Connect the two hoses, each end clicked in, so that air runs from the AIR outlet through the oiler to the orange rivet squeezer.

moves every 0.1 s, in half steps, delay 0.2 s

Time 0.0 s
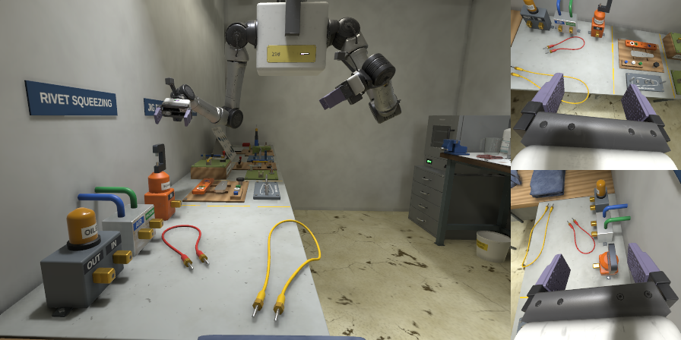C512 R426508496497552415400492499094e469505603 L555494471416554507510502600094e632495535

hold
B503500503
B511500512
B523500524
B536500537
B546500548
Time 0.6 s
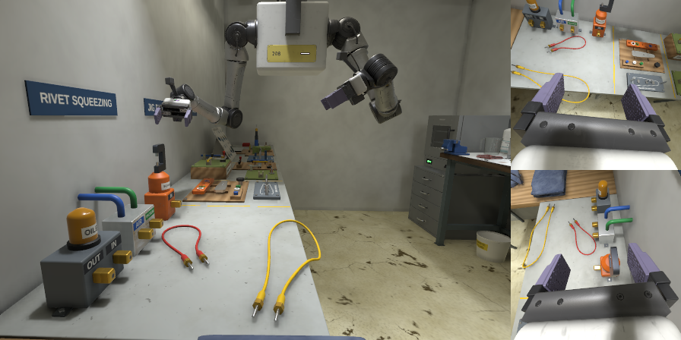C512 R428509489500553415400492496094e468505596 L558495467416554505506502600094e633495533

B554498556
B561495563
B566492567
B567488569
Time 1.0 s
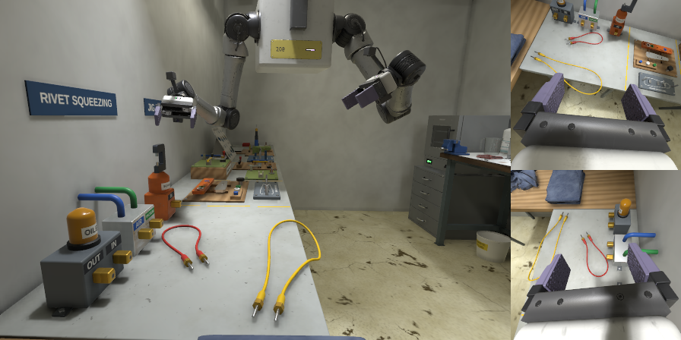C512 R444509450513553416402492480094e466505563 L575495450417554491491502600094e639495527

B565485569
B562483567
B556482561
B548481554
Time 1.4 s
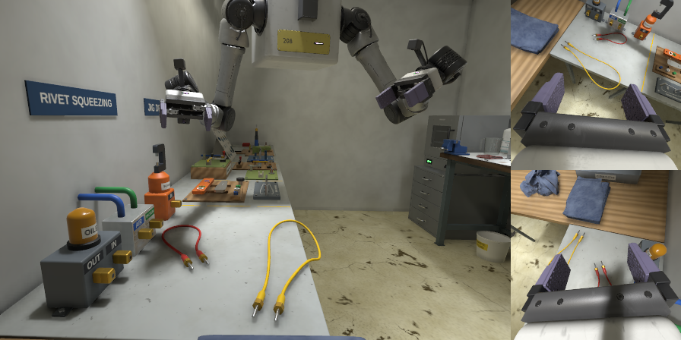C512 R466508405530552420408492461094e466505519 L595494430420554475471502596094e642495519

B539483544
B529486534
B518490522
B508495511
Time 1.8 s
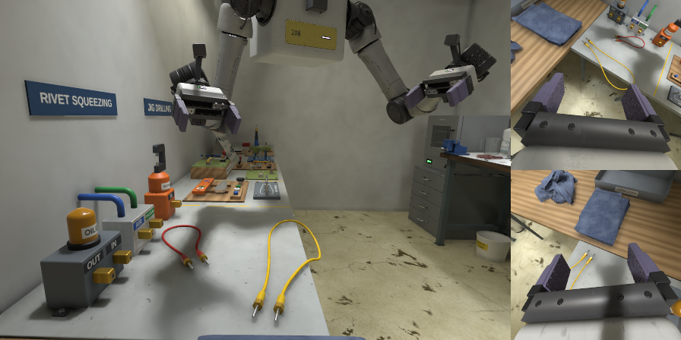C512 R484508377540552425414492449094e467505491 L608494420424554464458502591094e642495514

hold
hold
hold
hold
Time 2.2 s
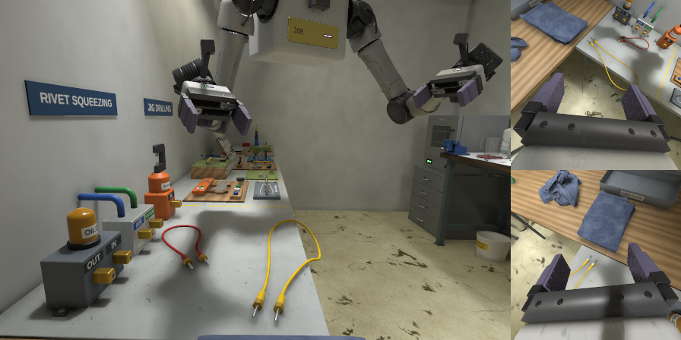C512 R486509374542553426415492447094e467505487 L609494419425554463457502590094e642495514

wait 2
R500502500499500503500
R501504497498496507500
R505508496497492514500
R507512491495488521500
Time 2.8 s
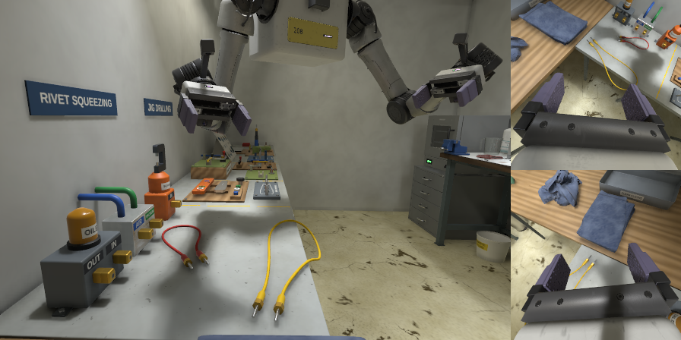C512 R486509374541553426416491447094e467505487 L609494419425554463457502590094e642495514

R509518490492484529500
R510522488489478538500
R513526489488474547500e479496484
R515530488486468554500e478496481
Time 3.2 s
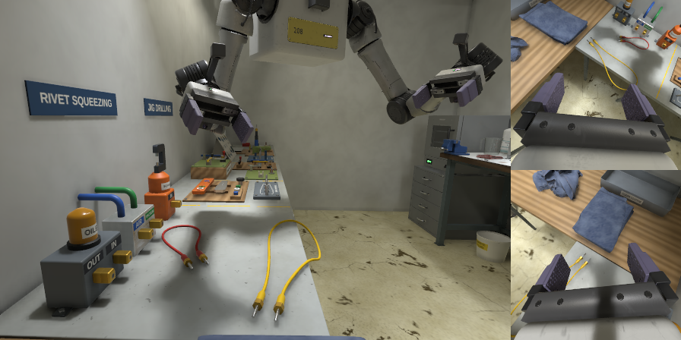C512 R488512372539556427424474440094e463504485 L609494419425554463457502590094e642495514

R517534487484464559500e473494478
R514538486480458567500e468490476
R515542488480452573500e464488473
R516544492479446580500e462486472
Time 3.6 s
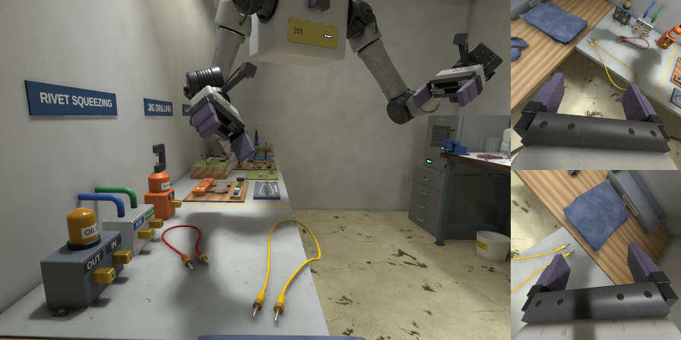C512 R491518369532563429458442430094e458503480 L609494419425554463457502590094e642495514

R513546495479440587500e459484470
R512548498477434592500e457480469
R511548500476428596500e456478467
R508548504477424598500e455476465
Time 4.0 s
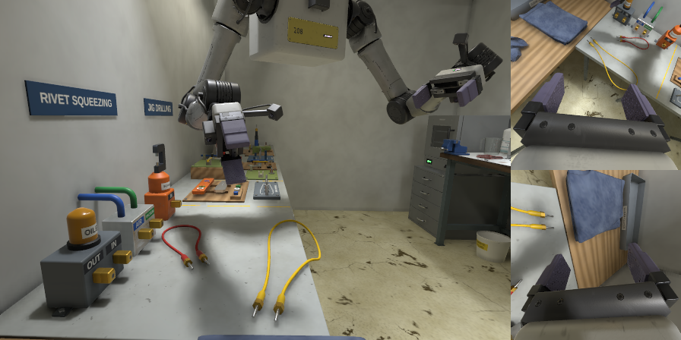C512 R494528368521568429528427438094e449500474 L609494419425554463457502590094e642495514

R503550509476420601500e455474465
R499550515477416605500e455472465
R497552520476414607500e455468465
R494550524476410607500e457466465
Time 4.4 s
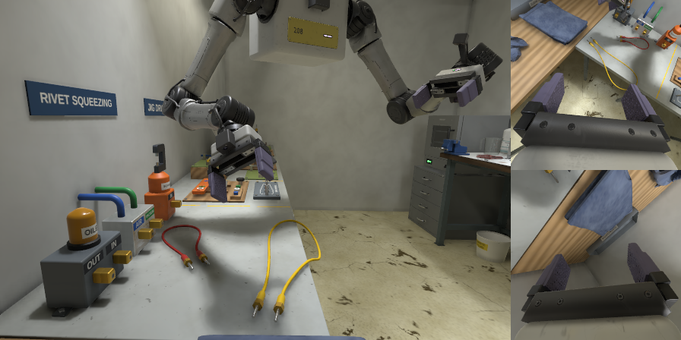C512 R495538369512566426593467486094e440494467 L609494419425554463457502590094e642495514

R487550528478408606500e457464465
R481550535478408606500e458462467
R476550539477406605500e460460466
R472550545478406602500e462460467
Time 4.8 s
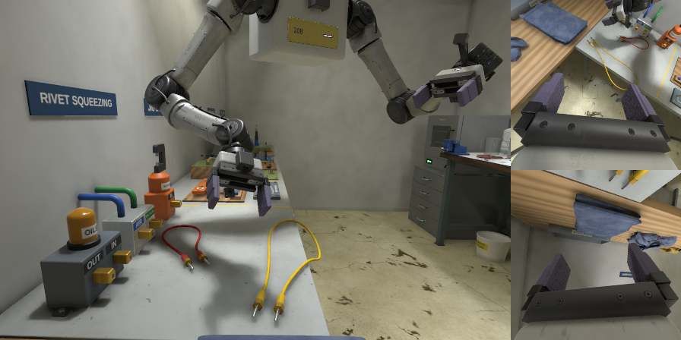C512 R493549374512562422576544547094e431487460 L609494419425554463457502590094e642495514

R465548549479406599500e465458468
R458546552480408595500
R451542552480412589500
R447540554481414582500
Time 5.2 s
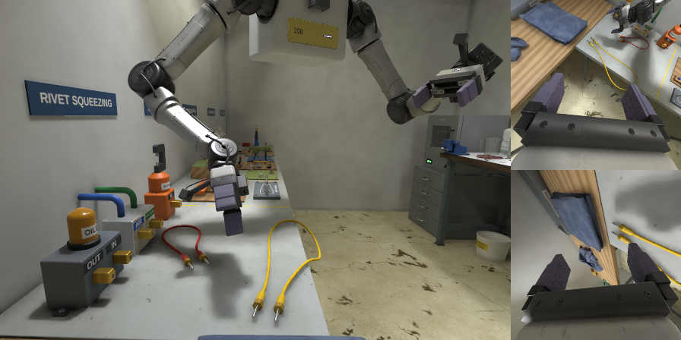C512 R487559384520561423486579559094e424478453 L609494419425554463457502590094e642495514

R446536554484418577500
R443532553485422569500
R440528550487426562500
R441522548489432555500
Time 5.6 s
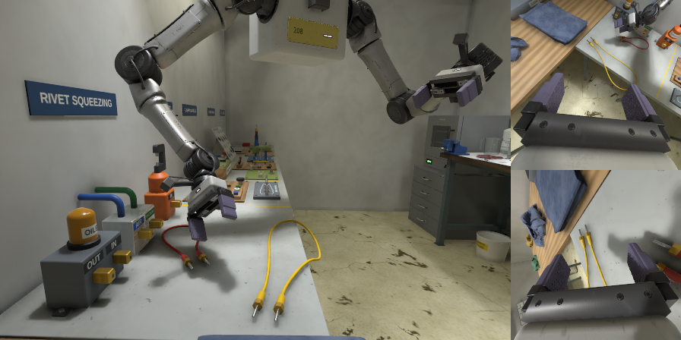C512 R475568395529565430418555517094e418470448 L609494419425554463457502590094e642495514

R443518542490440548500
R450514538492448541500
R454510530494456534500
R462508525495466526500
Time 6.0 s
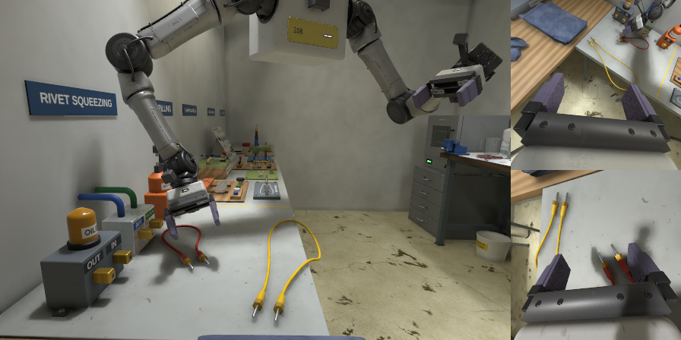C512 R463572405534572440406519470094e415464446 L609494419425554463457502590094e642495514

R471506519496474518500
R481504513498484511500
R491500505500492506500
hold
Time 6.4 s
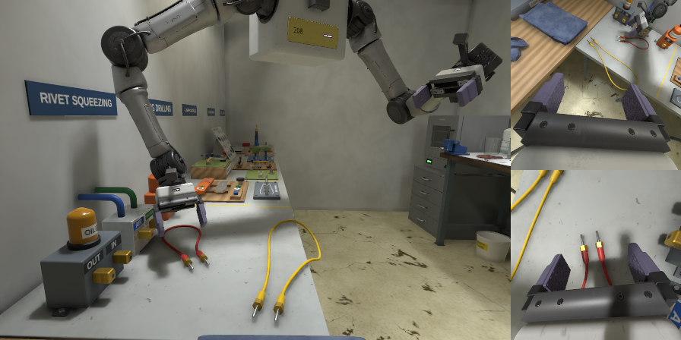C512 R456574410534576445415501448094e414461445 L609494419425554463457502590094e642495514

hold
hold
R502512495500500500460
R505524492500500500460
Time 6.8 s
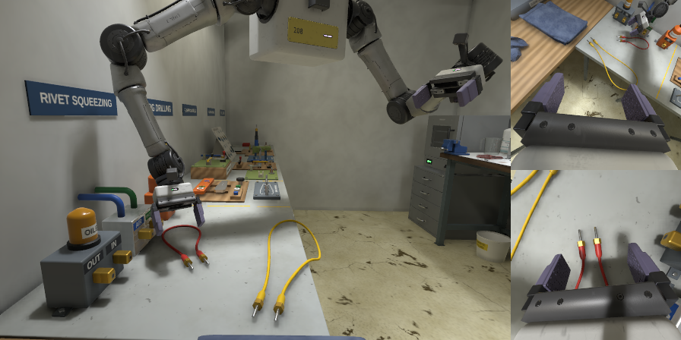C512 R455574410534577446416500446094e414461444 L609494419425554463457502590094e642495514

R507528489500500500460
R507526489
R506526487500502500460
R508526488500502500460
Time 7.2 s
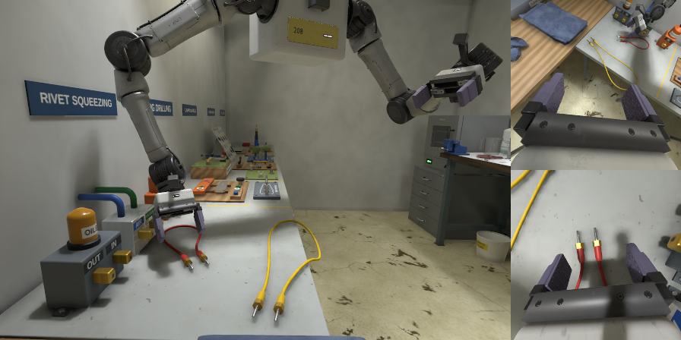C512 R456579408534577446416500446081e416466445 L609494419425554463457502590094e642495514

R508526488500500500462
R506526487
R506526487
R507526491
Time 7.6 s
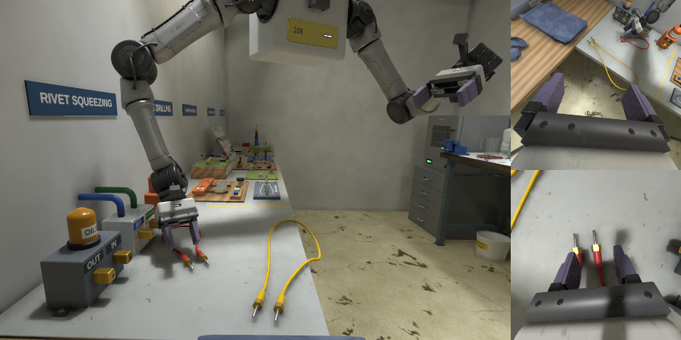C512 R458584406534577445415500447045e420472446 L609494419425554463457502590094e642495514

R507526491
R505524492
R502514495
hold
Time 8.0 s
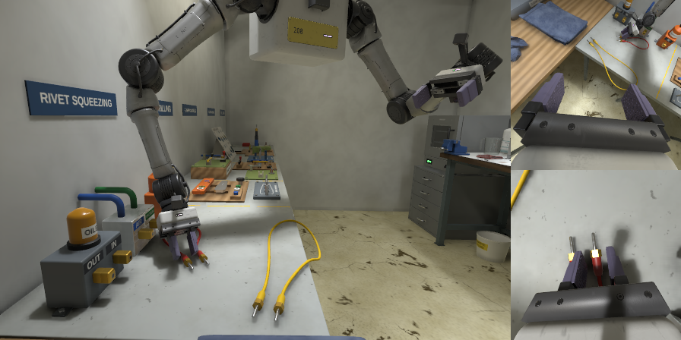C512 R459590404534577446415500447034e424477446 L609494419425554463457502590094e642495514

hold
R500500500500500500466
hold
hold
hold
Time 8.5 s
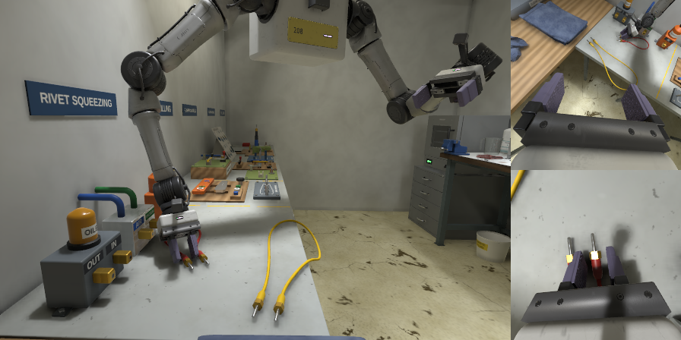C512 R459590403534577446415500447034e425477446 L609494419425554463457502590094e642495514

hold
hold
hold
hold
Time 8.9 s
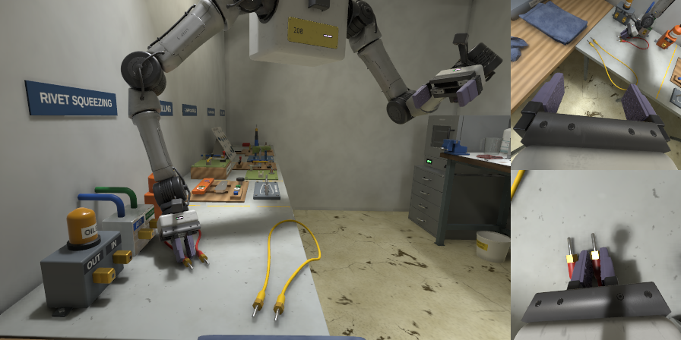C512 R459590403534577446415500447014e425477446 L609494419425554463457502590094e642495514

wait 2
R498478501500512500500e484484502
R497458503500524500500
R496458506500532500500
R498472505500536500500
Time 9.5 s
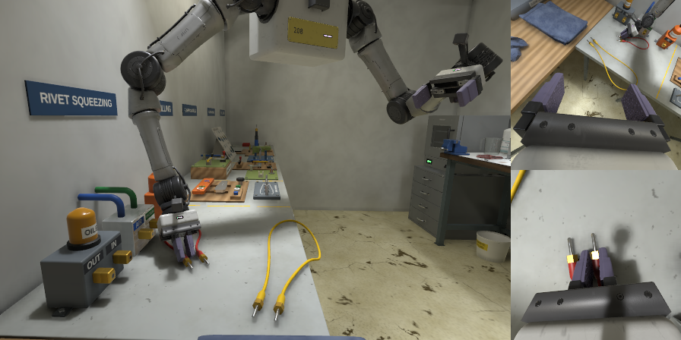C512 R459587404531577444412500452014e422474447 L609494419425554463457502590094e642495514

R498482507500538500500
R495486508500540500500
R495488508500540500500
R496492508500540500500
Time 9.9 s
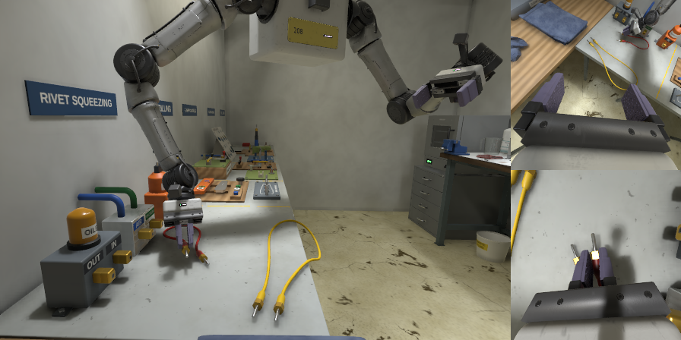C512 R458581405515577438403500476014e420472448 L609494419425554463457502590094e642495514

R496494508500540500500
R496494508500540500500
R496494508500538500500
R496496508500538500500
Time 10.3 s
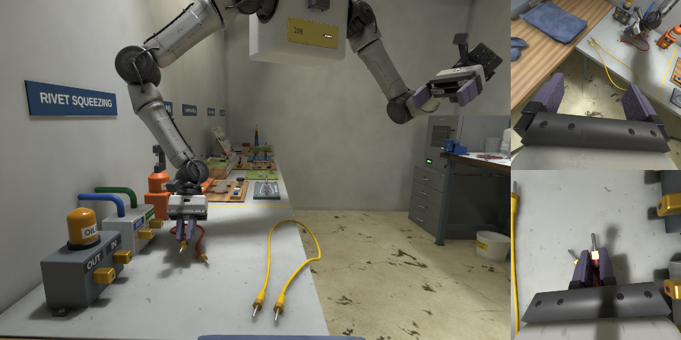C512 R457580407497577436400500505014e420474450 L609494419425554463457502590094e642495514

R497496510500540500500
R495496510500540500500
R497498510500540500500
R497498510498538501500
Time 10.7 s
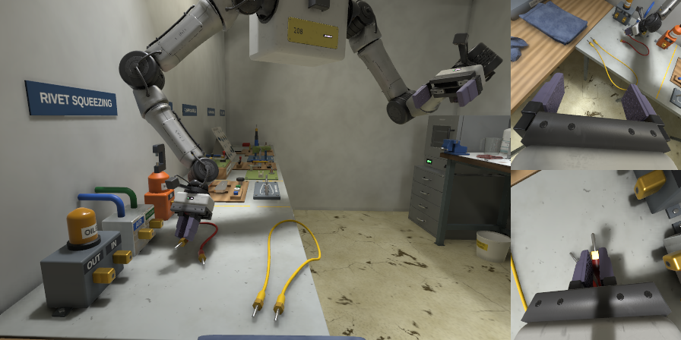C512 R457579408479577440406500533014e422477453 L609494419425554463457502590094e642495514

R498498511498538501500
R498498511500540500500
R498498511500540500500
R498498511500538500500
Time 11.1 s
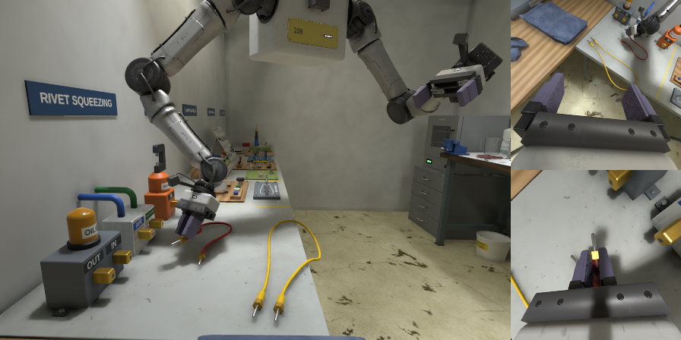C512 R456578411463576448419500558014e425481456 L609494419425554463457502590094e642495514

R498500511500538500500
R498500511500540500500
R500500511500540500500
R499500513500540500500
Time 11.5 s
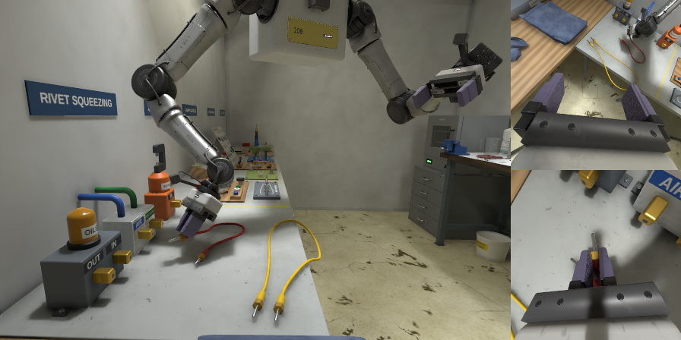C512 R455578413449577460439500579014e429485458 L609494419425554463457502590094e642495514

R497500514500538500500
R496500512500538500500
R496502512501540502500
R496502512501540502500
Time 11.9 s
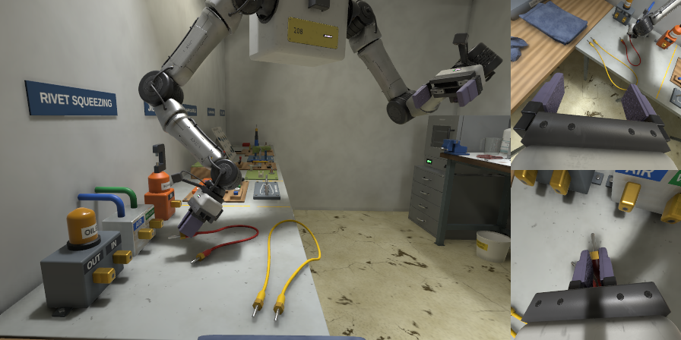C512 R455578416440577476464500593014e432488461 L609494419425554463457502590094e642495514

R494504513500536500500
R487504511500534500500
R480506510500528500500
R477506507500520500500
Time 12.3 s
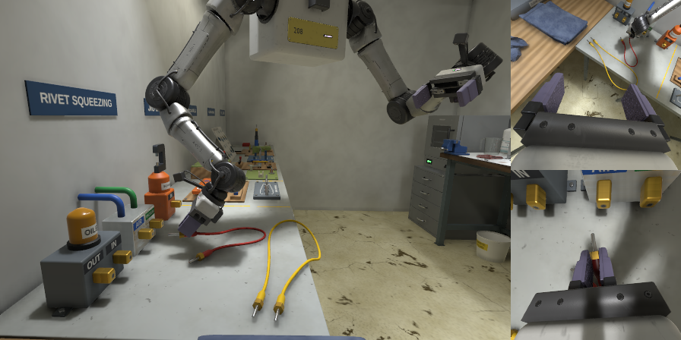C512 R454579419436577494490500600014e436491463 L609494419425554463457502590094e642495514

R484504504
hold
R500500500500500500500
hold
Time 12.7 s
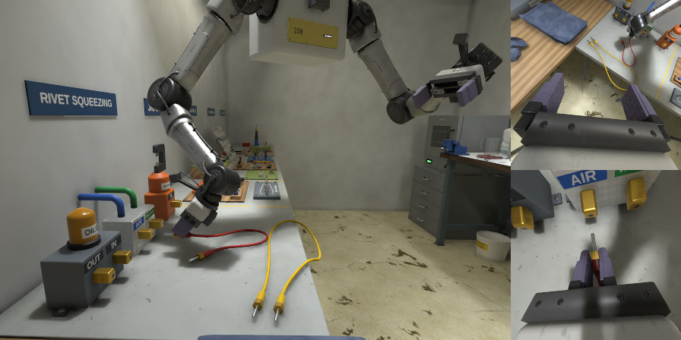C512 R450580420436576502503500600014e436491463 L609494419425554463457502590094e642495514

hold
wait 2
R485500501
R471500502
R467500502
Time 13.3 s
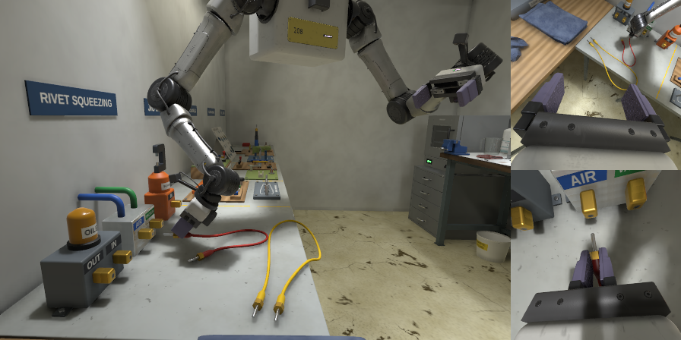C512 R450580420436576502503500600014e436491463 L609494419425554463457502590094e642495514

R473500502
R478498499
R480498499
R481500501
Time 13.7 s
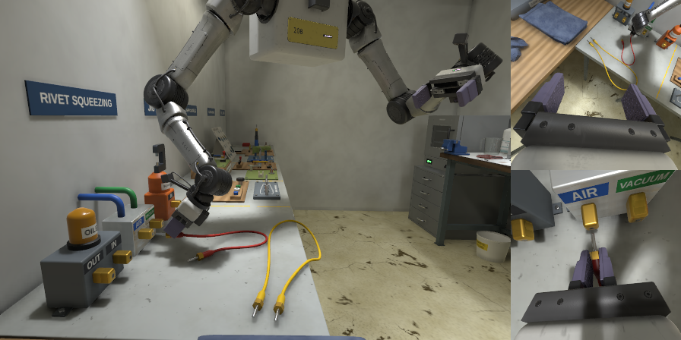C512 R444580420436576502503500600014e433489463 L609494419425554463457502590094e642495514

R481500501
R487500500
hold
hold
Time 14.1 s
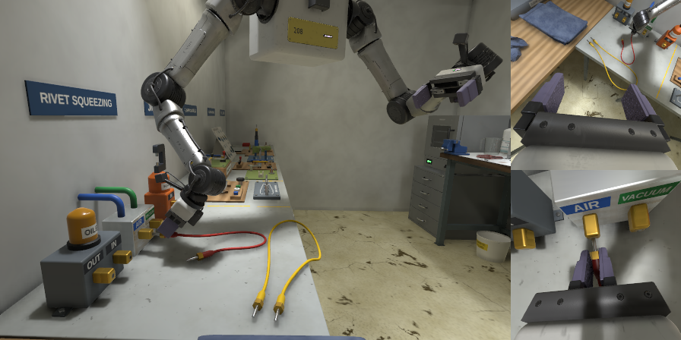C512 R440580420436577502503500600014e431488464 L609494419425554463457502590094e642495514

R485500501
R475500501
R466500500
R458498501
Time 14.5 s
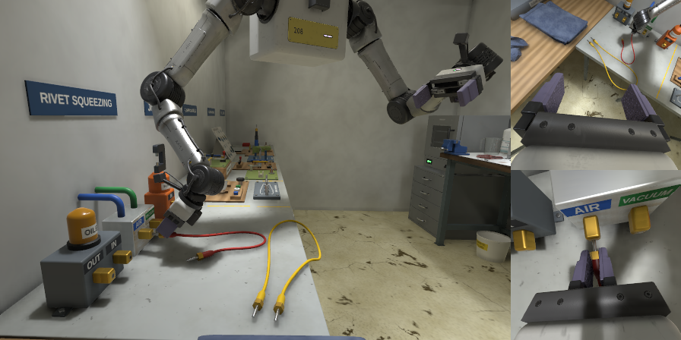C512 R440580420437577502502500600014e430487464 L610494419425555463457502590094e642495514

R458498501
R447498501
R439498501
R432498502
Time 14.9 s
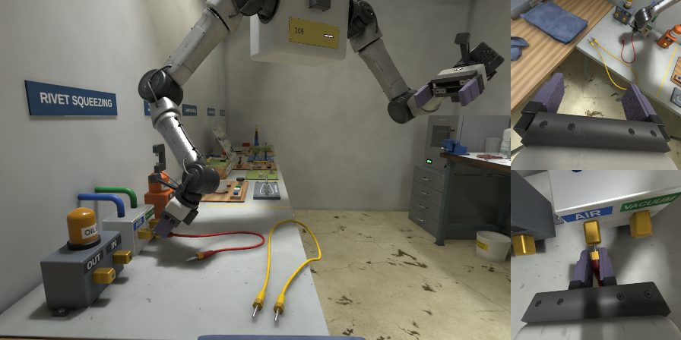C512 R438580420439579502502500600014e428485464 L611494419425555463456502590094e642495514

R432496502
R445498501
R468498501
R483498500
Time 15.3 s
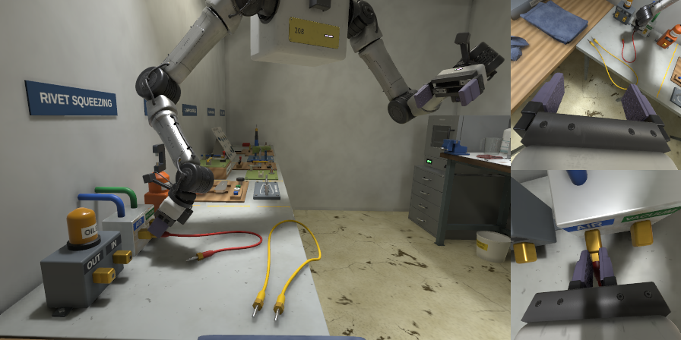C512 R435580420439579502503500600014e427484464 L611494419425555463457502590094e642495514

R496500500
R508500499
R511500500
hold
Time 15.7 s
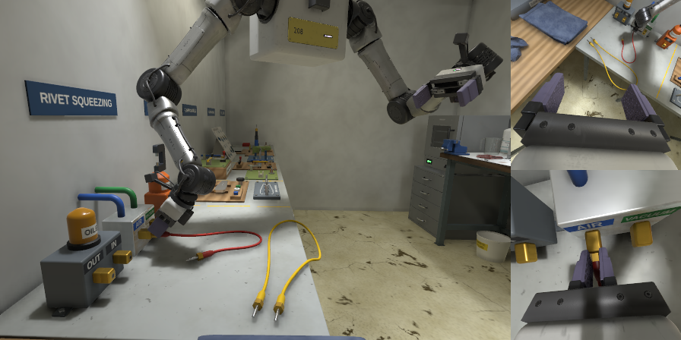C512 R435580420436576502503500600014e429486464 L609494419425554463457502590094e642495514

hold
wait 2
R511502500499500496520
hold
hold
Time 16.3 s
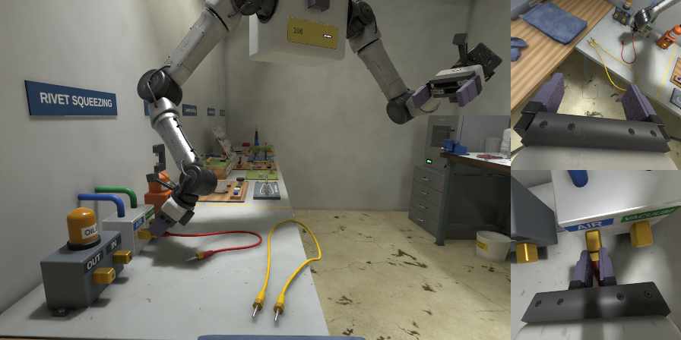C512 R435580420435576502503500600014e429486464 L609494419425554463457502590094e642495514

R511502500501500497500
hold
hold
hold
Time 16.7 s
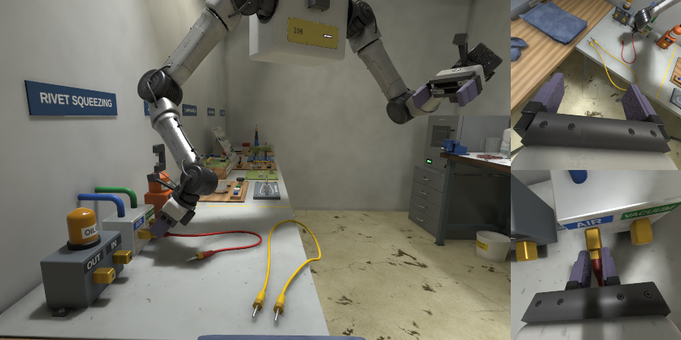C512 R436580420436576502503500600029e429486464 L609494419425554463457502590094e642495514

hold
hold
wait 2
R525476499500494500500
R553456499501486502500
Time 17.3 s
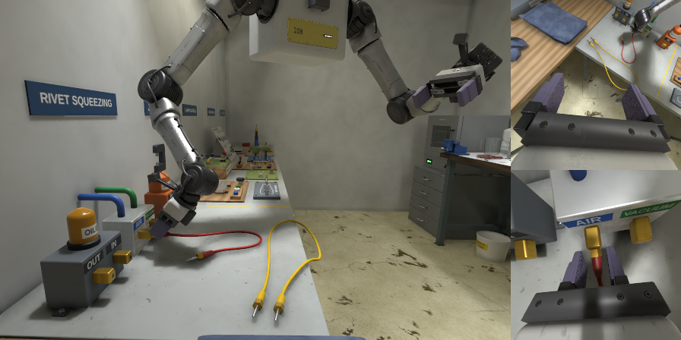C512 R436580420436577502503500600034e429486464 L609494419425554463457502590094e642495514

R577456499500476504500
R587470499500468504500
R591482498500464504500
R587490498498462507500
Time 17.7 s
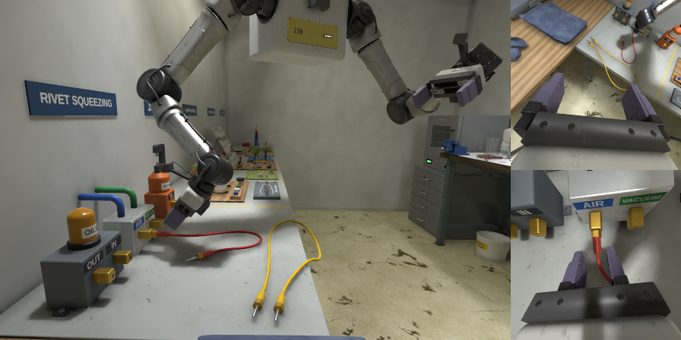C512 R450572420435575491487500599034e430486463 L609494419425554463457502590094e642495514

R582500497498462505500
R578506499498464505500
R570510498498466505500
R563516496499468503500
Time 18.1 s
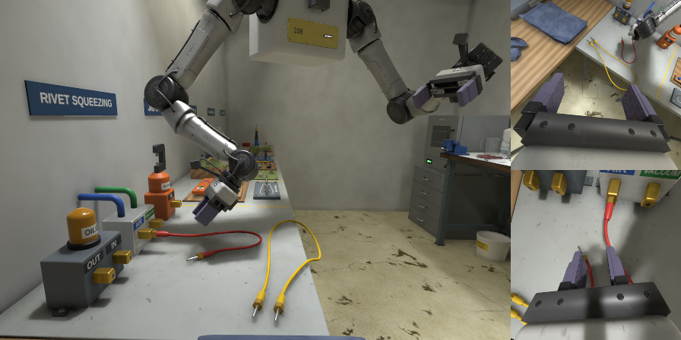C512 R468571420437572473461500592034e436491461 L609494419425554463457502590094e642495514

R545522494499476503500
R529524491499482503500
R513518495
hold
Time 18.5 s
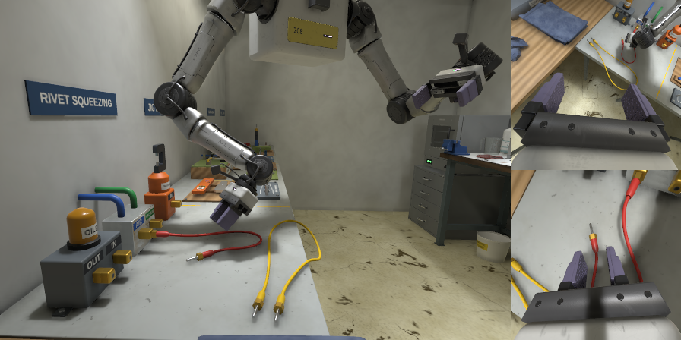C512 R478575419441570461444500583034e443495460 L609494419425554463457502590094e642495514

hold
hold
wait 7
R480518486500498500500
R460536472500496500500
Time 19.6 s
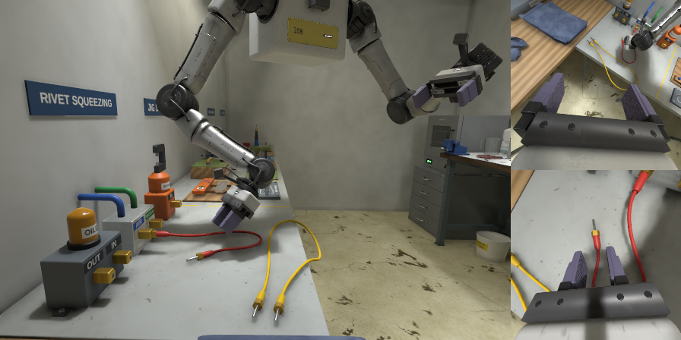C512 R478576419442570460443500582034e443496460 L609494419425554463457502590094e642495514

R449548466500496500500
R457550469
R470546477
R482536485
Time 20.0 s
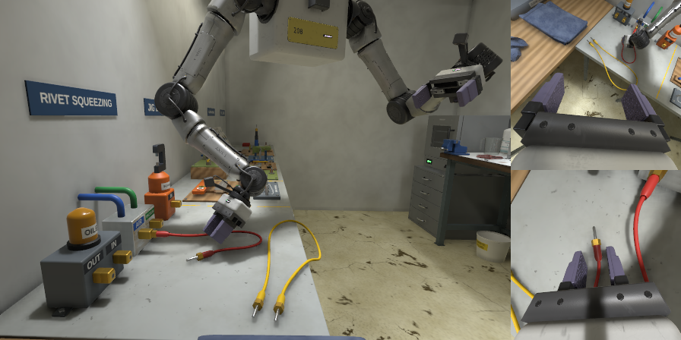C512 R470584413442570459442500581034e444495457 L609494419425554463457502590094e642495514

R492520495
hold
hold
R500500500500498500466
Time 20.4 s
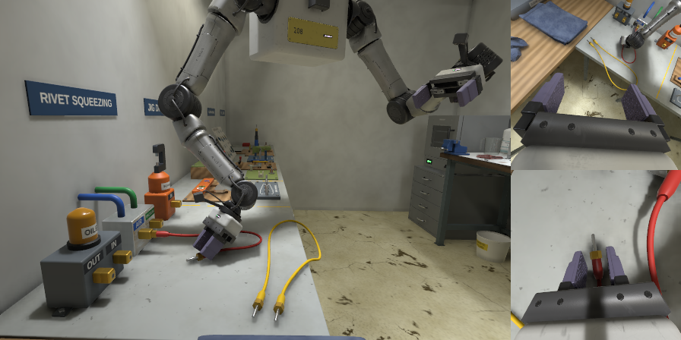C512 R467590411443571459441500581034e446497456 L609494419425554463457502590094e642495514

hold
hold
hold
hold
hold
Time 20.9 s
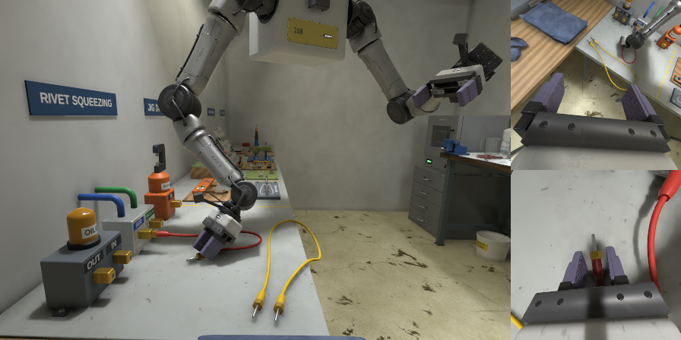C512 R467590411443571458441500581031e446496456 L609494419425554463457502590094e642495514

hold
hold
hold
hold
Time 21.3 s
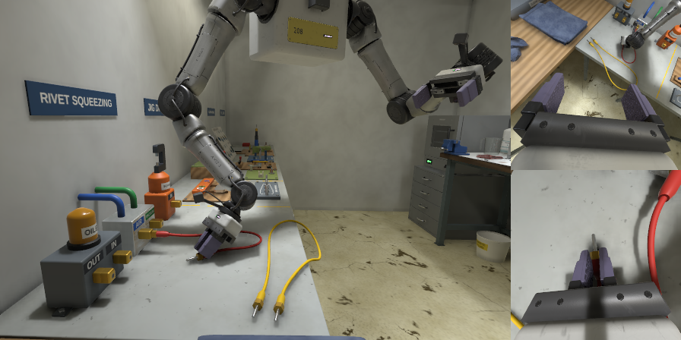C512 R467590411443571458441500581014e446496456 L609494419425554463457502590094e642495514

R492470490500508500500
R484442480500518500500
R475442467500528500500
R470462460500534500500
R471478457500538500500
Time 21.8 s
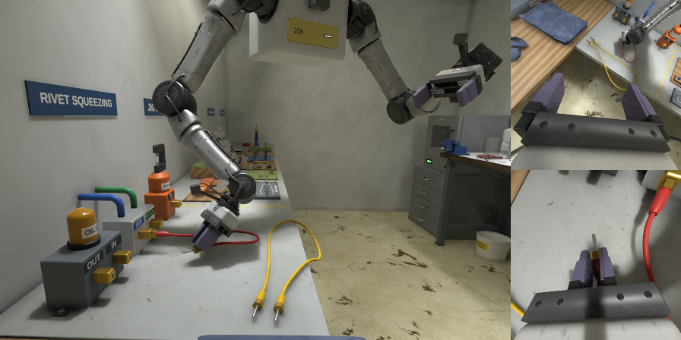C512 R464582407439571465450500587015e441493454 L609494419425554463457502590094e642495514

R471486455500540500500
R475494456500540500500
R478498457501538502500
R476500460501534502500
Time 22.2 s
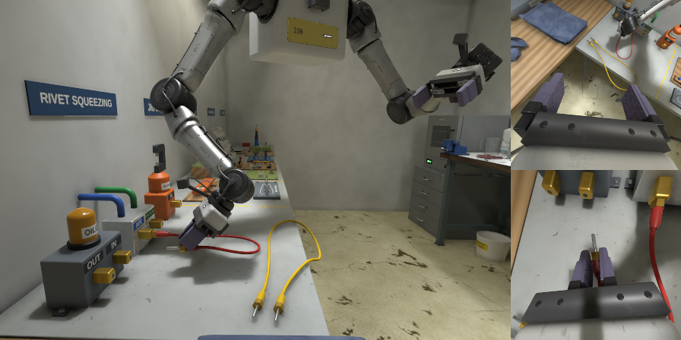C512 R458578398431571484477500597014e444494449 L609494419425554463457502590094e642495514

R474504465500532500500
R465506475500524500500
R462508484500516500500
R474506493
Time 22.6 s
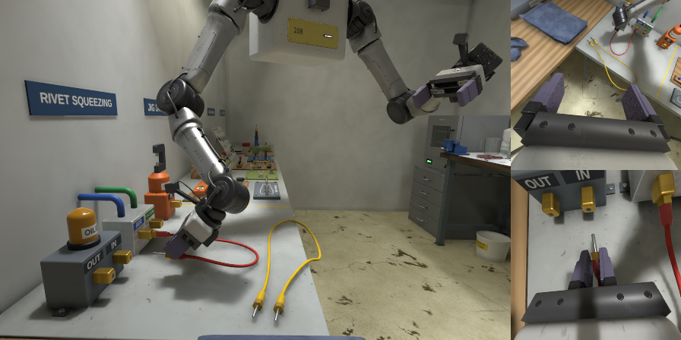C512 R452579390429571500499500600014e450495443 L609494419425554463457502590094e642495514

hold
R502500499
hold
hold
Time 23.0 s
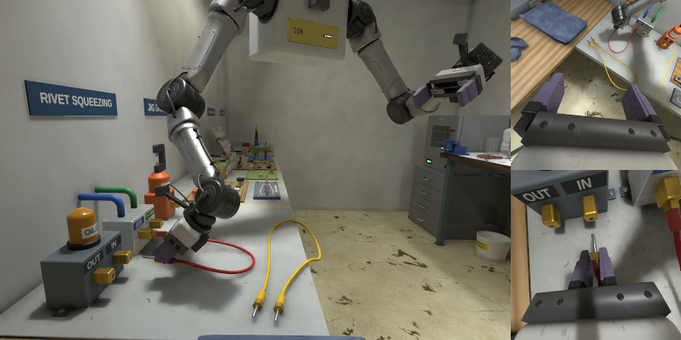C512 R449580389429570502502500600014e450495442 L609494419425554463457502590094e642495514

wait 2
R485502501499500492500
R473502502498500484500
R467500502
R473500502
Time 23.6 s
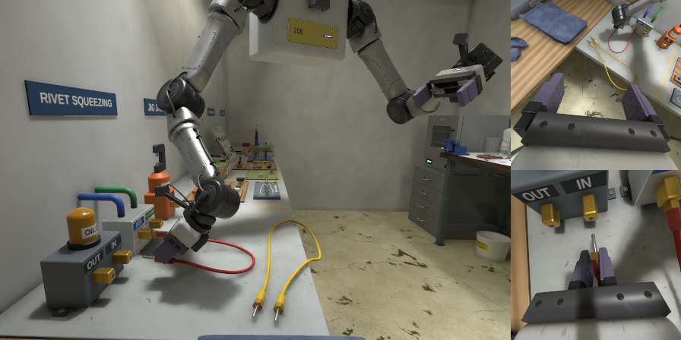C512 R447580389432573502502500600014e447494444 L609494419425554463457502590094e642495514

R479502501
R479500501
R478498499
R483500500
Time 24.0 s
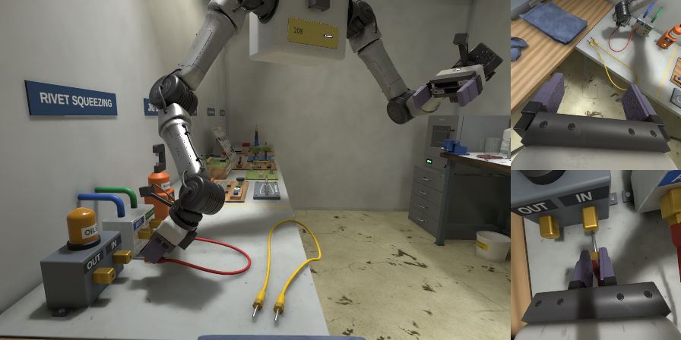C512 R442580390434575501502500600014e444492444 L609494419425554463457502590094e642495514

R489500500
R492500501500502500500
hold
hold
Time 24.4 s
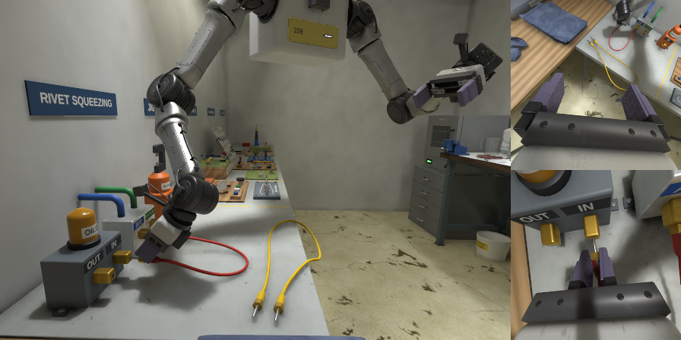C512 R440580390435576502502500600014e443491445 L610494419425554463457502590094e642495514

R481500501
R471500502
R460500502
R449500502
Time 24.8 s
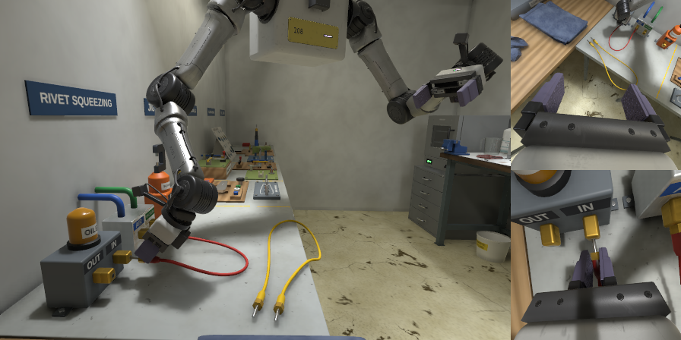C512 R439580390436577502503500600014e442491445 L610494419425555463457502590094e642495514

R441500501
R432498502
R424498503
R415498502
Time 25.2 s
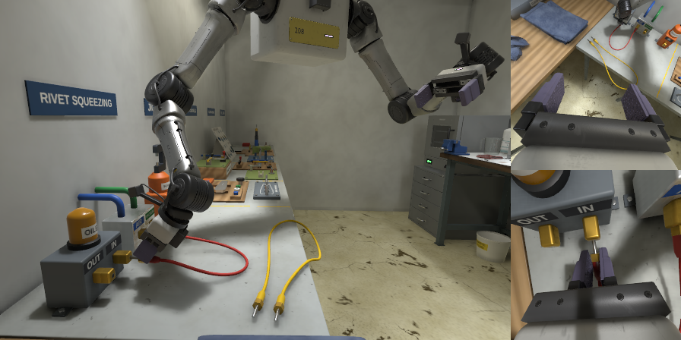C512 R439580390439579502503500600015e440490445 L611494419425555463456502590094e642495514

R415500502
R481494501501500502500 B500500500
hold
hold
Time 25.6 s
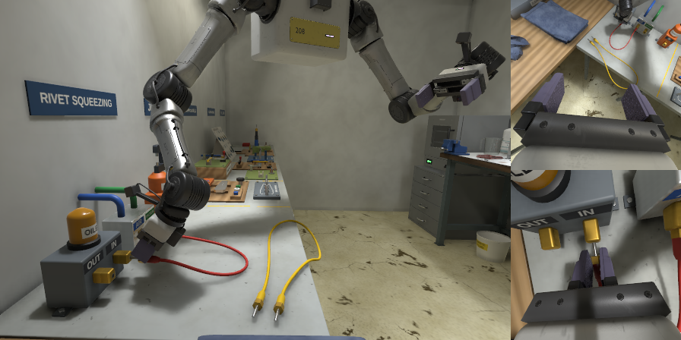C512 R437580390440580502503499600015e438489445 L611494419425555463456502590094e642495514

R498504501
hold
R496504501499500503500
R485508501498500507500
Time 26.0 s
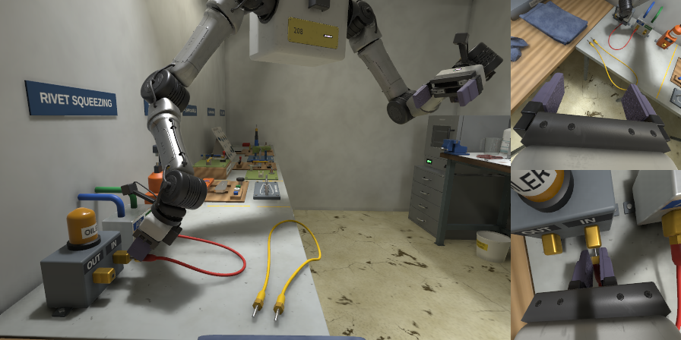C512 R436579390440580503503499600014e439489445 L609494419425554463457502590094e642495514

R475510501498498511500
R464510501
R454510502
R443510502
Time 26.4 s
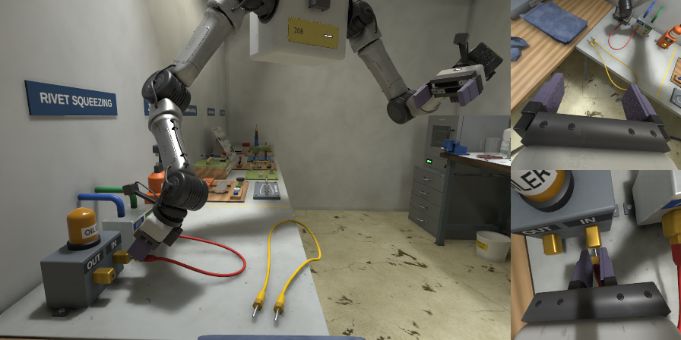C512 R436579390437578502503500600014e439489445 L610494419425555462456502590094e642495514

R435510503499500509500
R434510501
R492496501501500502500 B500500500
R492496501 L494502500
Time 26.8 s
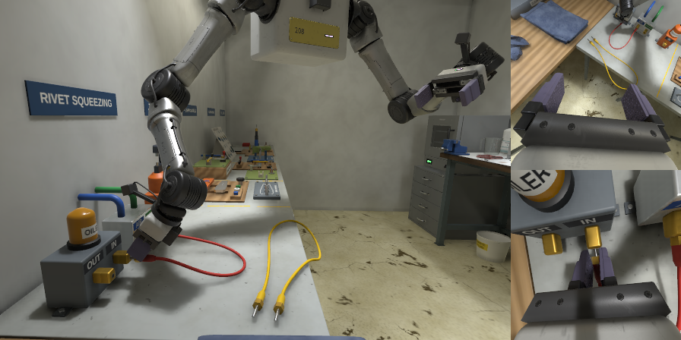C512 R435579390439579502502500600015e438488445 L610494419425555462456502590094e642495514

hold
hold
hold
R481506501499500509500
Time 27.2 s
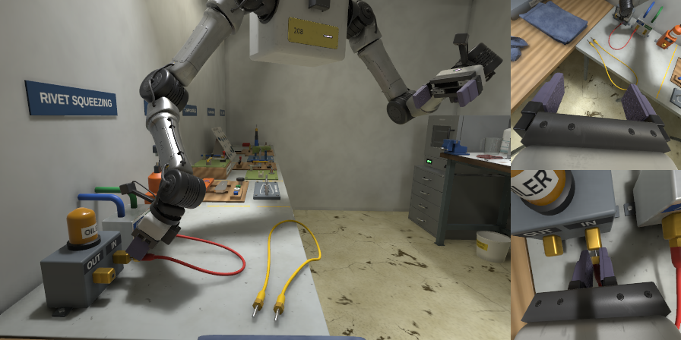C512 R435579390439579502503500600014e438489445 L610494419425554463456502590094e642495514

R470510500499500515500
R460508500
R449508502
R439508501
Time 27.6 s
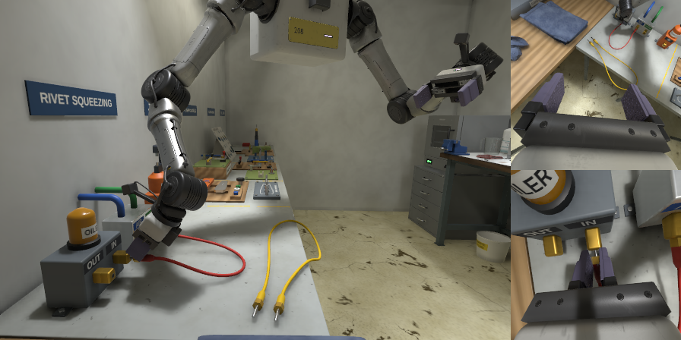C512 R435579390436577502503500600014e439489445 L610494420425555462456502590094e642495515

R430508502
R430508502
R441508503
R464508501
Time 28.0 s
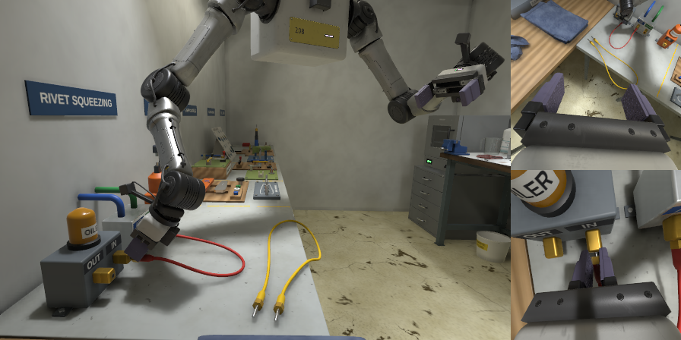C512 R433579390438579502503500600014e437488445 L611494420425555462456502590094e642495515

R479508501
R496508501
R509508501
R511510500
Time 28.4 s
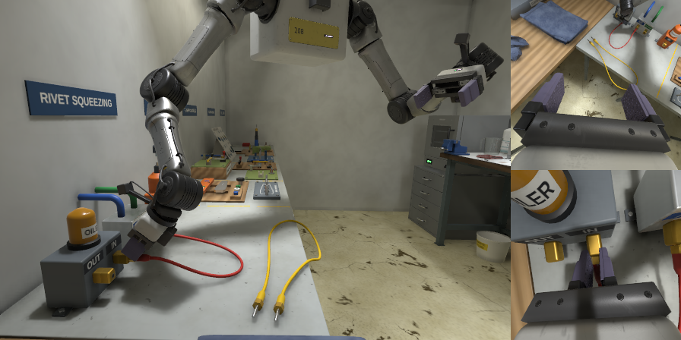C512 R432579390436577502503500600014e439489445 L610494419425554463456502590094e642495514

hold
hold
hold
R511510500
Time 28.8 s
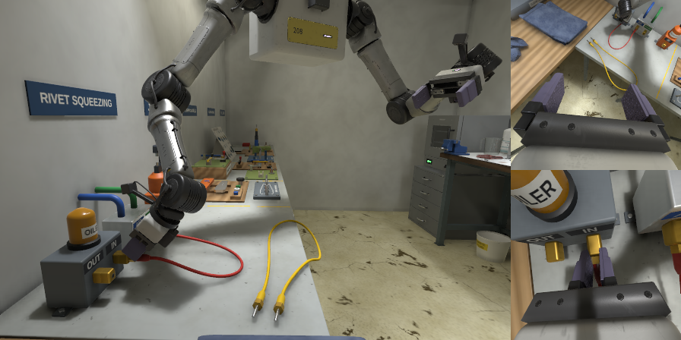C512 R433579390433574502503500600014e440490445 L609495419425554462456502590094e642495514

hold
hold
R511510500499500498520
hold
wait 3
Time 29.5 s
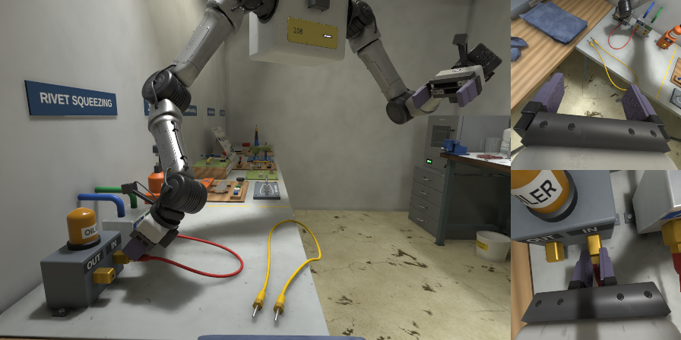C512 R433579390433574502503500600019e441490444 L609495420425554462456502590094e642495514

hold
hold
hold
hold
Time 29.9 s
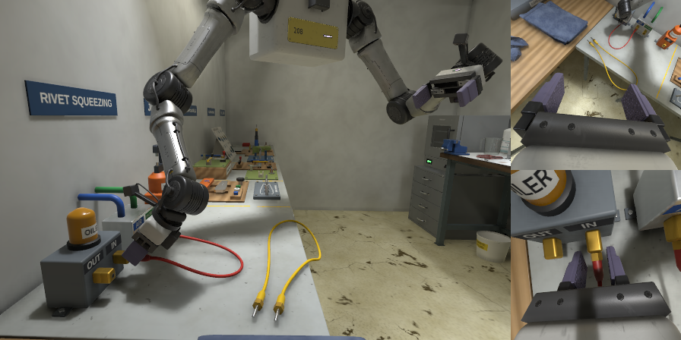C512 R434580390434575502503500600034e441490444 L610494420425554462456502590094e642495514

hold
R527482498500490500500
R554464497501480502500
R569464496501472502500
R572474492500466504500
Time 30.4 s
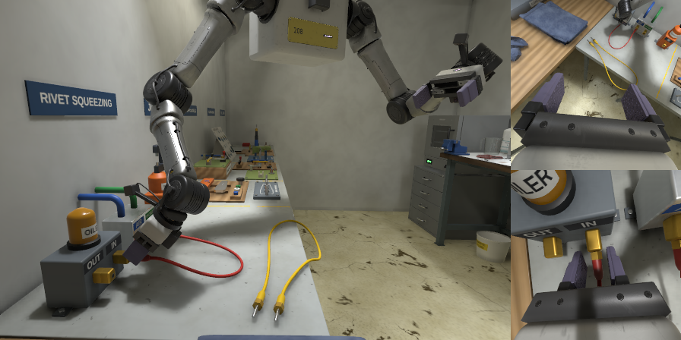C512 R438578389434575499498500600034e439489445 L610494420425554462456502590094e642495514

R572482492500464504500
R572488492499464503500
R570492493499464503500
R568496494500462504500
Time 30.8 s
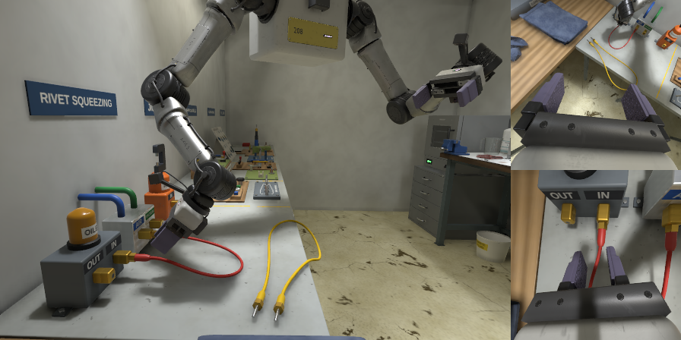C512 R453572388434573483474500597034e440490445 L610495420425554462456502590094e642495514

R567498492499462503500
R567498492499464503500
R567498492497464503500
R567502492497464503500
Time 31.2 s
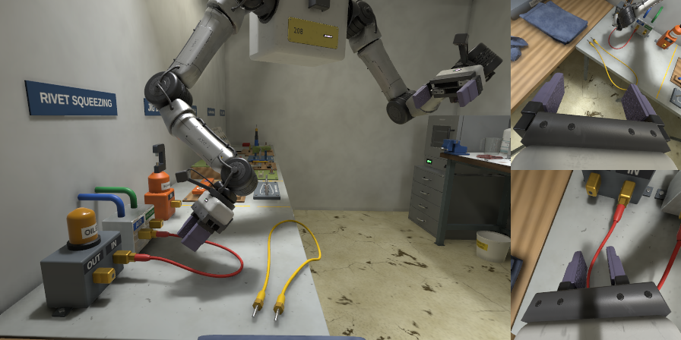C512 R467571387440572465449500586034e443491444 L610495420425554462456502590094e642495514

R566504495499462503500
R566502493498464501500
R567504492496464501500
R567506492496464501500
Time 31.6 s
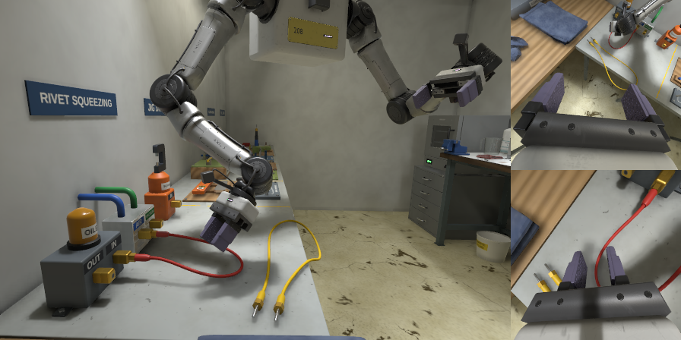C512 R481571385450570449428499570034e446493442 L610495420425554462456502590094e642495514

R566508493498462501500
R563508491498462501500
R560510490496466501500
R556514490496470501500
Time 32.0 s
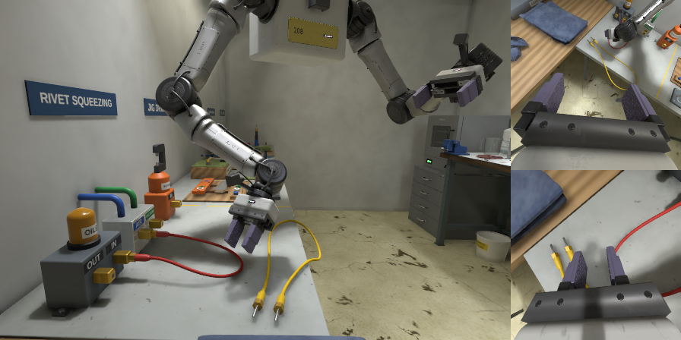C512 R495573384465568436412500548034e451494440 L610495420425554462456502590094e642495514

R543516488498476501500
R528516490498482501500
R514512493500490500500
R506506498500496500500
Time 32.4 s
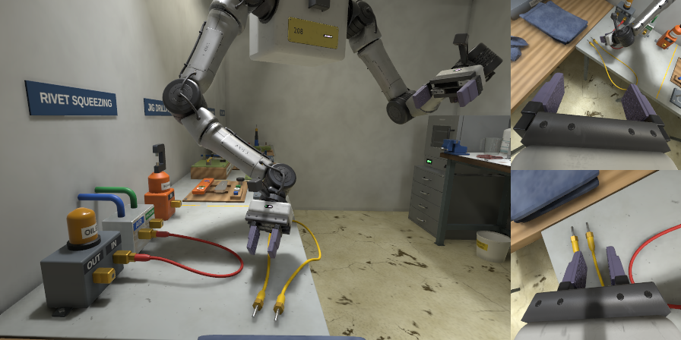C512 R505576381478566428404500529034e455496438 L610495420425554462456502590094e642495514

hold
hold
hold
hold
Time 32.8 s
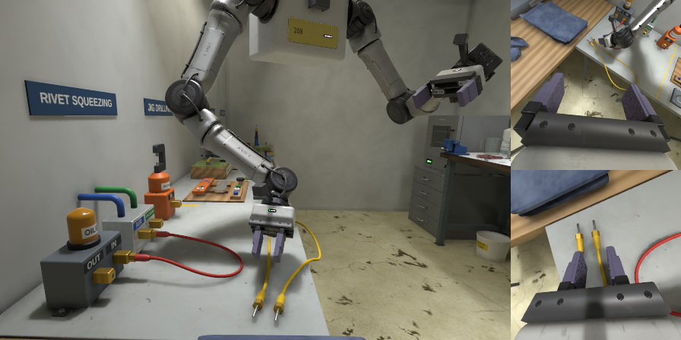C512 R507577381480566428404500526034e456496438 L610495420425554462456502590094e642495514

hold
R493516475
R487532449500498500500
R485544437
R486548445
R490546463
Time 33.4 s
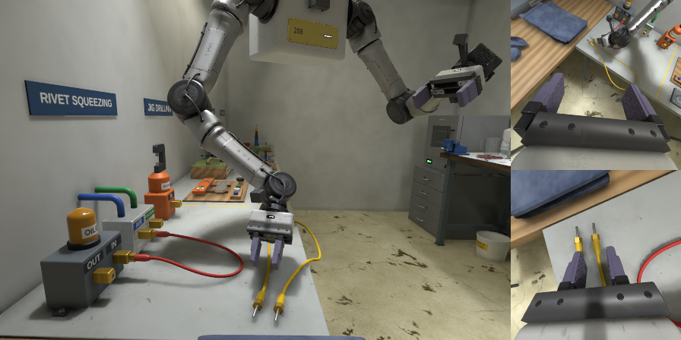C512 R505581374481566427403500526034e461497435 L610495419425554462456502590094e642495514

R495534476
R498520490
hold
hold
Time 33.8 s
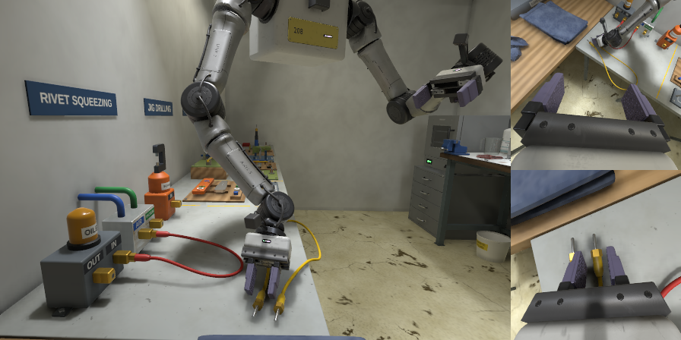C512 R503590366481566427403500525034e469498433 L610495420425554462456502590094e642495514

R498500501500498500466
hold
hold
hold
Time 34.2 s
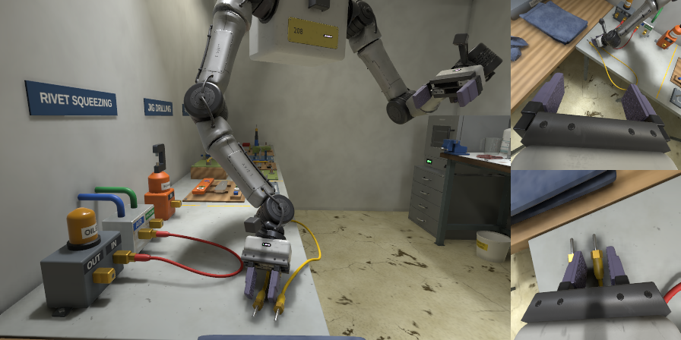C512 R503590366481566427403500525034e469498433 L610495420425554462456502590094e642495514

hold
hold
hold
hold
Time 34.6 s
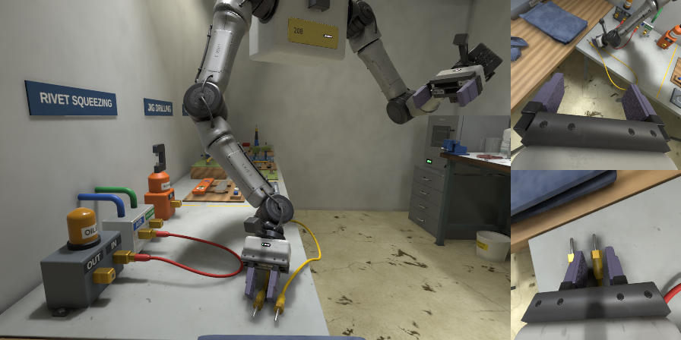C512 R503590366482566427403500525023e469498433 L610495420425554462456502590094e642495514

hold
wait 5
R501500497
hold
hold
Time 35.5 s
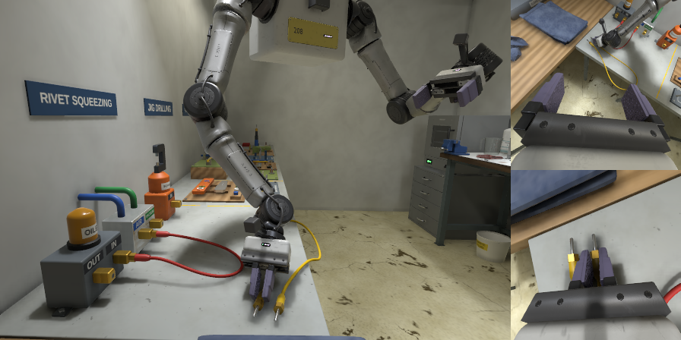C512 R503590366482566427403500525014e469498433 L610495420425554462456502590094e642495514

hold
R485474501500510500500
R470448500500520500500
R455446500500530500500
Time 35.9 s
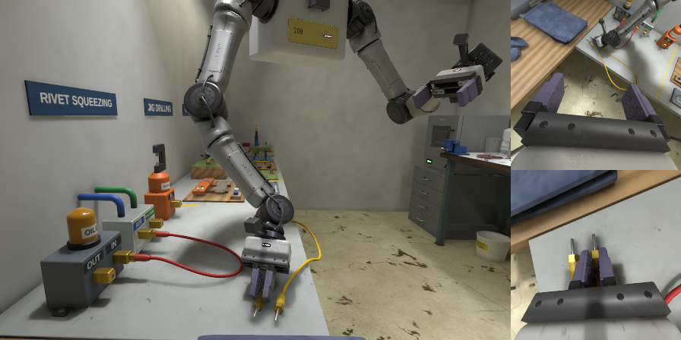C512 R503590366481566427403500525014e467498433 L610495420425554462456502590094e642495514

R451460501500534500500
R450474504500538500500
R448478504500538500500
R448484504500538500500
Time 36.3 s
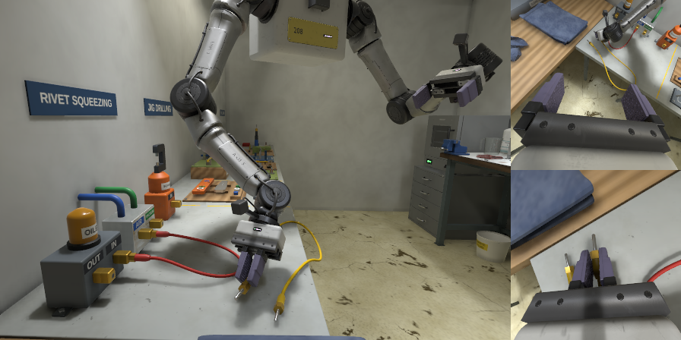C512 R494580367466566433411500546014e460496434 L610495420425554462456502590094e642495514

R448486504500538500500
R450490504501538502500
R452492503501538502500
R453494505500538500500
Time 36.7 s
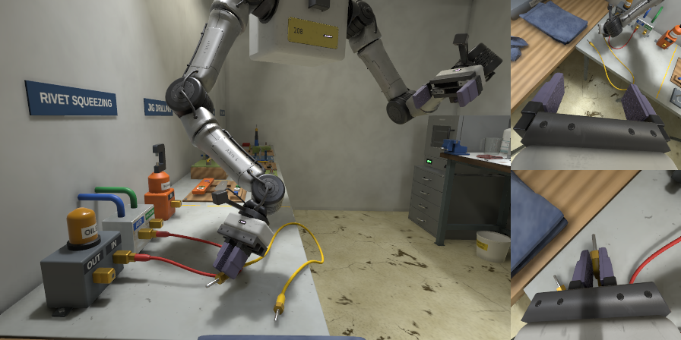C512 R483576368449566445427500568014e458495434 L610495420425554462456502590094e642495514

R453494505500538500500
R453496507500538500500
R457498505500536500500
R457500505500536500500
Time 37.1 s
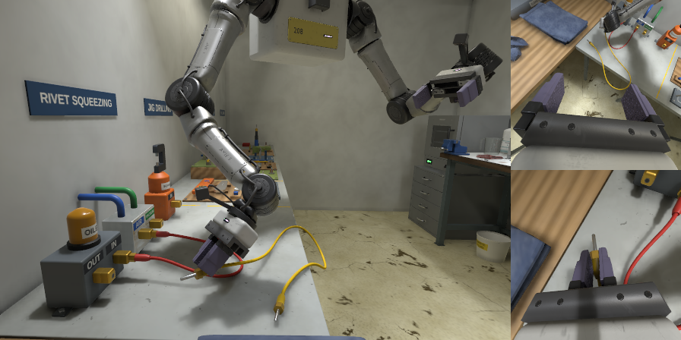C512 R473575369436566462449500586014e459495434 L610495420425554462456502590094e642495514

R455502506500538500500
R453504505500538500500
R453506505500536500500
R451510506500534500500
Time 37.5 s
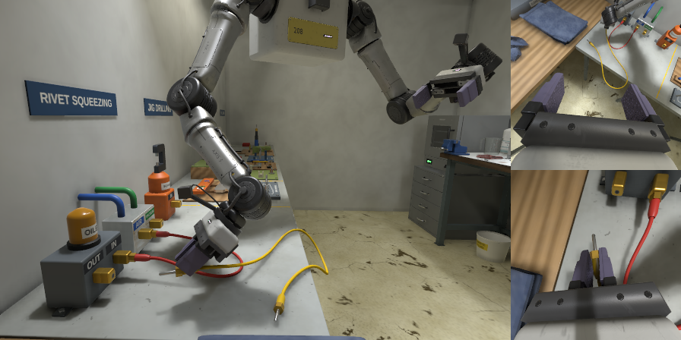C512 R464576370428567480474500596014e461495433 L610495420425554462456502590094e642495514

R451512506500532500500
R453516505500524500500
R459518505500516500500
R475512503
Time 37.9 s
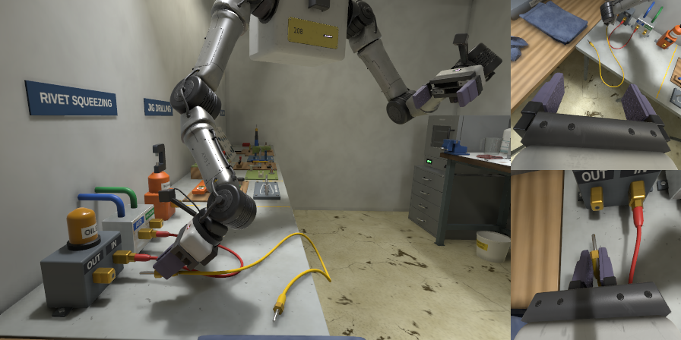C512 R453578371425566498498500600014e464495429 L610495420425554462456502590094e642495514

hold
hold
hold
hold
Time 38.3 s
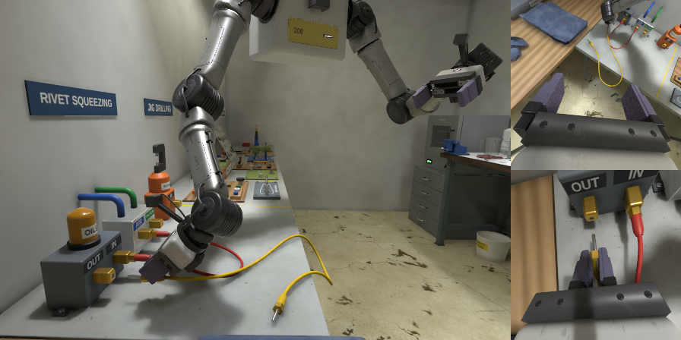C512 R449580371425567502502500600014e465495429 L610495420425554462456502590094e642495514

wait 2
R485500501
R472500500
R468500501
R475500501
R479500501
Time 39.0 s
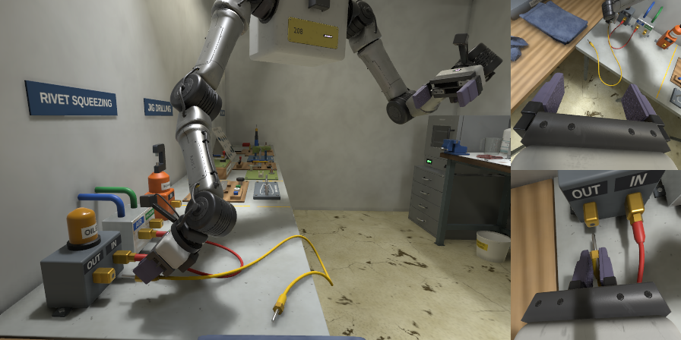C512 R445580371425566502502500600014e463494429 L610495420425554462456502590094e642495514

R478498499
R480500499
R483500500
R489500500
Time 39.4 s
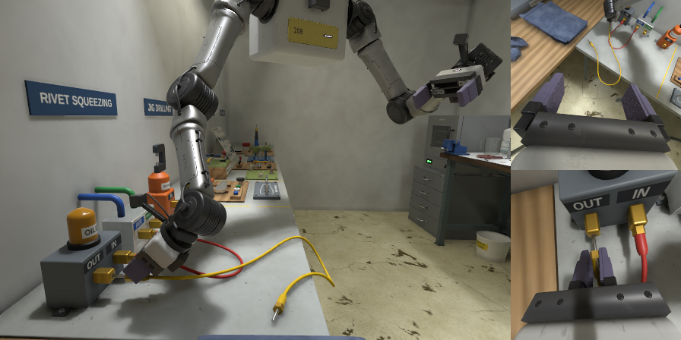C512 R440580372425567502502500600014e461494429 L610495420425554462456502590094e642495514

hold
hold
R487500499
R477500500
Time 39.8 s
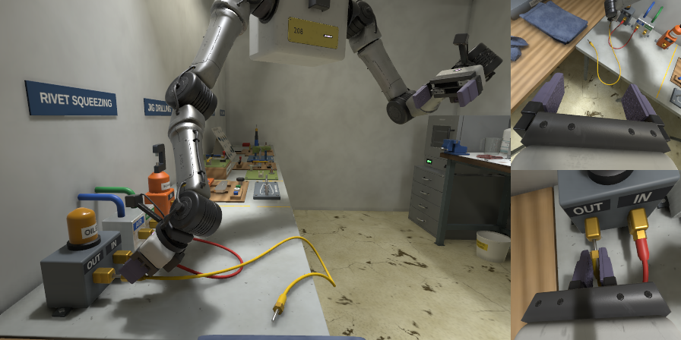C512 R439580371425567502502500600014e460493429 L610495420425554462456502590094e642495514

R468498499
R460498500499500503500
R458498501
R451498501
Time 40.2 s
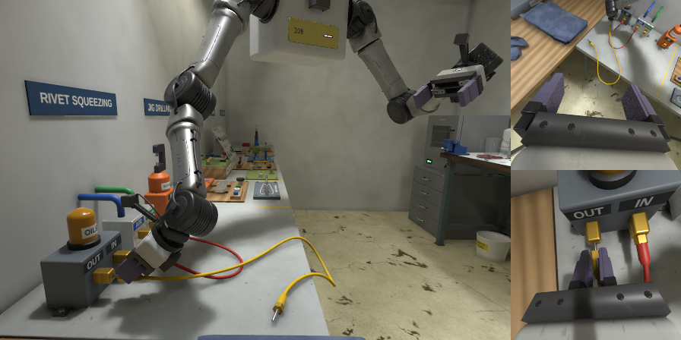C512 R437580371426568502503500600014e459493429 L610494420425555462456502590094e642495515

R441498501
R432498502
R432496502
R436496500
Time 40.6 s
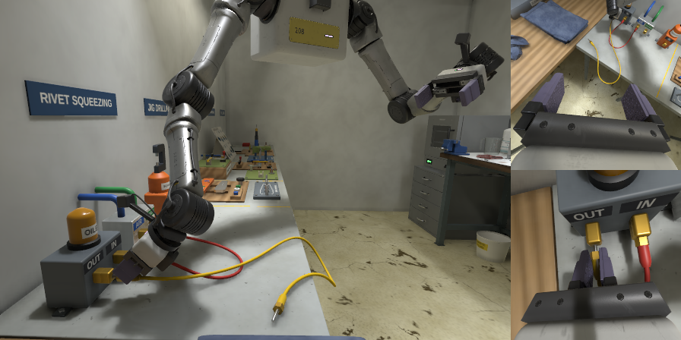C512 R436580371428570502502500600014e457492430 L611494420425555462456502590094e642495515

R458498501
R483498500
R497498499
R508498499
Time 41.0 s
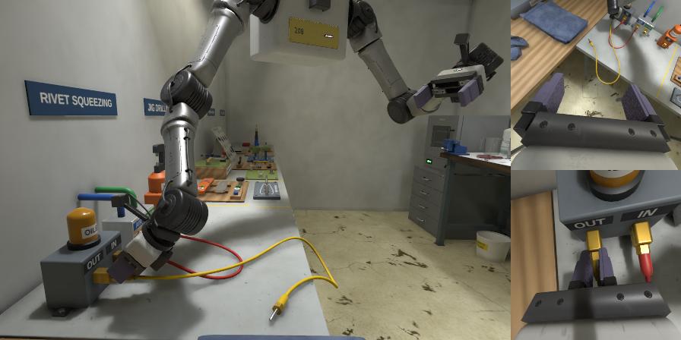C512 R434580372427568502502500600014e457492429 L610494419425555463456502590094e642495514

R511498500
R511498500
hold
hold
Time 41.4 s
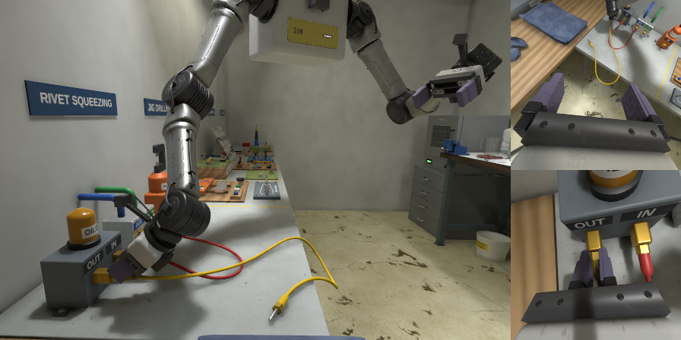C512 R434580372425566502502500600014e459493429 L609495419425554463456502590094e642495514

hold
R513498500500500500520
hold
hold
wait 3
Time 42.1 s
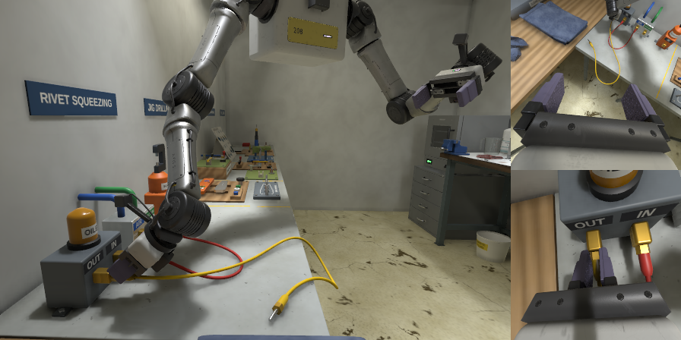C512 R435580371425566501502500600024e459493429 L610494420425554462456502590094e642495514

hold
hold
hold
hold
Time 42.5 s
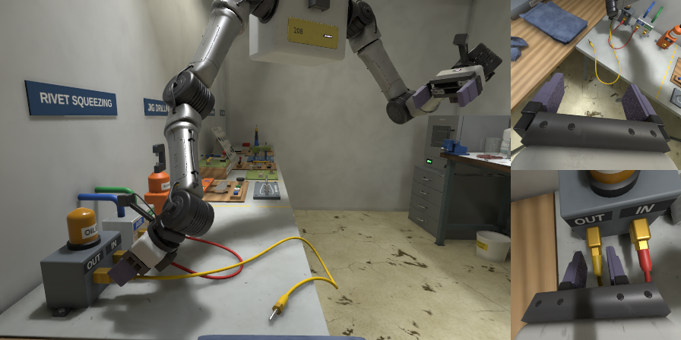C512 R435580372425566501502500600034e459493429 L610495420425554462456502590094e642495514

R530484500500494500500
R563466502500484500500
R590464507500474500500
R602474509500466500500
R608484509500462500500
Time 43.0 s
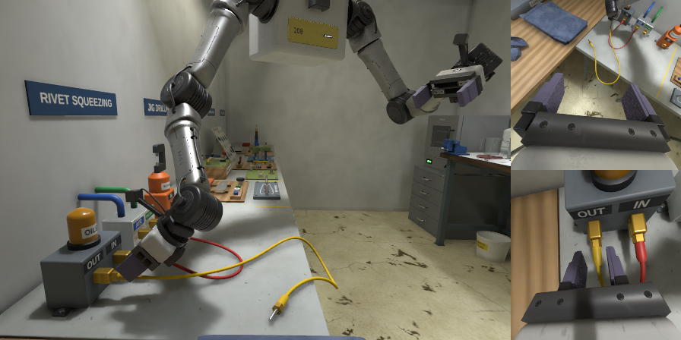C512 R444575372425566496495500600034e454493433 L610495420425554462456502590094e642495514

R607490507500462500500
R603494508500462500500
R603496508500462500500
R601498507500460500500
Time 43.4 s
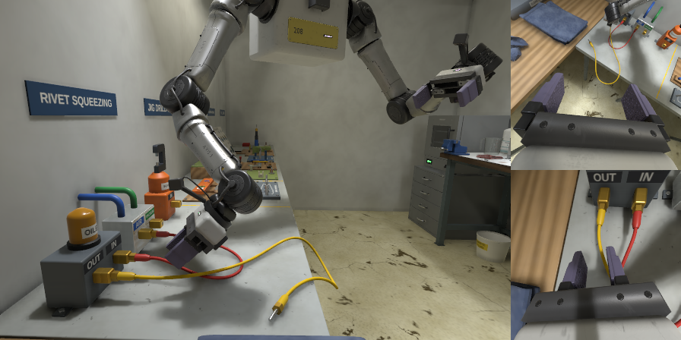C512 R466572374429566476468500595034e456495437 L610495420425554462456502590094e642495514

R601500507500460500500
R599502508500462500500
R598504506500462500500
R596506507500462500500
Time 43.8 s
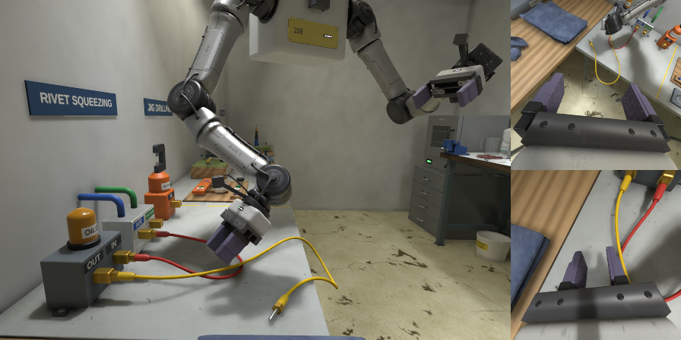C512 R487572375439566457443500582034e461498437 L610495420425554462456502590094e642495514

R594508506500462500500
R589512505500464500500
R581514504500466500500
R564518500500472500500
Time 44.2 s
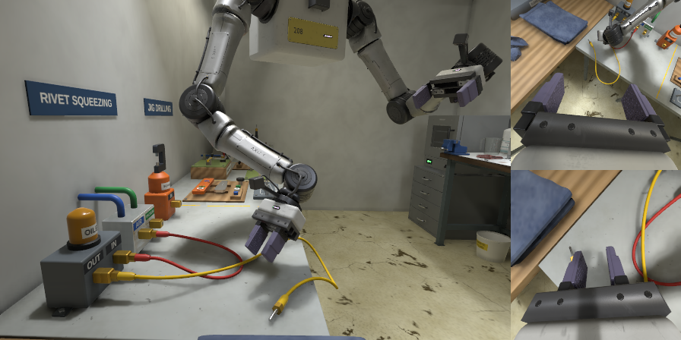C512 R508573377453566442422500563034e469500437 L610495420425554462456502590094e642495514

R544520497500480500500
R522512496
R507504497
hold
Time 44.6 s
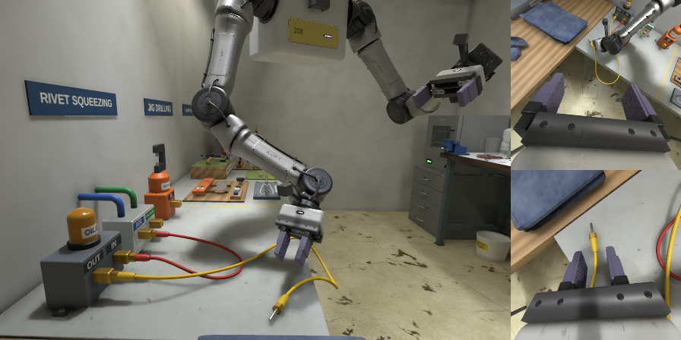C512 R520577377464566434412500548034e475501436 L610495420425554462456502590094e642495514

hold
hold
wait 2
R487516477
R476532453
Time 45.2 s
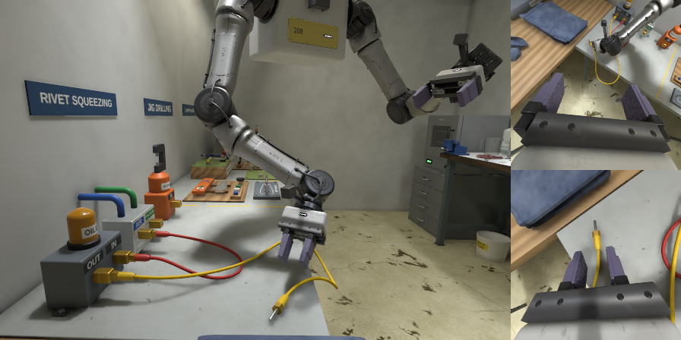C512 R520577377464566434412500548034e475501436 L610495420425554462456502590094e642495514

R470544443
R476548451
R481544466502502499500
R488534479
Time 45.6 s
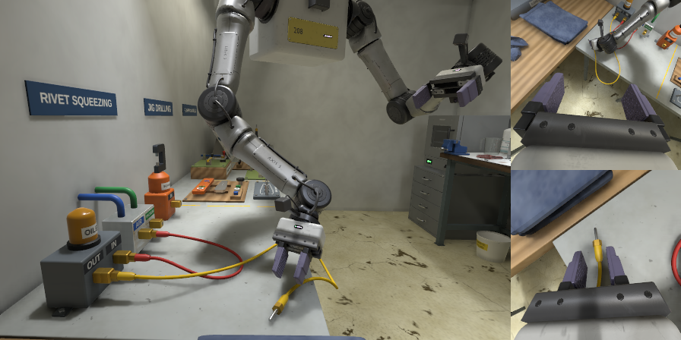C512 R515584367464566434412500548034e482500432 L610495419425554462456502590094e642495514

R494520489
hold
hold
R502498499500500500466
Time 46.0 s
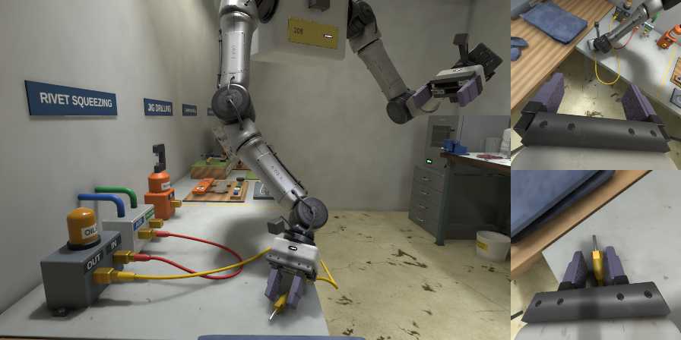C512 R513590363463566435413500549034e488500431 L610495420425554462456502590094e642495514

R500500500
hold
hold
hold
hold
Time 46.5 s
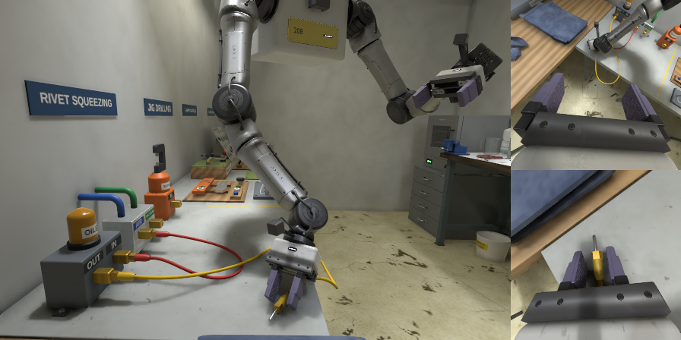C512 R513590363463566435413500549027e488500431 L610495420425554462456502590094e642495514

hold
hold
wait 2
R488476524500506500500
R474454550500512500500
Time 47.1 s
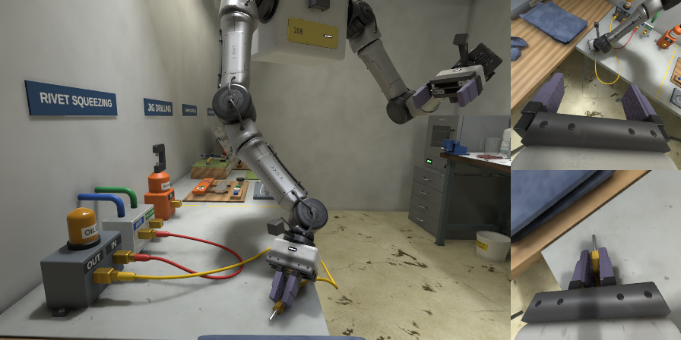C512 R513590364463566435413500549014e488500431 L610495420425554462456502590094e642495514

R455452579500520500500
R449462594498524501500
R449472602498528501500
R445478606501528502500e439500548
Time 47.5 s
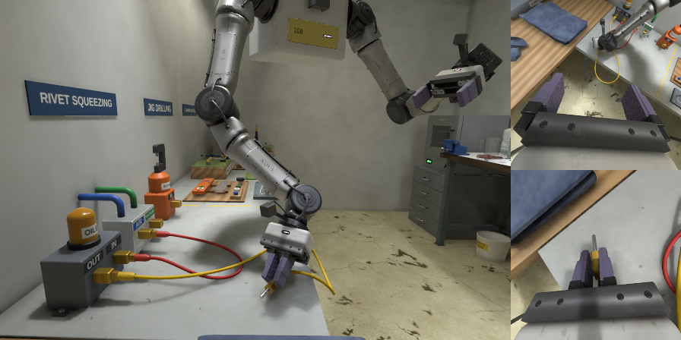C512 R507582375457567439418500558014e470501438 L609495419425554462456502590094e642495514

R445482606501528502500
R446486608500528500500
R447490609500530500500
R447492609500530500500
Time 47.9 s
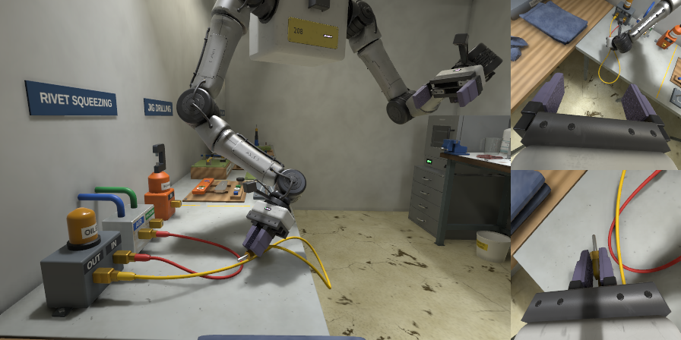C512 R496578397446566449431500573014e458500449 L610495419425554462456502590094e642495514

R449492609501528502500
R449494609501528502500
R451496608498528501500
R451498608498530501500
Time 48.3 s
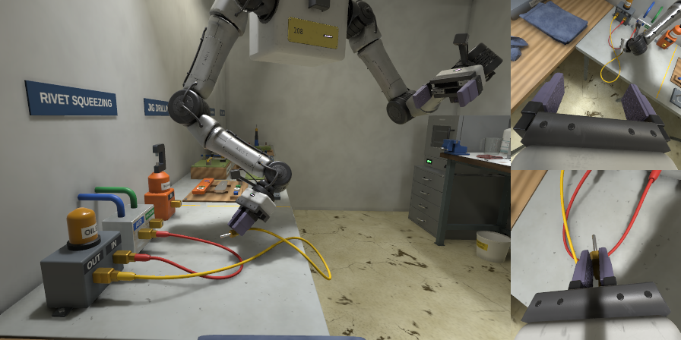C512 R485576420436567461448500585014e449499462 L610495420425554462456502590094e642495514

R451498610501528502500
R453500609503528501500
R451502610500528500500
R451504610500528500500
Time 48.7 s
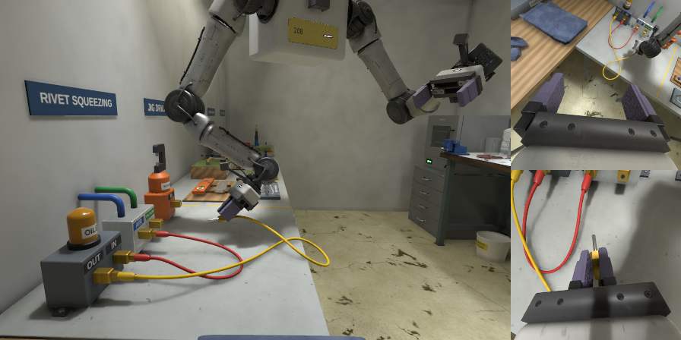C512 R475575443429566475466500594014e443496476 L610495420425554462456502590094e642495514

R451506608500528500500
R450508606500528500500
R448510601500526500500
R448512590500524500500
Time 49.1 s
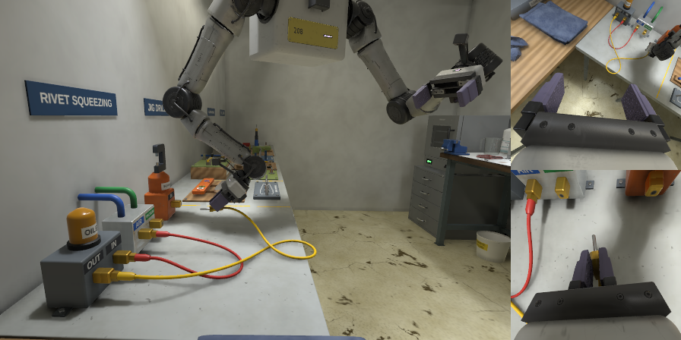C512 R464576466426566490486500599014e439492489 L610495420425554462456502590094e642495514

R454516564500516500500
R462516540500510500500
R477510517
R491504505502502499500
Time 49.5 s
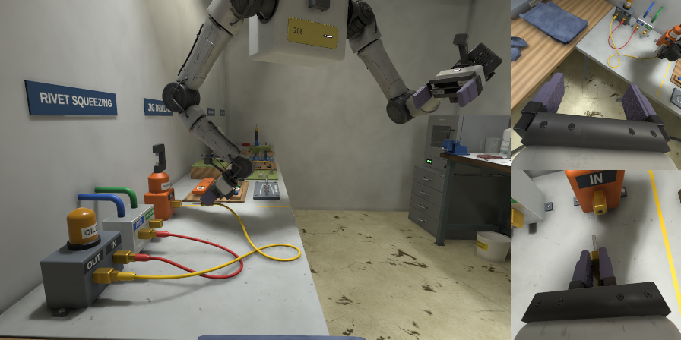C512 R454579482425566500501500600014e436487497 L610495420425554462456502590094e642495514

R500500500
hold
hold
hold
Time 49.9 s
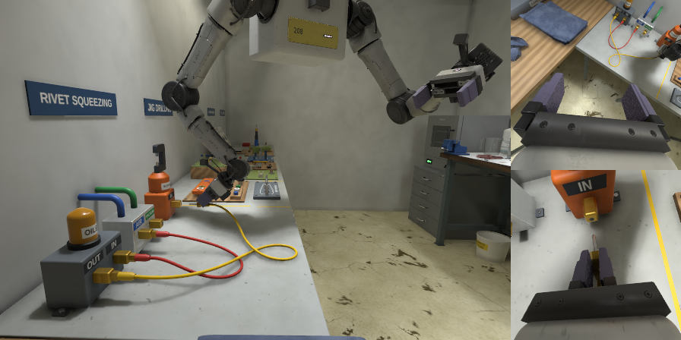C512 R452580484425566502503500600014e435487497 L610495420425554462456502590094e642495514

hold
R485500501
R473500502
R468500501
R475500501
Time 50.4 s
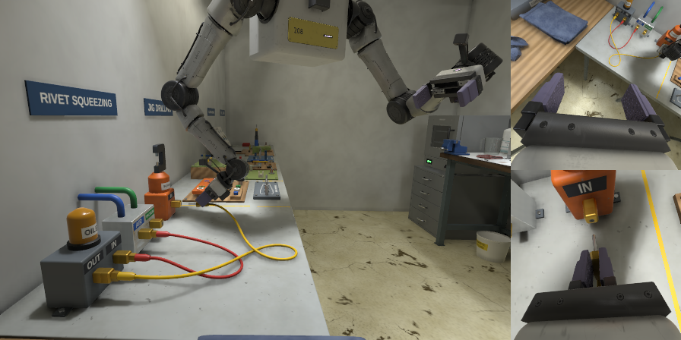C512 R449580484425566502503500600014e434486497 L610495420425554462456502590094e642495514

R479500501
R479500501
R480500499
R483500500
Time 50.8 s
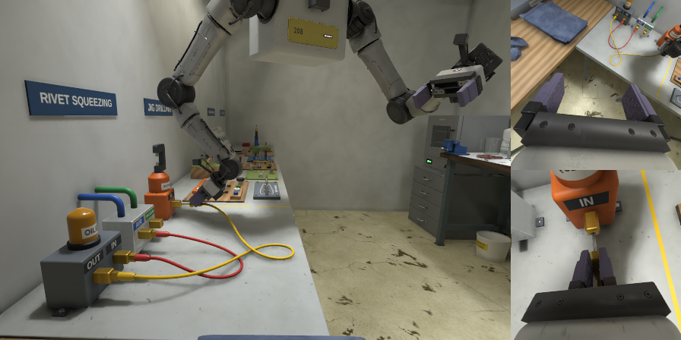C512 R444580484425566502503500600014e431484496 L610495420425554462456502590094e642495514

hold
hold
hold
hold
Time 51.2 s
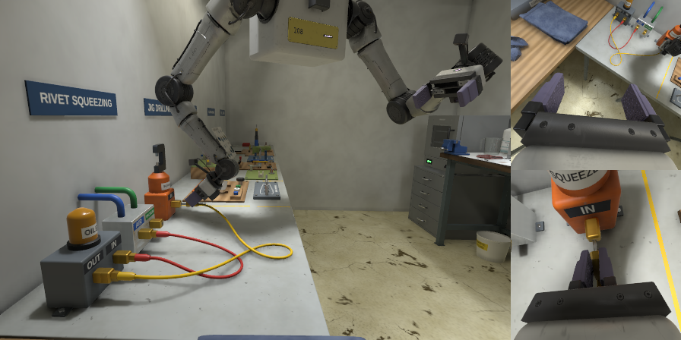C512 R442580484425567502503500600014e430483496 L610495420425554462456502590094e642495514

R487500500
R477500500
R467498502
R460498500
R458498501500500504500
R449498502
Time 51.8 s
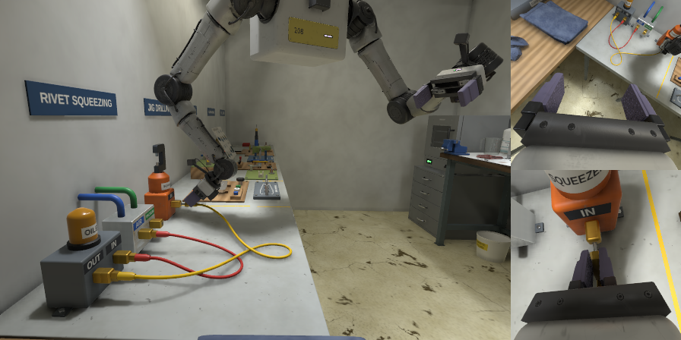C512 R440580484427568502503500600014e428481496 L610494420425555462456502590094e642495514

R441498503
R432498502
R441498503
R453498500
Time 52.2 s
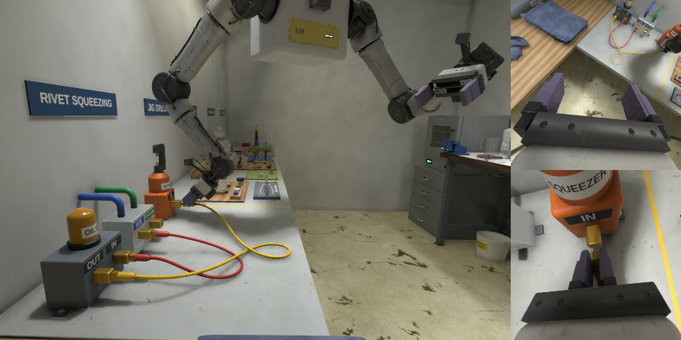C512 R437580484428569502503500600014e426479495 L611494419425555462456502590094e642495514

R464498501
R479498501
R494498500
R506498500
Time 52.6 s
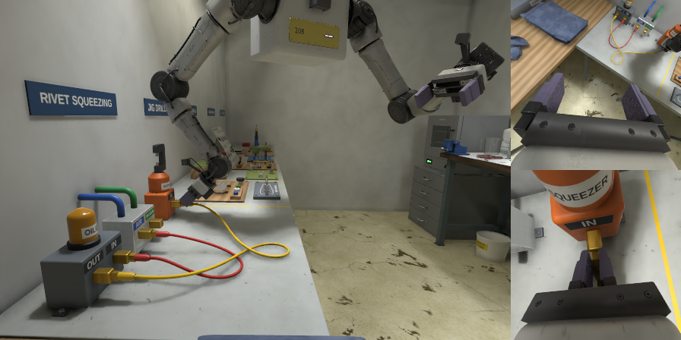C512 R437580484428569502503500600014e426480495 L610494420425555462456502590094e642495514

R508500499
hold
R509500501
hold
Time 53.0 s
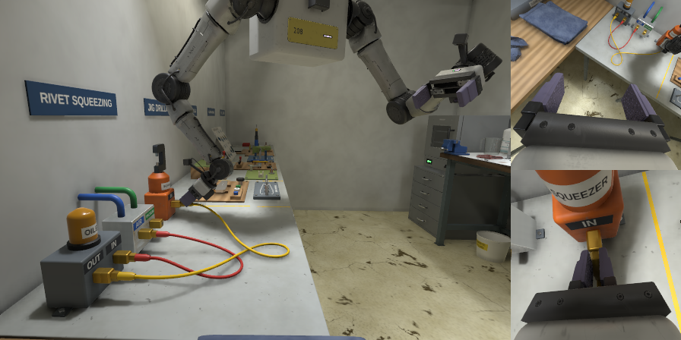C512 R437580484425566502502500600014e428481496 L609495420425554462456502590094e642495514

hold
R508500499500500500520
hold
hold
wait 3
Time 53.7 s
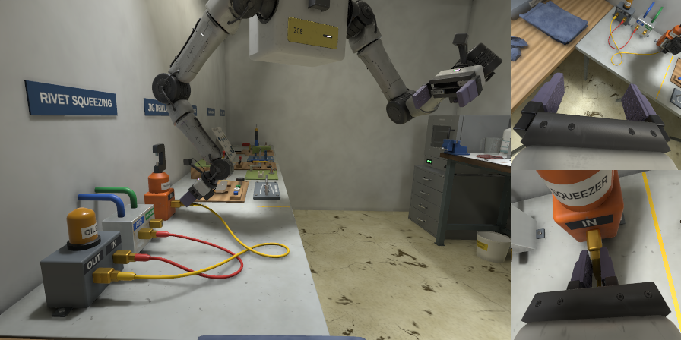C512 R438580484425566502502500600025e429482496 L610495420425554462456502590094e642495514

R500500500
hold
hold
R519474499
R538446499500500500540
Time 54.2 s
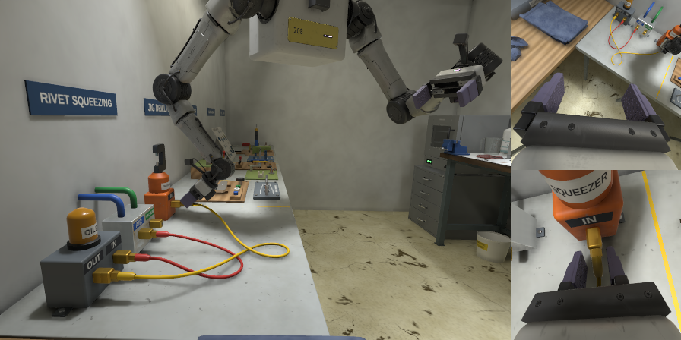C512 R438580484425566502502500600034e429482496 L610495420425554462456502590094e642495514

R553430499500500500540
R559426499500500500540
R561428499500500500540
R555436499500500500540
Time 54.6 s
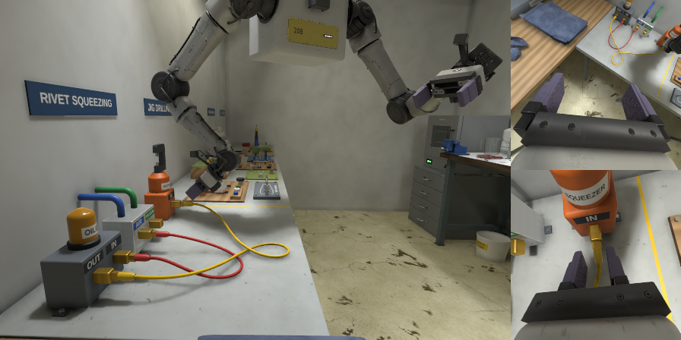C512 R447569484425566502502500600035e426479498 L610495420425554462456502590094e642495514

R547450500500500500540
R536462499501500502537
R521480499
hold
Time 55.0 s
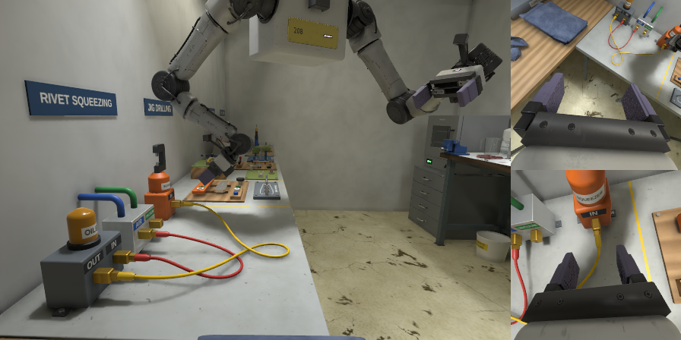C512 R457557484425567502503500600071e427479500 L610495420425554462456502590094e642495514

R500498500
hold
hold
hold
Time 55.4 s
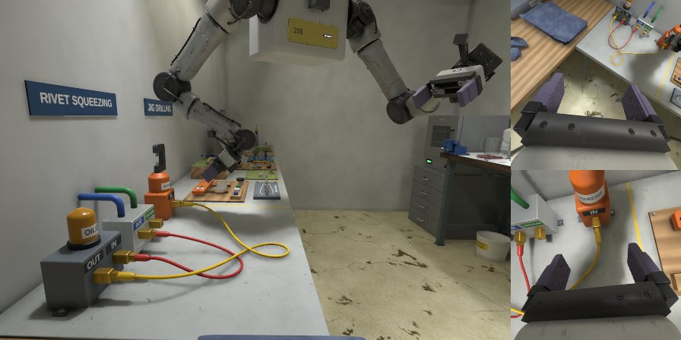C512 R459555484425566502502500600094e428479500 L610495420425554462456502590094e642495514

hold
hold
hold
hold
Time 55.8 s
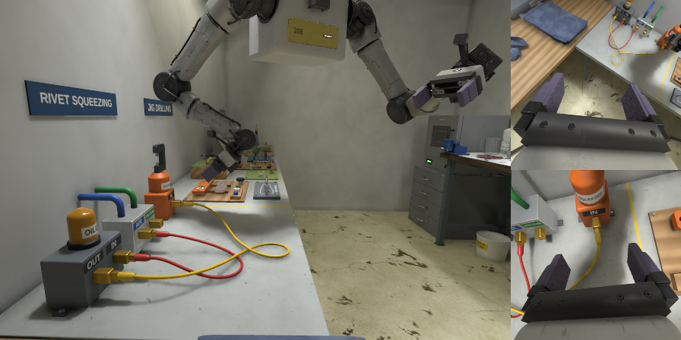C512 R459555484425566502502500600094e428479500 L610495420425554462456502590094e642495514

hold
hold
hold
hold
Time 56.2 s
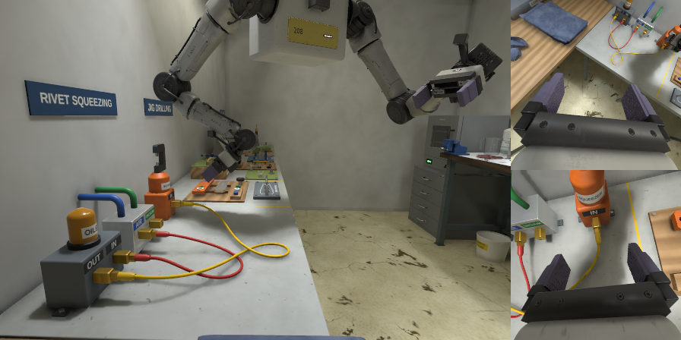C512 R459555484425566502502500600094e428479500 L610495420425554462456502590094e642495514

done
